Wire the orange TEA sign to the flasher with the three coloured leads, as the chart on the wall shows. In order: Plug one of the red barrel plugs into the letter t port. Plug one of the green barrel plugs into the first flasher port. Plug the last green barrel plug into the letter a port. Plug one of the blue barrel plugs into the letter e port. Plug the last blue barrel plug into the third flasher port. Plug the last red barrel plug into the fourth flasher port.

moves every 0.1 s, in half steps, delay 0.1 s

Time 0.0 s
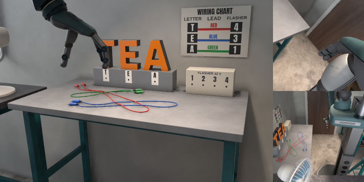C515 R465529430500600501598500482096t515488623i521606624m504606625e478399424

hold
B500500498
B500500491
B500500481
B500500471
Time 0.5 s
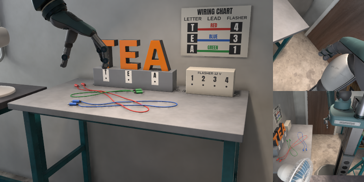C515 R465529428500600501598500480096t515488623i521606624m504606625e478399421

B500500462
B500500453
B500500446
R501500498 B500500439
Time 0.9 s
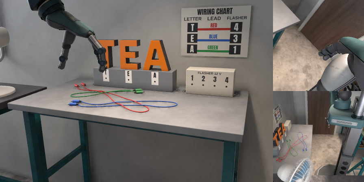C515 R465529418500600501594500467096t515488623i521606624m504606625e477399410

B500500433
B500500427
B500500423
B500500420
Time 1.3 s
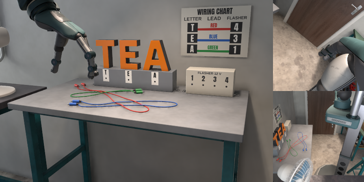C515 R462529402500600500585500448096t515488623i521606624m504606625e472399392

R498500499 B500500417
B500500416
B500500416
B500500417
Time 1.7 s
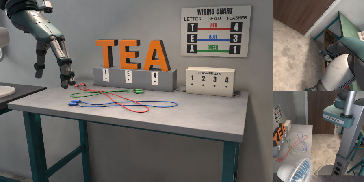C515 R454529385500600500570500429096t515488623i521606624m504606625e461399372

B500500419
B500500422
B500500426
B500500431
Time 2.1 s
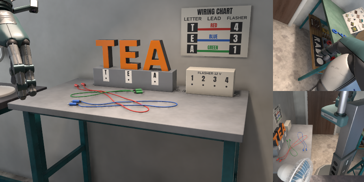C515 R443529371500600500552500415096t515488623i521606624m504606625e447399357

B500500438
B500500445
B500500453
R502500501 B500500461
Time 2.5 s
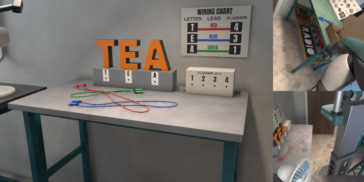C515 R433529363500600500537500407096t515488623i521606624m504606625e435399349

B500500470
B500500479
B500500489
B503500500
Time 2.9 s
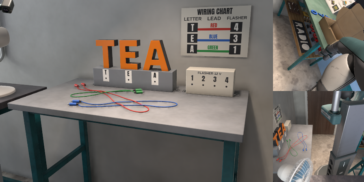C515 R429529360501600500531500405096t515488623i521606624m504606625e430399346

B513500511
R502500501 B528501522
B543501532
B553502539
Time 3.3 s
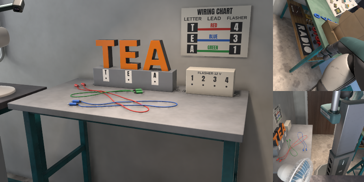C515 R443529362501600500536500407096t515488623i521606624m504606625e445400348

B559502544
B562503547
R499498502 B560503545
B555502541
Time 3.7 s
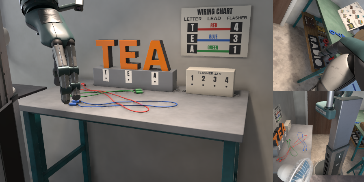C515 R477529370501600500549500413096t515488623i521606624m504606625e480399356

B545501532
B533501524
B518501515
R495500497
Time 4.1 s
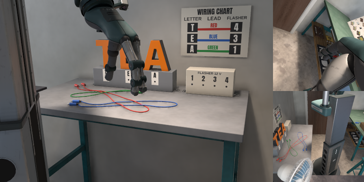C515 R496529377500600500555500416096t515488623i521606624m504606625e500399363

hold
hold
hold
hold
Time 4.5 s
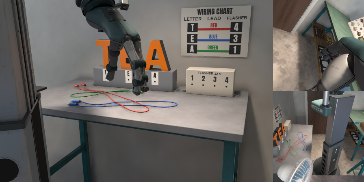C515 R495529377501600500555500416096t515488623i521606624m504606625e499399363

hold
hold
hold
R500508500e500508500
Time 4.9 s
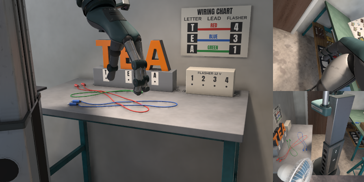C515 R495529377501600500555500416096t515488623i521606624m504606625e499399363

R502524501e500524500
R500538500e500540500
R500550500e501550498
R500552500e501554498
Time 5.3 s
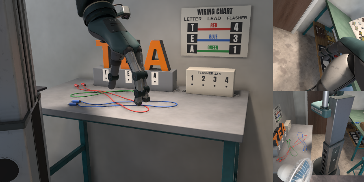C515 R495537377501600500555500416096t515488623i521606624m504606625e500407363

R500550500e501550498
R500542500e500542500
R500540500e500540500
R500538500e500538500
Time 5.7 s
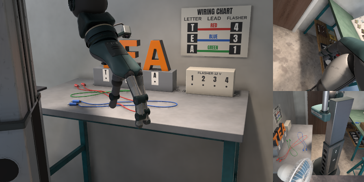C515 R495547377501600500555500416096t515488623i521606624m504606625e500417363

R500538500e500538500
R500536500e500536500
R500528500e499526502
Re498512504
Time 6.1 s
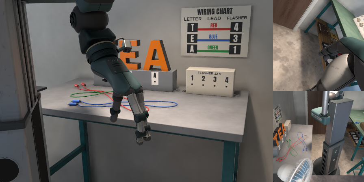C515 R495554377501600500555500416096t515488623i521606624m504606625e500424363

hold
hold
hold
R500502500
hold
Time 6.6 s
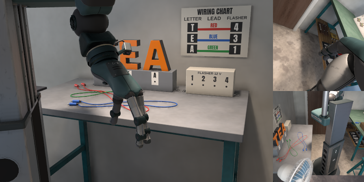C515 R495554377501600500555500416096t515488623i521606624m504606625e499424363

Ri499500500m500493500
Ri497500500m500467494
Ri495500500m501445473
Ri495500500m502449457
Rm502472461
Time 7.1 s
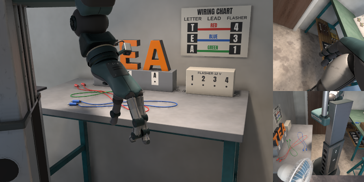C515 R495554377501600500555500416080t515488623i517605624m505560609e499424363

Rm501491478
Rm501497491
Rm500499494
Rm500500496
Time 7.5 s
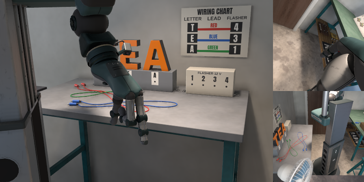C515 R495554377501600500555500416071t515488623i515605624m506543578e499424363

hold
hold
hold
hold
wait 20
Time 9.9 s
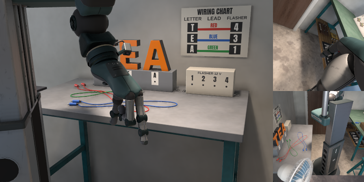C515 R495554377501600500555500416072t515488623i515605624m506543575e499424363

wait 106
R502500501t500501501i500498501
R512504508500494500500t500512501i500483499
R528508515501488498500
R555516528502480496500t500512501i500487495
R579522539503474495500t500508499i501487483
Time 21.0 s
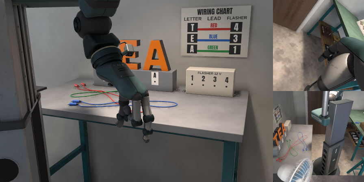C515 R501556380502600501561500421050t515500626i515588622m506543575e506426367

R592526549503470495500t500504498i501489485
R592528558503470493500t500506493i501490489
R585528570503470493500t501511485i501491497
R574530583503470493500t500511484i500495500
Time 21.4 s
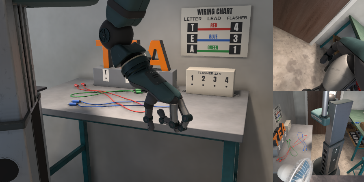C515 R519562391505600504577498436033t516510618i516573608m506543575e522430383

R560526594505468494500t500510488i500495500
R550520602505468494500t500509494i500497500
R546512605505468494500t501510498
R543508608507470494500t500504499i501493498m500500499
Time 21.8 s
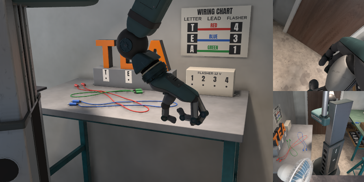C515 R530567412508599508590496456018t516522606i517568608m506543575e534436405

R538504610509470495500t500499500i500499500m500501500
R530502613509470495500t501502500
R514500614509470495500t501504499i501497499m500500499
R498500616508470497500t501513496i502488495m500500497
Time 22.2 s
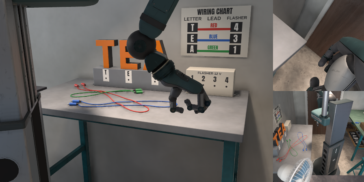C515 R536567435509598515597495476014t517526606i518566607m506544574e538436429

R481500612508470497500t500501500i500502500m500499500
R469502611508470497500i499506502m500500501
R457502608510470498500m500500502
R450500605509470500500
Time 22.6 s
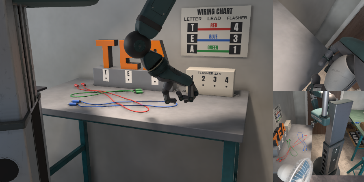C515 R530567457506597522600494497013t517527606i518567607m506543574e536439452

R445500600509468500500
R440502598509468500500
R436502596508468502500
R432502594510468502500
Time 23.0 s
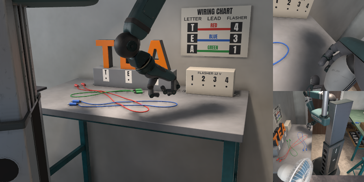C515 R518568477500596528598494520014t517527606i517568608m506543574e527442475

R429502593510468502500
R428502590509468504500
R426502589507468503500
R425502587507468503500
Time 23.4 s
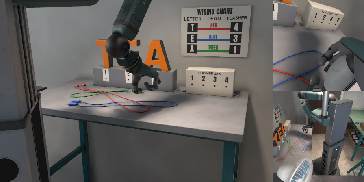C515 R503568496491594533591494542014t517527606i517568608m506543574e511443494

R423502586509470504500
R421502585508470506500
R420502584506472505500
R420504582506474507500
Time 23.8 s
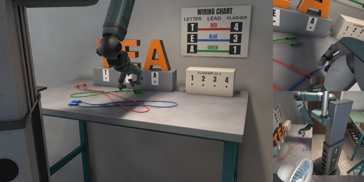C515 R486569514480592534580495560014t517527606i517568608m506543574e492442508

R420504582506476507500
R419502581506476507500
R419502581506478507500
R417502581506480507500
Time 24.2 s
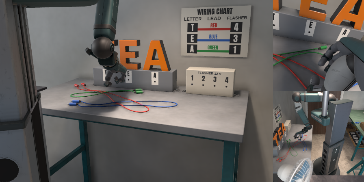C515 R469569531470589533568496573014t517527606i517568608m506543574e474440514

R418504579506482507500
R418504577505484509500
R418504577503484508500
R416504578503486508500
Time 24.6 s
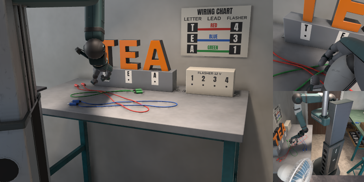C515 R452570547461587532559497581014t517527606i517568608m506543574e459440517

R417506576503488508500
R417506576503488508500
R417506574503490508500
R422508570503492508500
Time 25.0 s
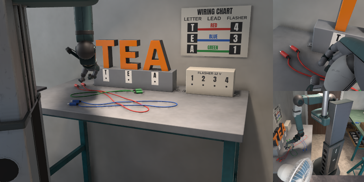C515 R434572563453583529552499585014t517527606i517568608m506543574e447442517

R433510559503494508500
R447510548502496505500
R465508532501496503500
R479508517
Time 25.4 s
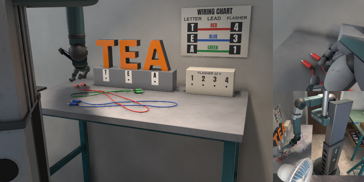C515 R422574573449581528548500588014t517527606i517568608m506543574e440447516

R492504507
hold
hold
hold
hold
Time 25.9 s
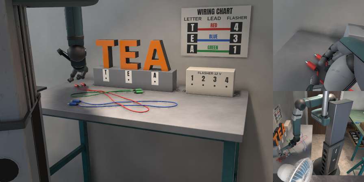C515 R421574574448581528548500588014t517527606i517568608m506543574e440447516

R499502506
R498506514
R497510525
R498512532
R499514535
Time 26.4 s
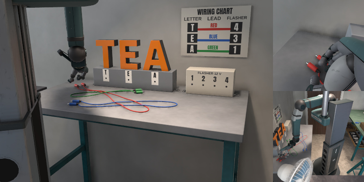C515 R420576578448581528548500588014t517527606i517568608m506543574e440451516

R498518532
R499524526
R499530517
R498528504
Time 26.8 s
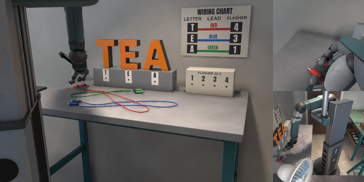C515 R420581585449581528548500588014t517527606i517568608m506543574e440458515

R495522491
R493518486500498500500
R494514489
R495510491
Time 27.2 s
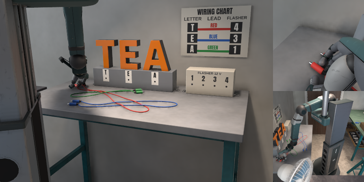C515 R419585583448581528547500588014t517527606i517568608m506543574e440461514

R496506494
hold
R497506497500500500500t500499501
hold
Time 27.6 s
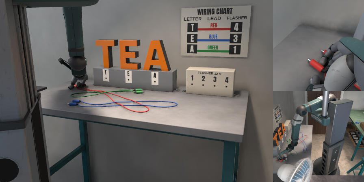C515 R419586583448581528547500588013t517527606i517568607m506543574e439462514

Rt500498501
Ri499499501
R496502500t499498501
R494500504
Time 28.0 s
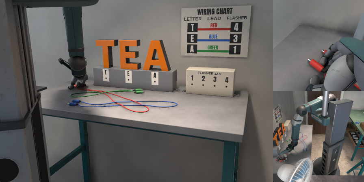C515 R418586583448581528547500588014t518527606i517568607m506543574e439462514

R494500504
R495500502500500500500
hold
hold
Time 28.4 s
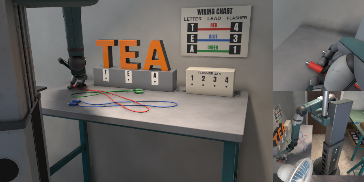C515 R417585583448581528547500588015t517526607i517567608m506543574e439461514

Rt500502500i500497499
Rt501505500i501494500
hold
Ri501495500
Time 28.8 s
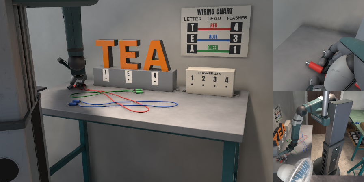C515 R417585583448581527547500588010t517528607i518564608m506543574e439462514

Rt500502500i501494500
Rt500502500
Rt500503500i501495500
Rt500504500i500494500
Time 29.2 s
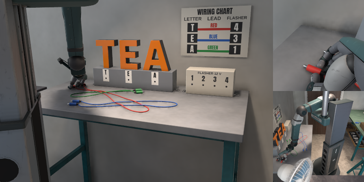C515 R417585583448581527547500588004t518532607i519558608m506543574e439462514

Rt500500499i500498499
Rt500502498i500497497m500500498
R501502498m500500497
Rt500503499i500497499m500500497
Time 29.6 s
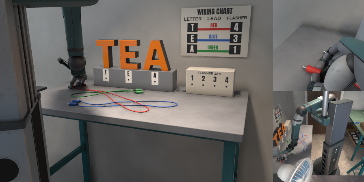C515 R417586583448581527547500588002t518532606i519556608m506544573e439462514

Rm500500497
Rm500500497
hold
hold
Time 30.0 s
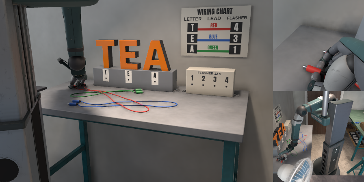C515 R418585583448581528547500588002t518533607i518556608m506544569e439462514

R501494498t500504498i501494497m500500498
R503484497498502504500t500506497i501492496m500500497
R510476493495512511500i502492495m500500497
R516472485490524522500t500503498i501495497m500500497
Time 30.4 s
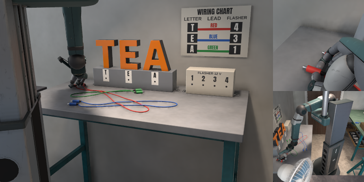C515 R418583582446580528550503587001t518534607i519556608m507544566e439458515

R526472477485534533500
R534472469482542538500m500501498
R542474466482546540500
R544476467482548538500t500504498i501494497m500501499
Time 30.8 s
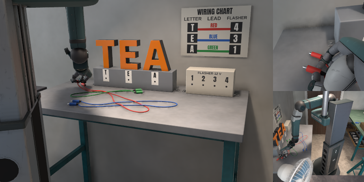C515 R425577577437568537569528567002t518534606i518556608m507544564e442449516

R546480471482550538500t500505497i501493496
R548486472482552538500
R551490475483552536500
R553496476484554535500t501506497i502492496
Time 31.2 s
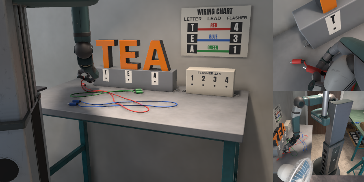C515 R435573572436556553576555534002t518534606i518556608m507545563e447443517

R552500478486554535500i502491495
R551506480487554534500t501508496
R550508488487550529500i502490494
R546508497488546525500
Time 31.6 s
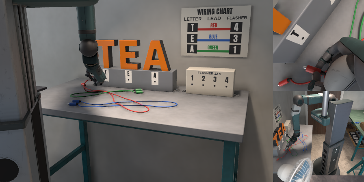C515 R446573568448548570567574499002t518534606i520556609m507545563e452441517

R535508505492540523500i500490494
R525508512494532517500
R520506514495520511500m500500499
R515504516t502505497i501493496
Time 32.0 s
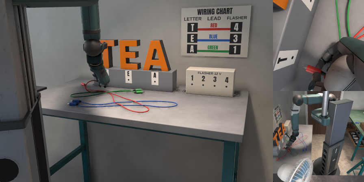C515 R452575571459546579555581481001t517534606i519556608m507545563e455442517

R508502510t501503498i501495497
R503502503500500500500
hold
hold
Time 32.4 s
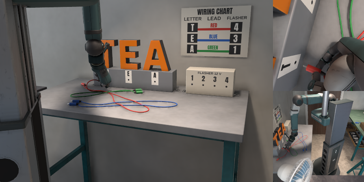C515 R453575572460546579554582480002t518534606i518556608m507545562e455442517

R501500503498498499500
R504500506496498498500
R507498510495498497500
R506498511495496497500
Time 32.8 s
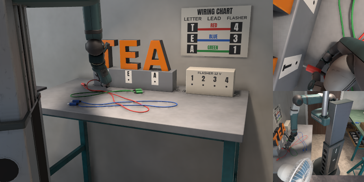C515 R454575573460548578555581478002t518534606i518556608m507545562e456442517

R504500511496496498500
R504500506496498498500
R506500507
R507498510
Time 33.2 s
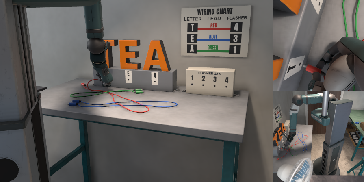C515 R454575575459551576557579477002t518534606i518556608m507545562e456442517

R507498510
R507498510
hold
hold
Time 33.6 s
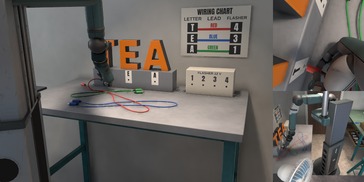C515 R455575577459551576557579477002t518534606i519556608m507545562e457442517

Rt501504498i502493496
Rt501505498i502492496
Rt501508496i502490494m500500501
R499498506t502515492i503483489m500500502
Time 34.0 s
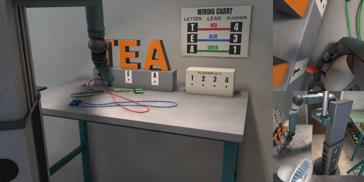C515 R455575577459551576557579477001t518534606i520556608m507545562e457442517

R500496509t503523485i504477482
R501496512497502501500m500500501
R504494515492506503500t504524485i506476482m500500499
R504494520486512507500
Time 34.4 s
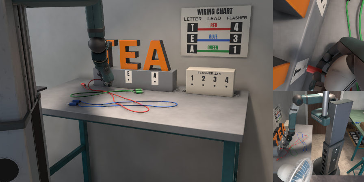C515 R456575577460553575556579474001t516535606i518556608m507545564e457442517

R504494524481516507500i506476481
R506494525484514506500
R506494525489510504500
R506496525495506502500
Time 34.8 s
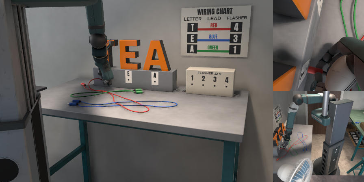C515 R456575579465560572549577460000t514535606i518556609m507545563e457441517

hold
R503498512503500499500
R501498507504498500500
R501500503505496498500
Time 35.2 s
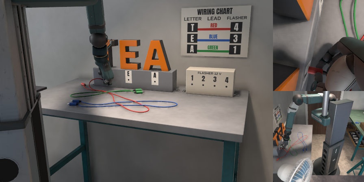C515 R456575579465560572549577460000t514535606i518556609m507545563e457441517

R500500500
R500500500503498499500
R499500502
Rt506524483i506477481
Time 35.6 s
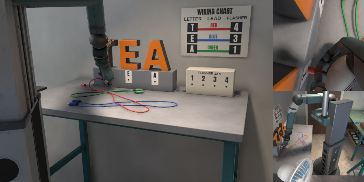C515 R456575579464558573550578462000t514535606i518556609m507545563e457441517

hold
Rt504519488i504481487
Rt502507497i502493497
Rt500499500i500501500
Rt500496500i499503500
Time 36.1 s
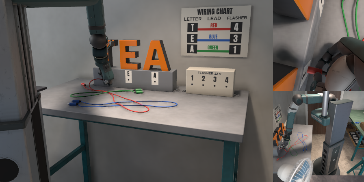C515 R456575579464559572550578462001t514534607i519556609m507545563e457441517

Rt500495500i499505499
Rt501492501i498509499m500499505
Rt503497500i499508499m500498507
Ri499504500m500498508
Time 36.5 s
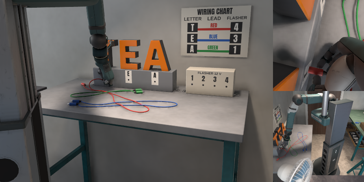C515 R456575579464559573550578462012t515527607i517565608m507543567e457441517

Rt502502499m500500506
Ri500499500m500501504
R501498498
R502494492500498500500
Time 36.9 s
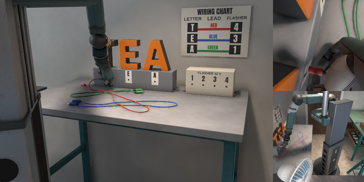C515 R456575579464559573550578462011t517529606i517565608m507544573e457441517

R505488485501494498500m500500501
R510484478502478490500
R514484474506462483500
R519480469509450476500
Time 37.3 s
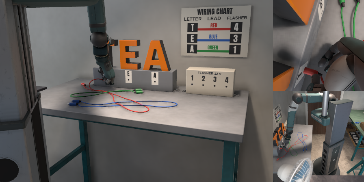C515 R458572575457560568560575472010t517529606i517565608m507543574e459437517

R523480464509444471500
R526482463506440468500
R527484464507440466500
R529484465507442466500
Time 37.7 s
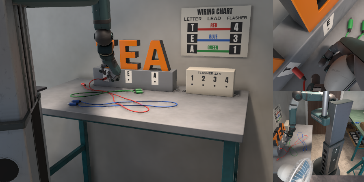C515 R463569567446567551580559506010t517529606i517565608m507543574e464432515

R529484465506442463500
R528486467504444462500
R530488468503444460500
R531490470501444459500
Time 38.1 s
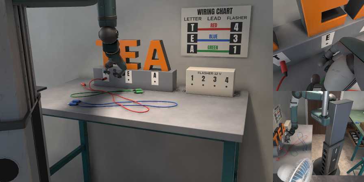C515 R469566559450581532583535543010t517529606i517565608m507543574e470428514

R532490473501446459500
R533492476502446457500
R537494477500448456500
R538496480499448455500
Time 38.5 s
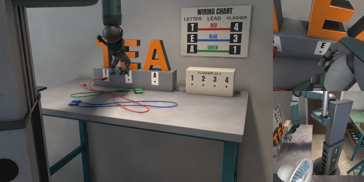C515 R477565553468593516567510573010t517529606i517565608m507543574e475427512

R537498482497448454500
R538502484498450453500
R537506486498450453500
R536510488496452452500
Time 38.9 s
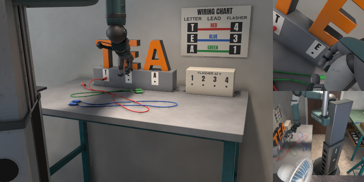C515 R487565550497600508537493593010t517529606i517565608m507543574e479427511

R537514491494452451500
R537518491492452450500
R535522492492454450500
R531522495493458453500
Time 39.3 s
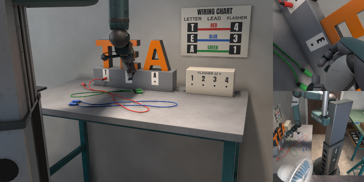C515 R495569548530595508500491600010t517529606i517565608m507543574e482432511

R525524494493462457500
R520524496494470464500
R515522496495476473500
R510520498497486483500
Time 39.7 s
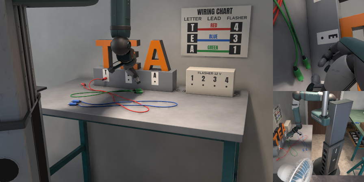C515 R501574547551585514475499597010t517529606i517565608m507543574e483439511

R505518498499494493500
hold
hold
hold
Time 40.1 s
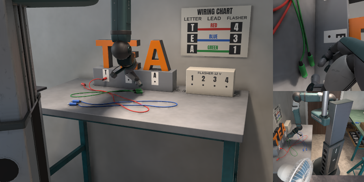C515 R501576547554583515473500596010t517529606i517565608m507543574e484442511

hold
R500506500
R500514500
R500522500
R499528497
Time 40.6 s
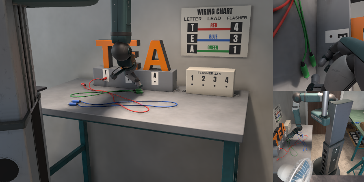C515 R501578547554583515473500596010t517529606i517565608m507543574e484444511

R500528496
R502524492
R502516492
R502512490500502500500
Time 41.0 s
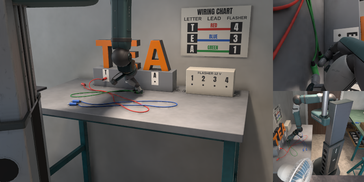C515 R502584546554583515473500596010t517529606i517565608m507543574e484449511

R503508493
R502506496
hold
hold
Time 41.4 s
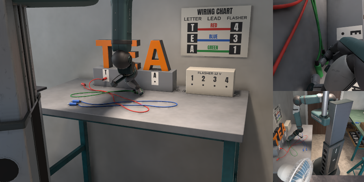C515 R502585545554583515474500597010t517529606i517565608m507543574e485451511

Ri500499500
hold
Rt501505500i501495500
Ri501495500
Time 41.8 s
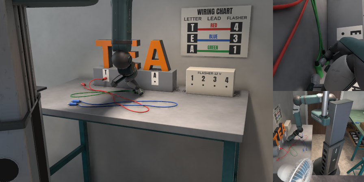C515 R502585545554583515474500597009t517530606i518564608m507543574e485451511

Rt500504500i500495500
Ri501495500
Rt500501500i501495500
Rt500498499i500499499
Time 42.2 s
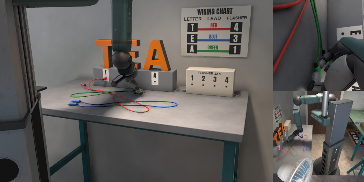C515 R502585545554583515474500597002t518533607i519558608m507543574e485451511

Rt500500498i500498498m500500498
Rt500502498m500500497
Ri500498500m500500497
Rt500501500i500499500m500500497
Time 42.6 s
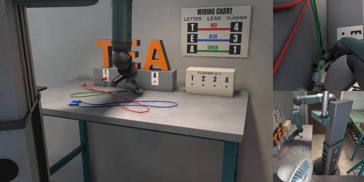C515 R502585545554583514474500597002t518534605i518558607m507544571e485451511

Rm500500497
hold
Rt500501500i500498500
Rt501502499i501497499m500500499
R501492498t501503499i501496499m500501498
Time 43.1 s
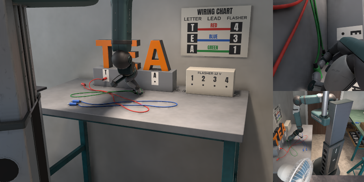C515 R502585545554583515474500596002t518533606i518558608m507544569e485451511

R504482495497498497500t501504498m500500497
R513472491490490489500i500496498m500500497
R525466483481480478500m500500497
R540464475474472470500
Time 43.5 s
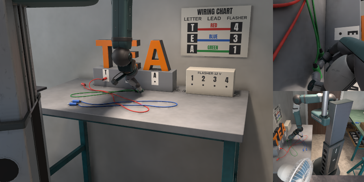C515 R504580544558581513469506595002t518534606i518557608m507544565e486445511

R553464467467468467500
R564470461462464467500
R570476457462462467500t500505498i501495498m500501499
R576484455461462469500t500506497i501494497
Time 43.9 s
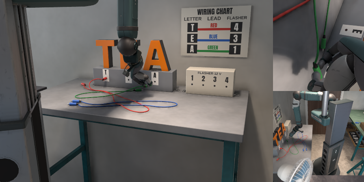C515 R516573537573568512452537580002t518534606i518557608m507544564e493436507

R580490455461460471500t500505498i501495498
R585498458461458475500t500506497i501494497
R586506462462458478500t500507497i501493497
R578512474466460482500t501508496i502492496
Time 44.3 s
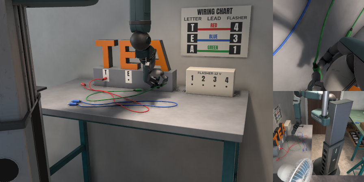C515 R532571529581556518443566549002t518534606i518557608m507545563e503433500

R570512486471464487500t501509496
R555512501477470492500t501510495i502491495
R540510509485476495500t501508496i501492496
R523506513493486497500t500505497i500495497m500500499
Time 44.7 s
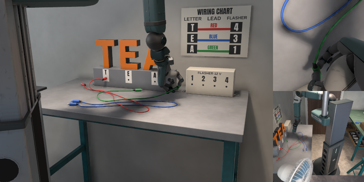C515 R545574528580553527441578521002t518534606i519557608m507545563e508436497

R513504510t500504498i500496498
R504502506500500500500
hold
Rm500500501
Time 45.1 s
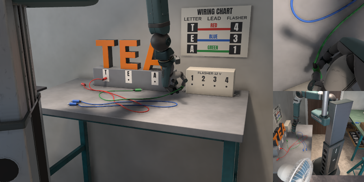C515 R547575530580553529441579517002t518534606i519557608m507545562e508438497

hold
R502500501
R508500502
R514500502500502500500
R524500505499504502500
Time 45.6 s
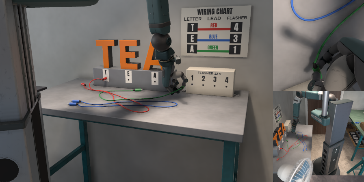C515 R549575530580553529441579517002t518534606i519557608m507545563e509438496

R532500506499506502500
R534498511500506500500
R529498513500504500500
R519500511500502500500
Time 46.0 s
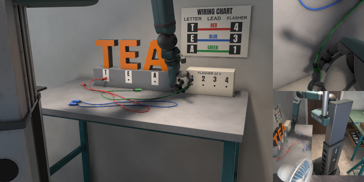C515 R555575532580554526441579519002t518534606i519557608m507545563e510440495

R511500509
R507500510
R504500511
R504500511
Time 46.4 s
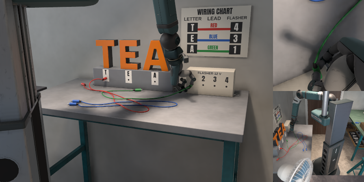C515 R557575535580554526441579519002t518534606i519557608m507545563e510441495

R506498511
hold
Rt501505498
Rt501506497i501494497
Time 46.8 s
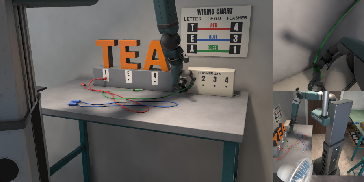C515 R558575536580554526441578519002t518534606i519557608m507545563e510441495

Rt501507497
Rt501510495i502491495
R503498503500502500500t502517490i503485490m500499501
R505498504t502524484i504478483
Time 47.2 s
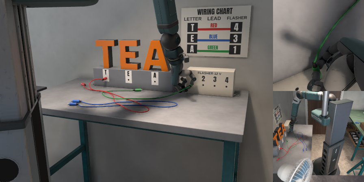C515 R558575536580554525441578520002t519534606i520557608m507545563e510441495

R507498508497498501500
R510496511496494500500t502525483i505477483m500501499
R510494516493490501500
R511494518489488504500
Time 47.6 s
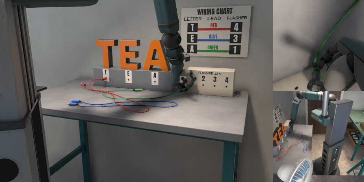C515 R558575537579556526440578515002t520534607i519557608m507545563e510441495

R515496520489488504500
R513498519492490503500
R511496514
R507498508
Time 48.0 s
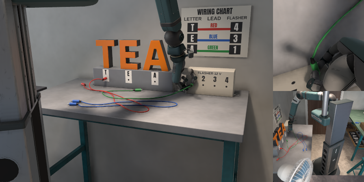C515 R559574539576559528437578506001t521535607i518558609m507545563e510442496

R504500502503500499500
R502502496503502499500
R499502493
R497502492502502501500
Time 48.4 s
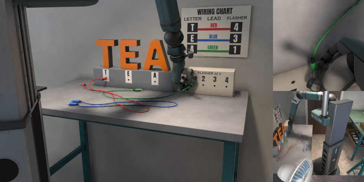C515 R559574539577558528438578508001t521535607i518557609m507545563e510442496

hold
R497502492
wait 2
R498502495t500513492i503487492
Rt501500500i500499500
R498502490500500500500t500498500i500502500
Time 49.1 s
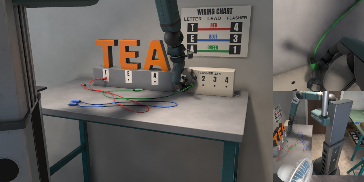C515 R559574539577558528438578509002t520535607i518557609m507545563e510442496

R496504485500502500500t500495501i499504500
R496504485t499494500i499507499m500499503
R499502488t498495499m500499506
R499500493t498500499i500502499
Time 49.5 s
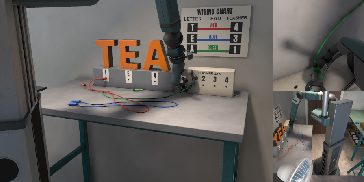C515 R558575536577558527438578509010t520529607i518564608m507544566e510441495

R499500497m500500506
Rt499502500m499500505
Rm499499505
Rt499505500i500495500
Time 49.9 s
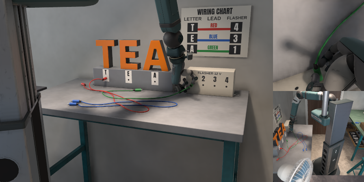C515 R558575536577558527438578509008t518530607i518564608m506544573e511441495

hold
Ri501495500
R505496504t500497500i501494500
R507494510497498501500t500501498i501496498
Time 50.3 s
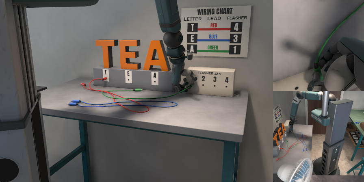C515 R558575536577558527438578509003t518533607i518559609m506543574e511441495

R508494510497496501500t501511493i502488492m500501498
R508494510497496501500t503520488i504481486m501500497
R509496513t503522486i505479484m501500497
R510496516t503522486i506477483m500500497
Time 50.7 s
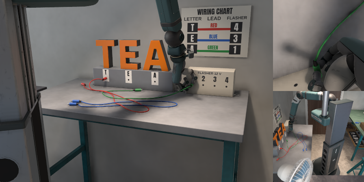C515 R559575537576559527437578506001t519535605i518559608m507543571e510442495

Rt502522486i505477484m500500497
Rm500500497
R506500505m500500497
R504502502
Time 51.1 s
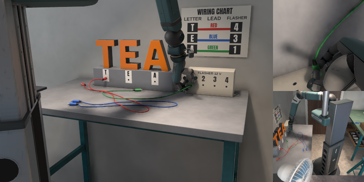C515 R559574538576559527437578506001t520535606i518559608m507543568e510442495

R501502498i505477483m500500497
R500504496
R500504496
Rt500522485m500501498
R500504496
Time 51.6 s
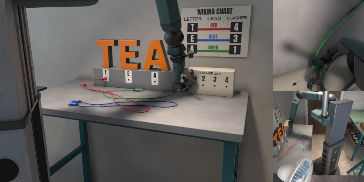C515 R559574538576559528438578506001t520535606i518558608m507543565e510441495

hold
Rt500517490i504482488
R501504498t500506497i502493497
R502504501t500499500i500501500m500500501
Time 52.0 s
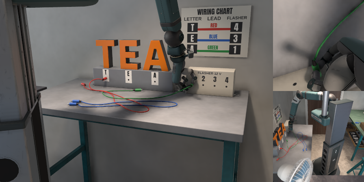C515 R559574538576559528438578507001t520535606i518558608m507544563e510441495

R502502501500500500500t500496501i499503500
R501502498t501494501i499506500
R494496495t499490500i499510499m500499505
R481488489502504501500t498494501i499508499m500500506
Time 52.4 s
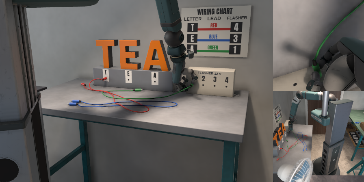C515 R559575537576559528438578507008t520530607i518562608m507544564e510441495

R462478491511516501500t497497500i499504500m500500506
R443474496522528501500m500500505
R422474506531536503500i500499500m500499504
R407476515537538506500m500500503
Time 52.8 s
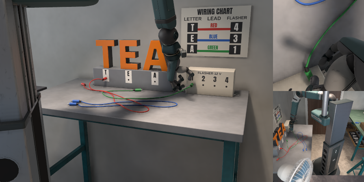C515 R550570536579557523439576524015t517526607i517568608m507544572e506433498

R401482525542538510500
R400484531543538516500
R401488534544536520500
R403492539545534523500
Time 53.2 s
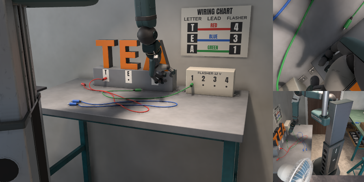C515 R530566540580558517445557561015t517526607i517568608m507544574e496430504

R406502542545532527500
R411512545544528529500
R424522542539524529500
R436528539535522529500
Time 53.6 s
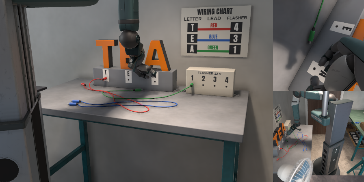C515 R511567549571567520453524585015t517526607i517568608m507544574e486436510

R454532529529518524500
R468530521520512518500
R480524511511506509500
R489518504
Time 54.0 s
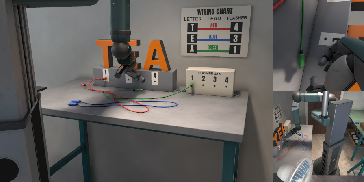C515 R502574555562574525462501592015t517526607i517568608m507544574e482444512

hold
R498504499
hold
hold
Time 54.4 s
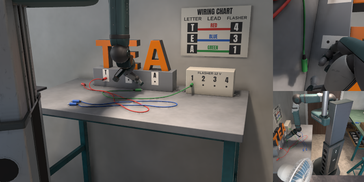C515 R501576555562574526462500592015t517526607i517568608m507544574e482446512

R497506505
R497514512500498500500
R497524512
R497532507
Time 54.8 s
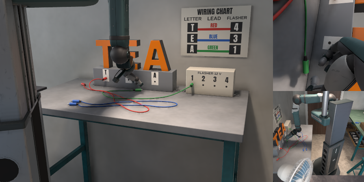C515 R501578556562574526461500592015t517526607i517568608m507544574e481449512

R497530503
R497524501
R500516500
R500510500
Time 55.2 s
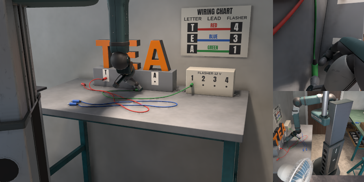C515 R500584557562574526461500592015t517526607i517568608m507544574e480454512

R500504500
hold
Rt500501500
hold
Rt501505500i501495500
hold
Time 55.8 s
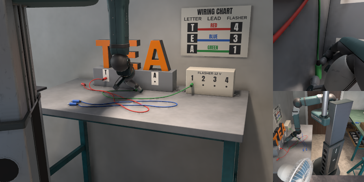C515 R500585557562574526461500592014t517526607i517568608m507544574e480455512

Ri501495500
Ri500495500
Rt500502500i500495500
Rt500502500i500495500
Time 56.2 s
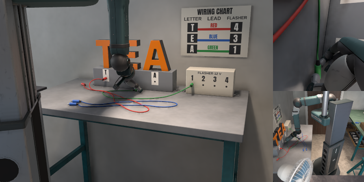C515 R500584557562574526461500592007t517531607i518561608m507544574e480455512

Rt501503500i501495500
Rt500502500i500499500
Rt500501499i500499499
Rt501502498i501497498m500500497
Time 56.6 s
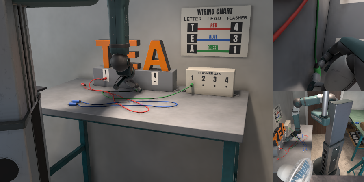C515 R500584557562574526461500592004t517532607i518558608m507544574e480455512

Ri501498498
R494500499498500504500i500498499m500500497
R488500501497502505500i500498500m500500497
R484500501496504509500m500500497
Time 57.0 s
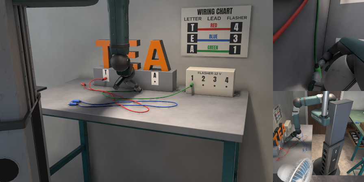C515 R500585557561575526461500592003t518533606i519558607m507544571e480454512

R484500501494506513500
R489500499494506513500
R494500499496506509500
hold
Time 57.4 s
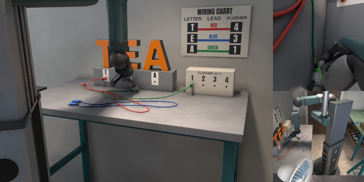C515 R497585557555581521465500594002t518533606i519558608m507544568e479452513

hold
hold
R500492500498498499500t500502499i501496498m500500499
R503484499495496496500t500503499m500500497
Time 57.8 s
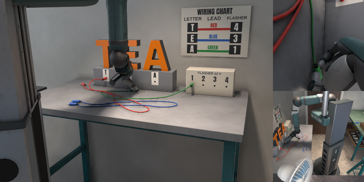C515 R497585557554582520465501594002t518533606i519557608m507544568e479451513

R505482498489486486500t500504498i501495498
R507486494479474479500t500504498m500500497
R510486493471466471500m500501498
R513488491468460470500
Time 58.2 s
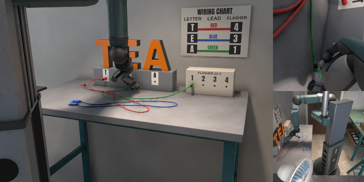C515 R498581556561577519454515587002t518533606i519557608m507544565e479445513

R518488490466456469500
R520490489465454471500
R521490488465452471500m500500499
R522490486466450473500
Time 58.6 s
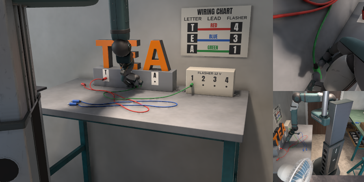C515 R502579554571567523436546561002t518533607i519557608m507545564e480440513

R522490486468452479500
R521492488471456482500
R518492490475464486500
R515492491483472490500
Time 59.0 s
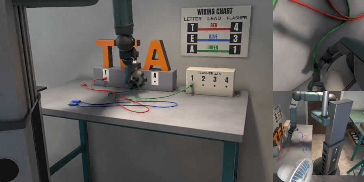C515 R506577552571562533430567526002t518533607i519557608m507545563e482437512

R516492490
R514494489496498498500
R510496493
hold
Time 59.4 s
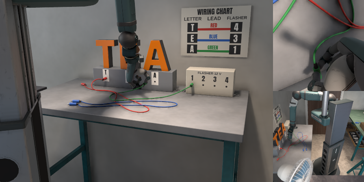C515 R509575550570562535431570515002t518533607i519557608m507545563e484436511

hold
hold
R510500498503502499500
R520500496505504498500
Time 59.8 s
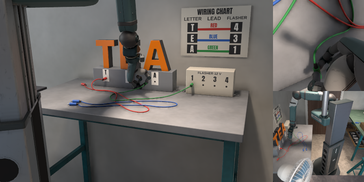C515 R509575550571561535431570516002t518533607i519557608m507545563e484436511

R531500495506504496500
R535500496507506494500
R530500503506504496500
R519500507
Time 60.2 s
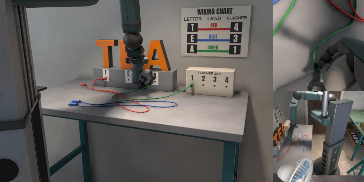C515 R516575550573558536433571522002t518533607i519557608m507545563e488437509

R509500509
R507500510
R506498511
R504498511
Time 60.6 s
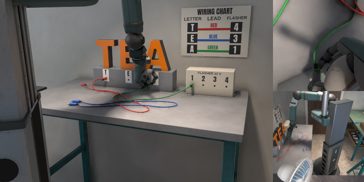C515 R518575552574558536433571522002t518534607i519557608m507545563e488438509

hold
hold
Rt500505497i501494497
Rt500506497i501493496
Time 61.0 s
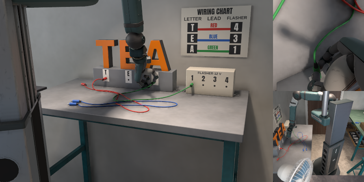C515 R518575553574558536433571522002t518533607i519557608m507545563e488438509

Rt500507497i501492496
R502500501t501512494i502488493m500500501
R504500502t502520488i504482487
R506498505t502524484i505478484
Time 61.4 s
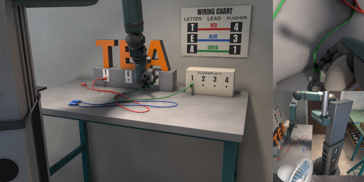C515 R518575553574558536433571522002t518533607i518557608m507545564e488438509

R507496510498498499500
R507496514494494499500t502525483i505477483m500500499
R510496516490490498500
R510498518490488498500
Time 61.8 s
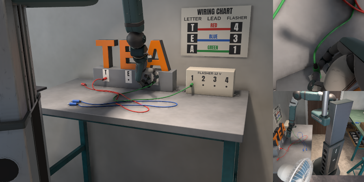C515 R518575554572559536433572516002t519534607i519557608m507545563e488438509

R511498520490488498500
R511498520494490499500
hold
hold
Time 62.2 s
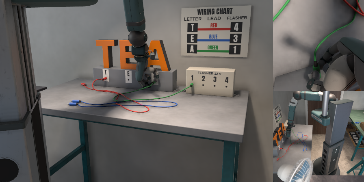C515 R519575555570560537433573508002t521534606i519557608m507545563e488438509

R506498511503502499500
R503500508
R502500505503502499500
R501502503502502501500
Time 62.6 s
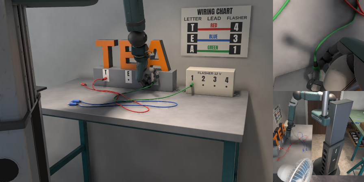C515 R519575555571560538433573510002t520534607i519557608m507545563e488438509

R501502503502502501500
hold
hold
Rt501520487i504481487
Rt500508496i501492496
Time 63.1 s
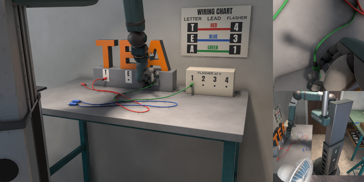C515 R519575555571559538433573511002t520534607i519557608m507545563e488438509

R503500503t500499500i500501500
Rt500497500i500503500
Rt500494501i500505500
Rt498491501i499510500m500499505
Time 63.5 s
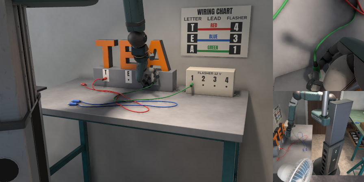C515 R519575555571559538433573511005t520532607i519559608m507545563e488438509

Rt498495500m500500506
Rt498499499i499504500m500500506
Rm500500506
Rt499501499m500499505
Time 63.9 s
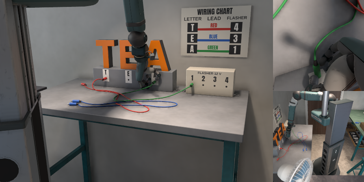C515 R519575555571559537433573511014t518526607i517567608m507544569e488438509

R498500499
R494494495
R486488491501504503500m500500501
R471482487506516507500
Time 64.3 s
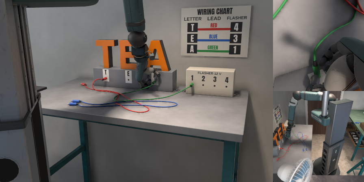C515 R518574555571560537433573511013t518527606i517567608m507543573e488436509

R457478484511532514500
R440478486518544519500
R424482487521552525500
R417490493522554530500
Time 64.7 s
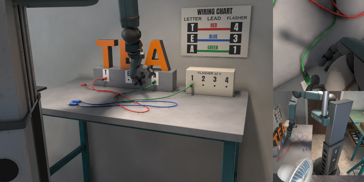C515 R508570551572565526431563535013t518527606i517567608m507543574e482430511

R416496501521554532500
R417506504520552533500
R417512504520550533500
R418512496519550535500
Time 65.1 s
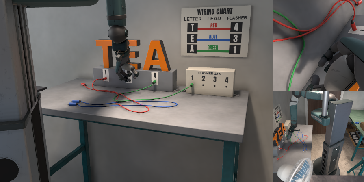C515 R490570550562578510439540569013t518527606i517567608m507543574e473430513

R422510482518550537500
R429506472517550539500
R435504464517550539500
R439504456517550539500
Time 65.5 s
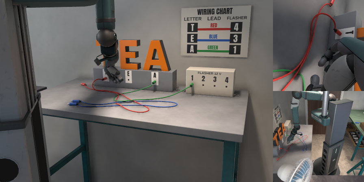C515 R475573545541591502461515591013t518527606i517567608m507543574e466431515

R444502450515548540500
R447502447514548542500
R451502444514548542500
R452502443513546543500
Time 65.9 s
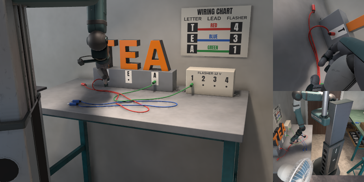C515 R462573535513599503494498600013t518527606i517567608m507543574e462434516

R453502439513546543500
R455504440512544545500
R456506438512542545500
R459506441510538544500
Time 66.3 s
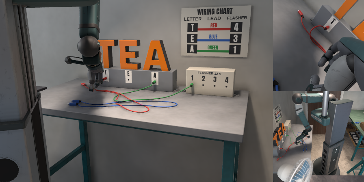C515 R452574523483598512528493596013t518527606i517567608m507543574e457443517

R462508448509534542500
R470510455506526534500
R476512462505518527500
R483512475503510517500
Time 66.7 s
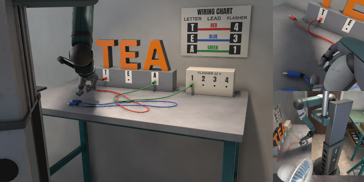C515 R444575512461589524549498587013t518527606i517567608m507543574e452454517

R489512486
R495508496
hold
R500500500500500500500
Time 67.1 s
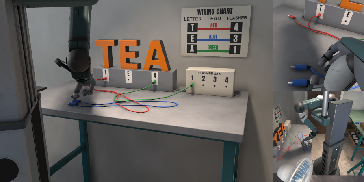C515 R442577510457587526552500585013t518527606i517567608m507543574e450457516

hold
R498500499
R494500499500498500500
R487502499500494500500
R477504498500492500500
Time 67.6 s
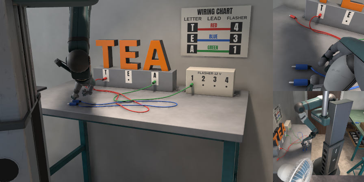C515 R440577510457587525550500586013t518527606i517567608m507543574e449458516

R470506497500490500500
R472514498500490500500
R478524499500492500500
R487530499
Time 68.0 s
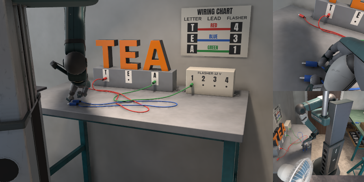C515 R435580509455587522544500590013t518527606i517567608m507543574e443460515

R495528497500498500500
R498522495
R497514492500498500500
R497508492
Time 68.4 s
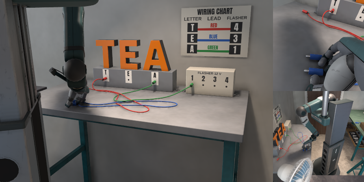C515 R434585508455587521543500590013t518527606i517567608m507543574e442465514

R497506497
hold
Rm499500500
hold
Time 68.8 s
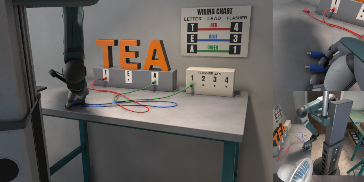C515 R434586508455587521543500590013t518527606i517567608m506543574e442466514

hold
Rt500504500i500495500
Rt500505500
hold
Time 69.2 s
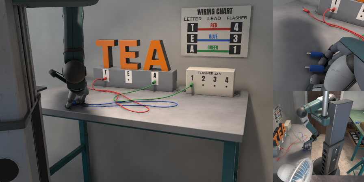C515 R434586508455587521543500590009t518530606i518564608m506543574e442466514

Ri501495500
Ri501495500
Rt500502500i500498500
Ri500502500
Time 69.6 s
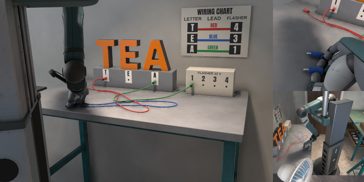C515 R434586508455587521543500590004t518532606i518560608m506543574e442465514

Rt500501499i500498499
Rt500502499i500495499m501500497
R500502504501502503500
R500502509504506506500m500500497
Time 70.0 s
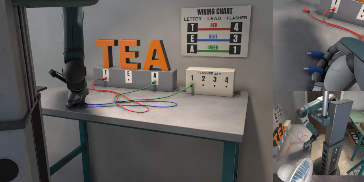C515 R434586508454586522543500590003t518533606i518558607m507543571e442466514

R500502515507510510500t500503499m500500497
R501502518508512512500i501497499m500500497
R501502512506510511500m500500497
R501502507505508509500t500503499m500500497
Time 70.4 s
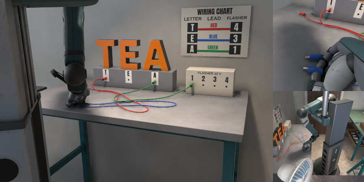C515 R434586511450582529550500587002t518534606i519557607m506543568e442468513

R500500504504504506500
hold
Rm500501498
R501502498500500500500t500502499m500501500
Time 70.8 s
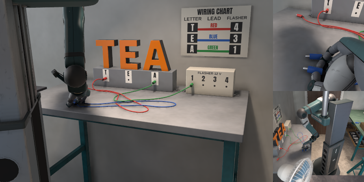C515 R434586512448580531551500586002t518534606i519557607m506544566e443469513

R503500499t500503499i500497499
R504492502499502502500t499504498i500496498
R506480505498506504500m500500499
R516466514492516512500t500504498
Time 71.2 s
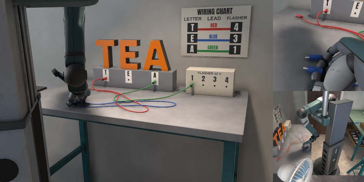C515 R434584512448580531553501585002t518534606i518557607m506544566e443467514

R529458524486530520500m500501498
R545456536483542527500
R556458546481552531500
R563466551482556534500t500505498i501495498m500500499
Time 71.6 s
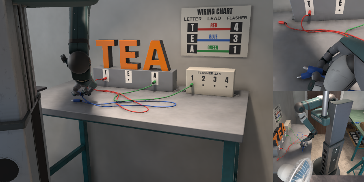C515 R442575520444573538572522565002t518534606i518557607m506545564e452452517

R565474554482556534500t500506497i501494498
R569480556483556532500t500507497
R571484557483556532500t500508496i501493497
R573490558483558532500t501509496i502492496
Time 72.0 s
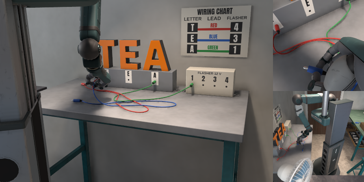C515 R456570532445565552583547528002t518534606i519557608m506545563e463439516

R574494560483558532500t501510495
R573502562484558530500
R572510564485558528500
R566518561486554526500
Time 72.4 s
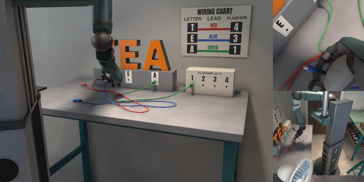C515 R470570546456561566573567488002t518534607i520556608m506545563e470433514

R559522558486550522500
R547520550487540518500
R535516543491532514500
R523512531494520508500
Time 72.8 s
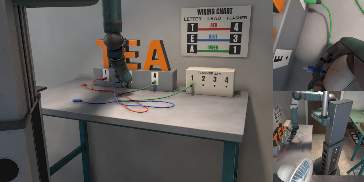C515 R480574558469561573556574461002t518534607i520556608m506545563e474435514

R513506519t501508495i500493496
R507502510t501505497i500496498
Rt501504498
R503500499t500504498
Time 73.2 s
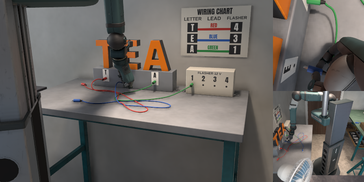C515 R482575560471562573553574459002t518534607i519557608m506545563e474436514

Ri500496498
hold
hold
R501500503
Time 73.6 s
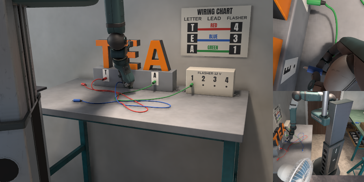C515 R482575560471562573553574459002t518534607i519557607m506545563e475436514

R502500505503498499500
R504502511503496497500
R505502513
R504502511501498498500
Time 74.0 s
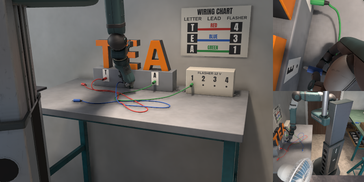C515 R483576562470561573555574461002t518534607i519557607m506545563e475437514

R504500506
R504500506
R507498510
R508498510
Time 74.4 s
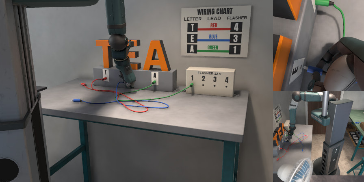C515 R484576564470561573555574461002t518534607i519557607m506545563e475438514

R507498510
R504498506
Rt501505498
Rt501506497i501495497
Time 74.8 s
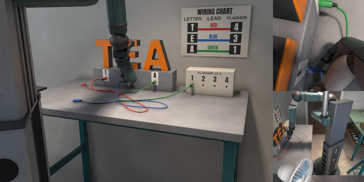C515 R484576565470561573555574461002t517534606i519557607m506545563e475438514

Rt501507497i501494497
Rt502510495i502491496
R500498504t503517490i503485491m500500501
R501498507t504524484i505479485
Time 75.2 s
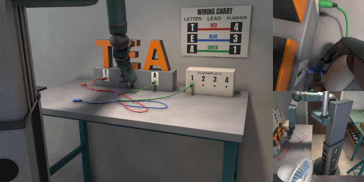C515 R484576565470561573555574461002t517534606i519556607m506545563e475438514

R504496511
R504496515500498500500t504525484i505478485m500500499
R507496519498498499500
R508496521496496498500i505478484
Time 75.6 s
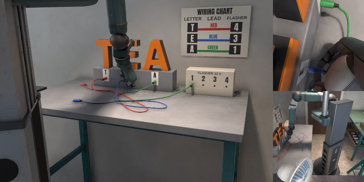C515 R485575566469562572556573461001t517535606i518557608m506545563e475438514

R508496521
R507496523498498499500
R505498518
hold
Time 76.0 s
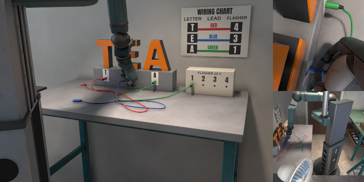C515 R485575567468564570557572460000t516536606i518557608m506545563e476438514

R503498512
R501498507
R501500503
R500500500
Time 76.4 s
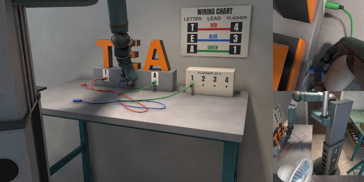C515 R485575567468563571557572461000t516535606i519557608m506545563e476438514

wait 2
Rt504519488i504482488
Rt501507497i501493497
R501500503t500499500i500501500
Rt500497500i500503500
Rt500495501i499505500
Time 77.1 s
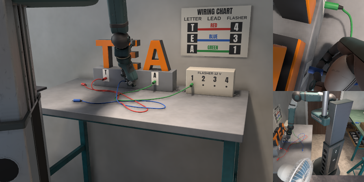C515 R485575567468563571557572461002t516534607i518557608m506545563e476438514

Rt501492499i499509499m500499505
Rt501495500m500499506
Rt501498499i500504500m500500506
Rt501501500m500500506
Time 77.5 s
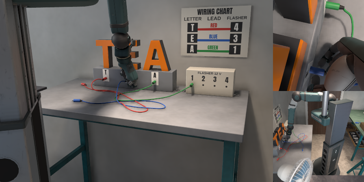C515 R485575567468563571557572461013t517527607i517566607m506544568e476438514

Ri500499500m500500505
R499498497m500499504
R501492489503500499500m500500502
R498486479503496497500
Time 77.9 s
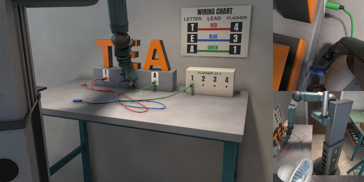C515 R485575567468563571557572461012t517528607i518566608m506543573e476437514

R486480463504480491500
R472478450508464484500
R458480443511450476500
R443486443511442472500
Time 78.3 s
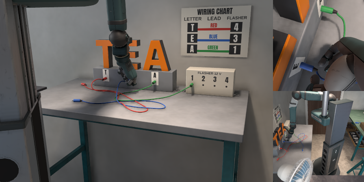C515 R481571558461563567569568475012t518528607i518566608m506544574e475432513

R435492446511440472500
R431496449512442470500
R430496452512442470500
R428494456512440468500
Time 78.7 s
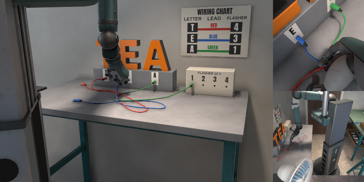C515 R468569546449568553584552514012t518528607i518566608m506544574e469433515

R429492458512442468500
R429492458512442468500
R429498458513442466500
R431506459515444467500
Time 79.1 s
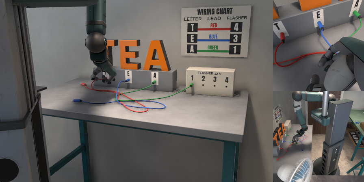C515 R454568537447577537579529554012t518528607i518566608m506544574e460436516

R435516464513448471500
R443522467513454473500
R456528475511462476500
R468528483510472483500
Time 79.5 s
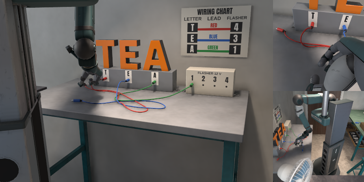C515 R442572529454585527558506581012t518528607i518566608m506544574e451445517

R480524491506484492500
R491518496502494496500
R496512498
R500504500500500500500
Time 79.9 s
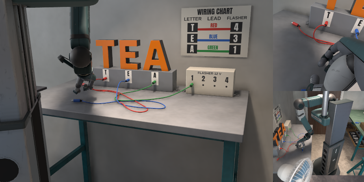C515 R439577527457587525550500587012t518528607i518566608m506544574e448450517

hold
hold
R494496475500498500500t500499500i500501500
R489492453500496500500
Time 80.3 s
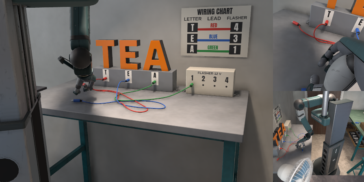C515 R439577525457587525550500587012t518528607i518566608m506544574e448450517

R488498450500496500500
R490504460500496500500
R493506477
hold
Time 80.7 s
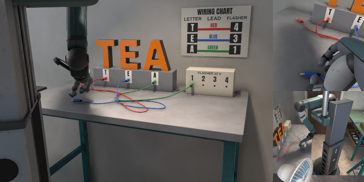C515 R437577517456587523547500588013t517527607i518567608m506544574e446454516

hold
hold
R498504508
R497510516
R495522520500498500500
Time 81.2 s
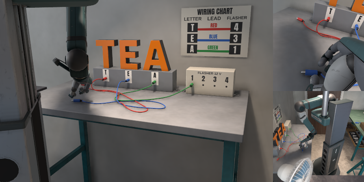C515 R436578518456587523547500588013t517527607i518567608m506544574e445454516

R496530518
R498532510
R500526504
R500518500
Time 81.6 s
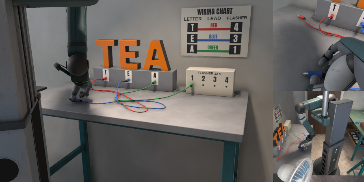C515 R436584521456587523546500589013t517527607i518567608m506544574e445459516

R501512498
hold
hold
Rt500502500i500498500
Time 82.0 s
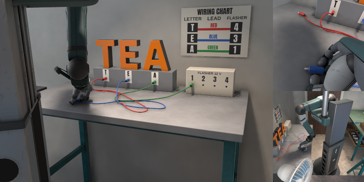C515 R436586521456587523546500589013t518527606i518567608m506544574e445460515

Rt500505500i500495500
hold
Ri501495500
Ri501495500
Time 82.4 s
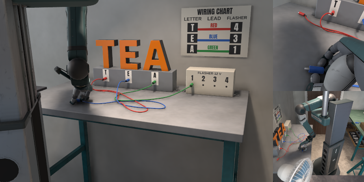C515 R436586521456587523546500589007t518531606i518562608m506544574e445460515

Rt499502500
Rt500498500i499500500
Rt500500499i500499499m500500499
Rt500501498i500498498m500500497
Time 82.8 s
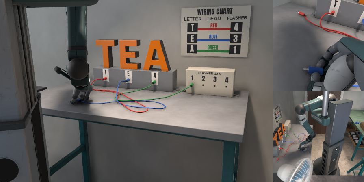C515 R436586521456587523546500589005t518532606i518560608m507544574e445460515

Rt500503499i501496499
Ri501497500m500500497
Rt500501500i500499500m500500497
Rt500501500i500499500m500500497
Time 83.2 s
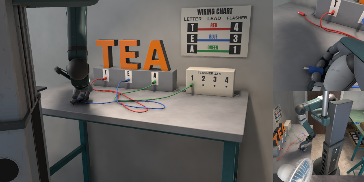C515 R436586521456587523546500589003t518533606i519558607m507544570e445460515

Ri500498499
R506492501500502500500t500503499i500497499m500500498
R514482502499506502500i500496498m500500497
R536472503497516503500t500504498m500500497
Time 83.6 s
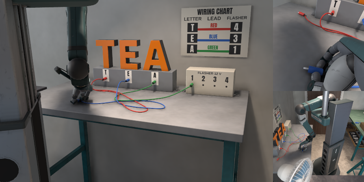C515 R436585521456587523547500588003t518533606i518558607m507544567e446458516

R558466503493526506500m500500497
R575464504492532507500i501496499m500501498
R582470504491534509500m500501498
R585476502491536509500
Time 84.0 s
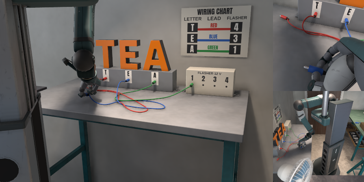C515 R449578522457586527563507578002t518534606i519557607m507545564e459450517

R588480501494536508500
R589482499494536508500
R589486499493536510500
R590492495493536510500
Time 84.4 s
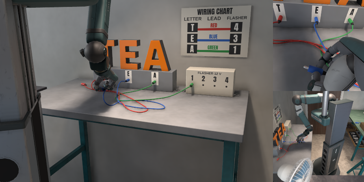C515 R467574523459584534580515558002t518534606i519557608m507545563e476443514

R593494494494536508500
R594496492494536508500
R595498491495536511500t500504498i500495498
R595502489495536511500i500496498
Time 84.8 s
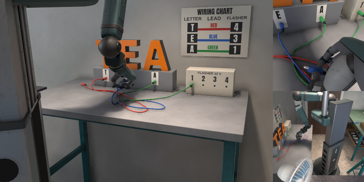C515 R485573522463583541591524534002t518534606i519557608m507545563e491438508

R597500485495536511500t500505498i501495498
R598498483495536511500t500506497i501494497
R601496482498536510500
R603494481498536510500
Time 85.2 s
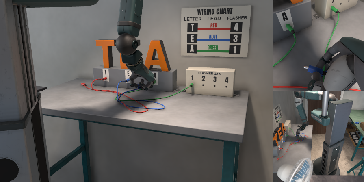C515 R505572520467582548594533509002t518534606i519557608m507545563e504434500

R605492478497536512500t500504498i501496498
R609490479497536512500
R610490480497536512500t500505497i501495497
R611492483497534512500
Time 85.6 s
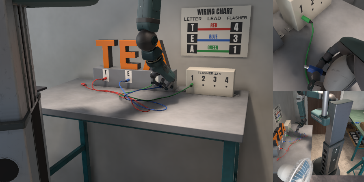C515 R527571518474580554590540483002t518534606i519557608m507545563e514430490

R612496486497532512500
R612502486497530512500t500506497i501494497
R611508487499530513500t500507497i501493497
R609512493499528511500t500508496i501492496
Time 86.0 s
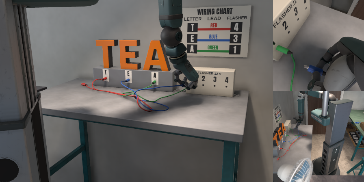C515 R550571516480579558579548463002t518534606i519557607m507545563e522431481

R604516499499524511500i502492496
R589518508498520510500t501509496
R572518516498514508500t501510495i502491495
R546514519
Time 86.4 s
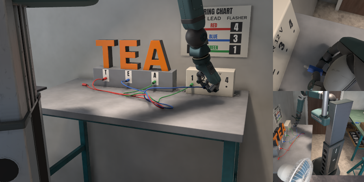C515 R570574517483578560568553450002t519534606i520556607m507545563e525440478

R526508516
R511504509500500500500i501492496
Rt500507497i500494498
Rt500505498i500496499
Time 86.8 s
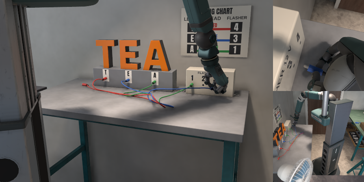C515 R575576520483578560566554448001t519534606i520556607m507545563e525444478

Ri500496498
hold
R502500501500498500500
R503500503497494501500
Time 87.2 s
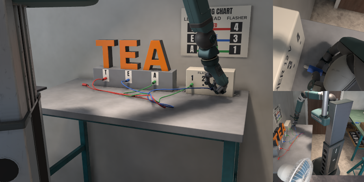C515 R575576520483578560566554448002t519534607i519557608m507545563e525444478

R505498509495486502500
R508498512493480501500
R508500512493480501500
R505500509493484501500
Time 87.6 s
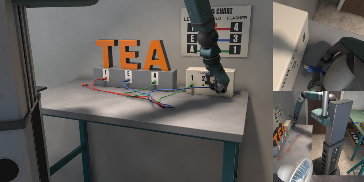C515 R576576522477580555571552454002t519534607i518557608m507545563e525446478

R504500506496490500500
R503498508
R504500511500500500500
R506500511
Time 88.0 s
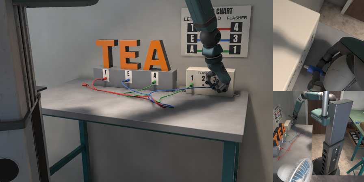C515 R577576524473581551574552457002t519534607i518557608m507545563e525447478

R505500509
R502500505
Ri501495497
Rt500506497i501494497
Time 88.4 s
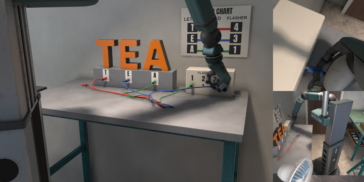C515 R578576525473581551574552457002t518534607i518557608m507545563e525448479

Rt500507497i501493497
Rt501512494i502489494m500500501
R501498503t502519489i504483489
R502498505499500502500t503525484i505478484
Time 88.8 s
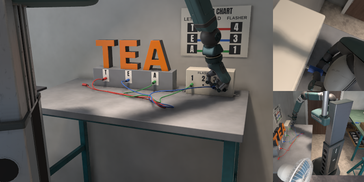C515 R578576525473581551574552457001t518534606i519556608m507545564e525448479

R504496511
R508496512498504504500i505478483m500500499
R509496515499506506500t504524483
R509496515499508506500
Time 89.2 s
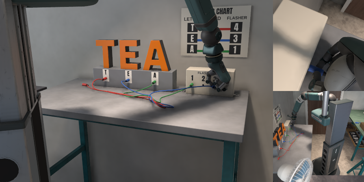C515 R578575527471581551571554454000t517536606i519557608m507545563e524450479

R510498516499508506500
R510498516
R510496516
R508496512
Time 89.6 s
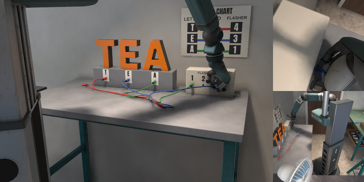C515 R578576527471581552567556451000t516536606i519557608m507545563e524451480

R506498505
R504498502501498498500
R503500499
R502500496
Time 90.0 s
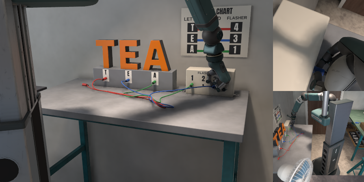C515 R578576527471581552568555452000t516536606i519557608m507545563e524451480

R501500498501500498500
hold
R503500499500500500500
hold
hold
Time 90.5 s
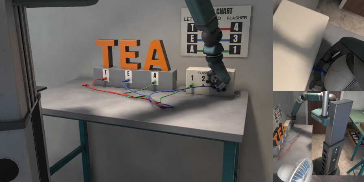C515 R578576527472581552569555452000t517536606i519556608m507545563e524450479

Rt502514492i503486492
Rt500501499i500498499
R502500501t500498500i500502500
R502500501t500496501i500504500
Rt500493500i499510500m500499502
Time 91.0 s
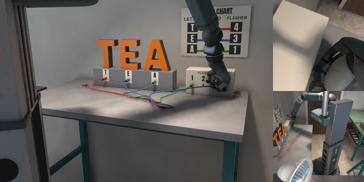C515 R578576527472581552569555452004t516533607i518559608m507545563e524450479

Rt501490501i499510499m500499506
Rt501495500i499506500
Rt501499499m500500506
Ri500499500m500500506
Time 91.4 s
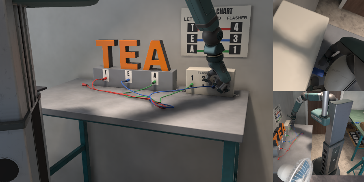C515 R578576527472581552569555452015t517526607i517568608m507544569e524451479

Rt500502499
R498494495t500501500
R495482487
R480468482501496498500
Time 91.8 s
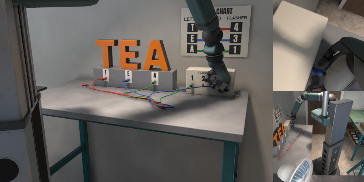C515 R578574526472581552569555452013t517527606i517567608m507544574e524448479

R452454485501486494500
R424452494499476493500
R403460506500468491500
R394476520500464491500m500500501
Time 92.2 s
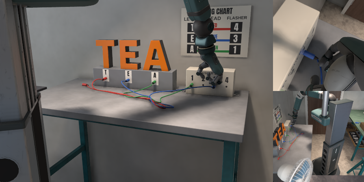C515 R564565524469582548578551464013t517527607i517567608m507544574e521431481

R393486528500464491500
R395494533500462491500
R396498534500462491500
R398500535500462491500
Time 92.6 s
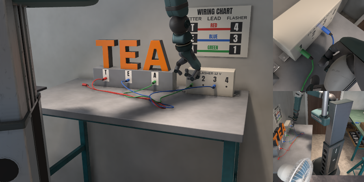C515 R542564529463585538588545487013t517527606i517567608m507544574e513424489

R402498536500462491500
R403498539502464492500
R405498538502464492500
R405498538502462492500
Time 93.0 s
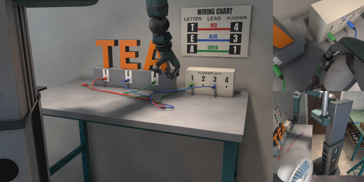C515 R522563536459587528591539512013t517527606i517567608m507544574e504422497

R406496536502462492500
R407496534502462492500
R407494534502462492500
R407494534503464493500
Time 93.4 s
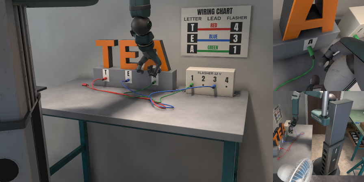C515 R503563542459590517587533537013t517527606i517567608m507544574e492421504

R407494534504464491500
R407494534504462491500
R407492534504462491500
R408492537503462493500
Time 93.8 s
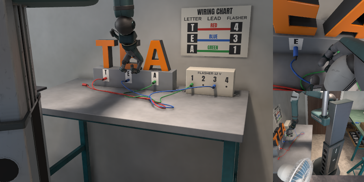C515 R484561548462592509575526561013t517527606i517567608m507544574e480420509

R408492537504464491500
R406494536504464491500
R406494536504464491500
R405494538506462492500
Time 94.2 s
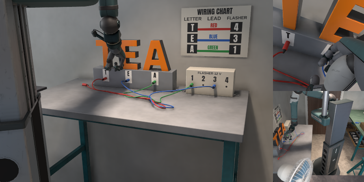C515 R466560556467594501558519579013t517527606i517567608m507544574e467420512

R405496540506464492500
R405498544506464492500
R403502548507464490500
R406508556509464491500
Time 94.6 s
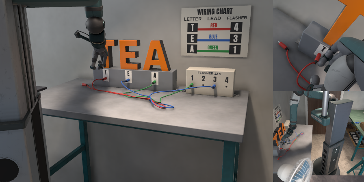C515 R446560565474596497535512593013t517527606i517567608m507544574e454422514

R411516565509466491500
R429528573509470489500
R460546578509476489500
R488556574509484491500
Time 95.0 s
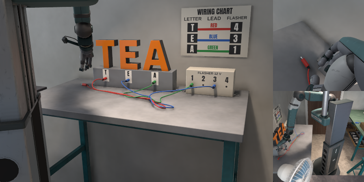C515 R432566579482598498514504599013t517527606i517567608m507544574e445433516

R507556556508490493500
R516546536507496494500
R516534518
R509520509
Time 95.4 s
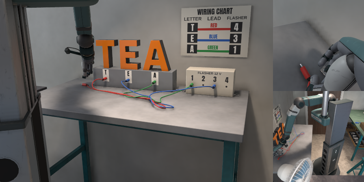C515 R434576588486599501510500600013t517527606i517567608m507544574e446447517

hold
R503502499
hold
hold
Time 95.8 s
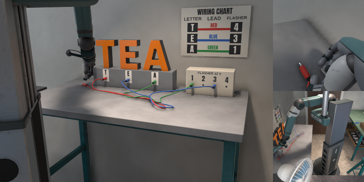C515 R434577589486599501510500599013t517527606i517567608m507544574e446448517

hold
R493504501500498500500
R486512502
R484524501500496500500
R487532500
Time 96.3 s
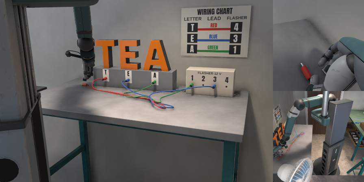C515 R433579589486599501509500600013t517527606i517567608m507544574e445451516

R491532500
R497524501
R499516502
R500510500
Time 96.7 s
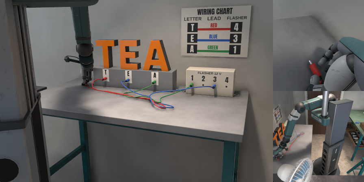C515 R431585589486599501508500600013t517527606i517567608m507544574e445458516

R500504500
hold
hold
hold
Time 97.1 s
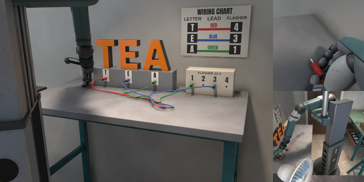C515 R431586589486599501508500600013t517527606i517567608m507544574e445458516

Rt500505500i500495500
hold
Ri500495500
Ri501495500
Rt500501500i500495500
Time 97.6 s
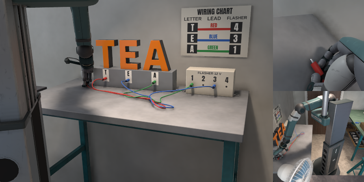C515 R431586589486599501508500600006t517532607i518561608m507544574e445458516

Rt500498500i500499500
Rt500500499i500499499m500500499
Rt501502498i501498498m500500497
R496500498501504503500
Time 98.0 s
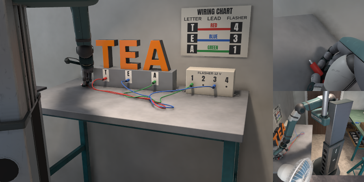C515 R431586589486599501508500600005t517531606i518559608m507544573e445458516

R489500499502512510500t501503499i501496499m500500497
R485500500503520517500m500500497
R482500501503524521500t500502500m500500497
R480500500504524524500t500503500i500496499m500500497
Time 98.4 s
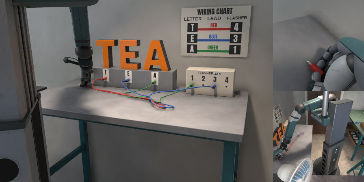C515 R428586589476597505520500598003t518533606i519558608m507544569e444459515

R483502499506524525500t500503499m500500497
R485502500509524524500m500500497
R487502499511524525500m500500497
R489502499511524525500
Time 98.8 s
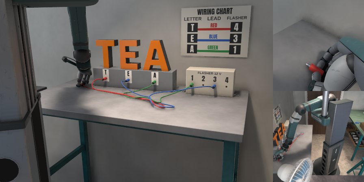C515 R424586590461590516537500593002t517534606i518557608m507544566e443461515

R492502498512522526500
R494502499511520523500
R496502498510514518500
R498502499506508511500
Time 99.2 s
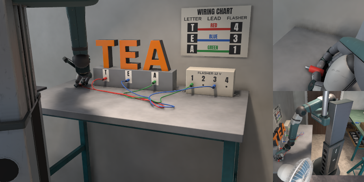C515 R423586590450581529549500587001t518534606i518557608m507544565e442464514

hold
hold
R499488493t500503499i501495498m500501500
R499474484t501506498i502492496
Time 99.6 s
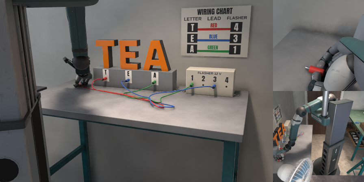C515 R422585590448580530551500586001t518534606i518557608m507544565e442463514

R505458460499502502500t501507497m500501499
R514452436497504503500t501508497i501492496
R538458423496508505500i501491495
R559468424496514505500t501509496m500500499
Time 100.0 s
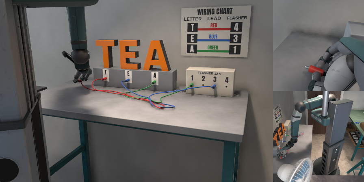C515 R426576578448580531554502584001t517534606i519556608m507545564e443450516

R578480430496518505500
R587488439496522505500
R595492447496524505500
R599496453496524505500
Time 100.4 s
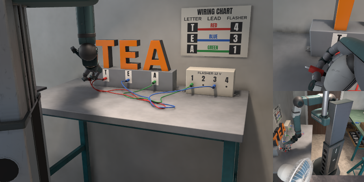C515 R444573565450579536566507575001t517534606i519556608m507545563e453444517

R601498456497526503500
R603500457496528505500
R603500457496528505500
R603500457497528503500
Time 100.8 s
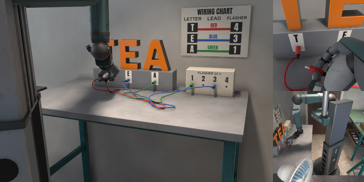C515 R465572557456578543579511560001t517534606i519556608m507545563e468442516

R605500458497528503500
R604500460497530505500
R605498458497530505500
R603498457498530504500
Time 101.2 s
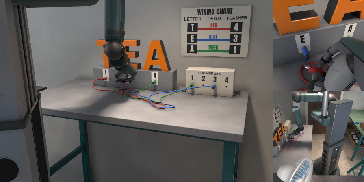C515 R487572549463578550589515542001t517534606i519556608m507545563e483441512

R602496455498530504500
R602496450497530505500
R602494450497530505500
R601494447498530504500
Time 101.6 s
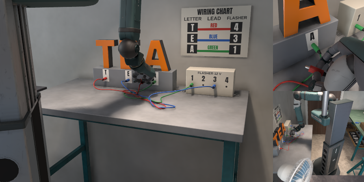C515 R508571540472577557596519521001t517534606i519556608m507545563e498439505

R599492447498530504500
R598492444497530505500
R599492447500530504500
R599496447500528504500
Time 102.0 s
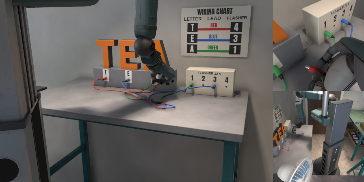C515 R529570529482577561597523500001t517534606i519556608m507545563e510437495

R600498449500528504500
R601498452500526504500
R602502455500526504500
R605506458500524504500
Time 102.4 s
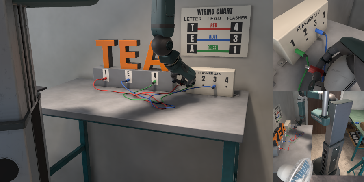C515 R550570520491576564595526481001t517534606i519556608m507545563e520436485

R606510461500522504500
R605512467499522506500
R604514475500520504500
R601516482500516504500
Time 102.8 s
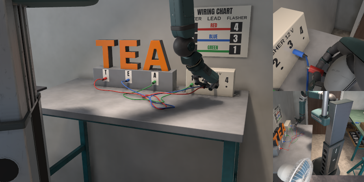C515 R572572515498576565589530467001t517534606i519556608m507545563e526441476

R585516493501512503500
R567514502501508503500
R543510507
R523506508
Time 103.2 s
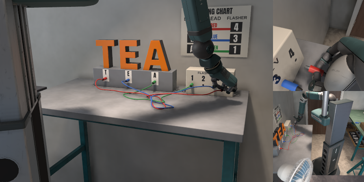C515 R586576516501576565586533462001t517534606i519556608m507545563e528448473

R509502504
hold
hold
hold
R503500503496498505500
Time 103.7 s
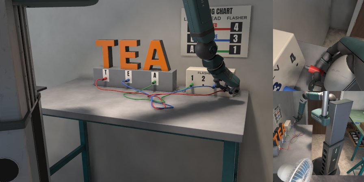C515 R587576516501576565586532462001t517534606i519556608m507545563e528449473

R506500507491496511500
R508498512487496518500
R508498512486496522500
R505498509487496518500
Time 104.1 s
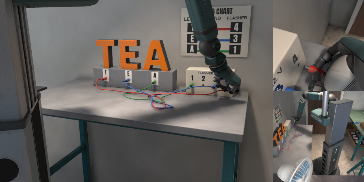C515 R588576518492580560584538461001t517534606i519556608m507545563e528449473

R504498506492496512500
R503498508
R504500511499498502500
R504502511
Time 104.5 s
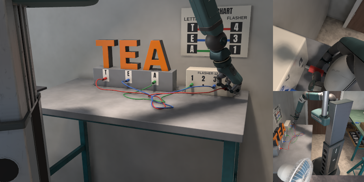C515 R589576519485582556582542461001t517534606i519556608m507545563e528450474

R504500511
R504500506
hold
hold
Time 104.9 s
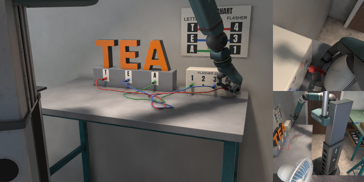C515 R589576521484582556582542461001t517534606i519556608m507545563e527451474

hold
R501498503t503516492i503485491m500500501
R502496505499500502500t504523485i505479484
R503496508500502504500t504524484i505478483
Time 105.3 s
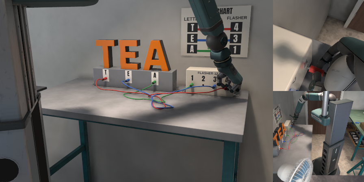C515 R589576521484582556582543461001t517535606i519556608m507545563e527451474

R506496511498506508500m500500499
R507496514498510514500i505477482
R510496516497514516500
R510496516497514516500
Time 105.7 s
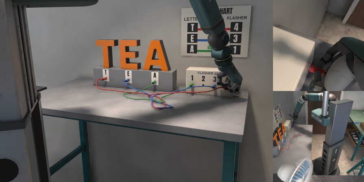C515 R589576523480581555576548456000t516536606i519557608m507545563e527454475

R510496516497510512500
R509496515499506506500
hold
R506498507501498498500
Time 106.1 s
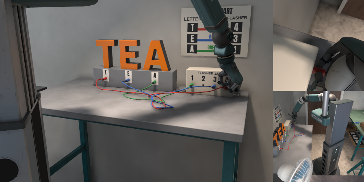C515 R590576523478580555569553450000t514536606i519557608m507545563e526456475

R504498502502496496500
R501500498503496495500
R500500496
R502500496501498498500
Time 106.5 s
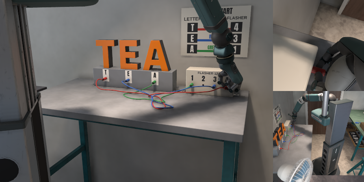C515 R589576523479580556571551452000t515536606i519557608m507545563e527454475

R501500498
R501500498500500500500
hold
Rt504519488i504482487
R503500499t501507497i501493497
Rt500499500i500501500
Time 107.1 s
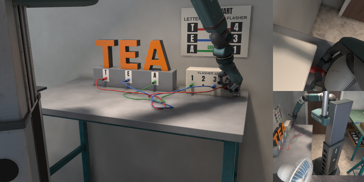C515 R589576523479581555572551453000t515536606i519556608m507545563e527454475

Rt500497500i500503500
R500498500t501495501i500505500
R497490492500502500500t500485500i498517499m500499505
R493476481501502498500t501487499i498515499m500499506
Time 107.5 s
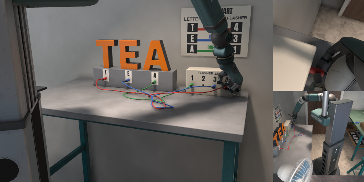C515 R590575522479581556572551452007t515531607i519561609m507545563e527453475

R476456467502502496500t501492499i498509499m499500507
R455440459503502495500t501499500m499500506
R436434457503502493500m500500505
R426436459503500493500
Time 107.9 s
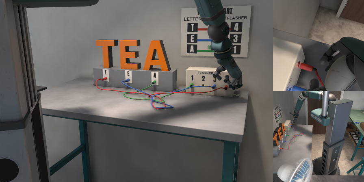C515 R583566515483580557572550452023t516521606i516573608m506544571e527433473

R422440464503498493500m500500502
R422444469503498493500
R429454476503498495500
R442464482502498496500
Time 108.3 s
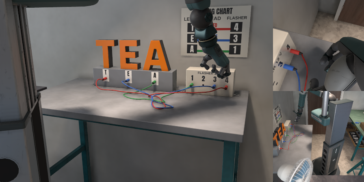C515 R568553507488579560576547454022t516521607i517573608m506544574e523416471

R460476491
R476486495
R489494499500500500500
hold
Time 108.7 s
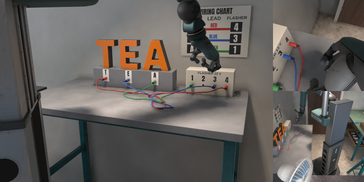C515 R560548505488579561577546455022t516521607i517573608m506544574e521411471

R500500500
R500500500
hold
hold
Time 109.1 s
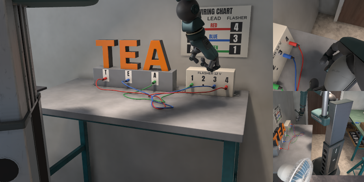C515 R560548505488579561577546455022t516521607i517573608m506544574e521411471

hold
hold
hold
hold
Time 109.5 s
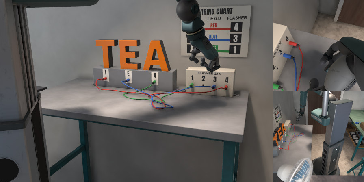C515 R560548505488579561577546455022t516521607i517573608m506544574e521411471

done
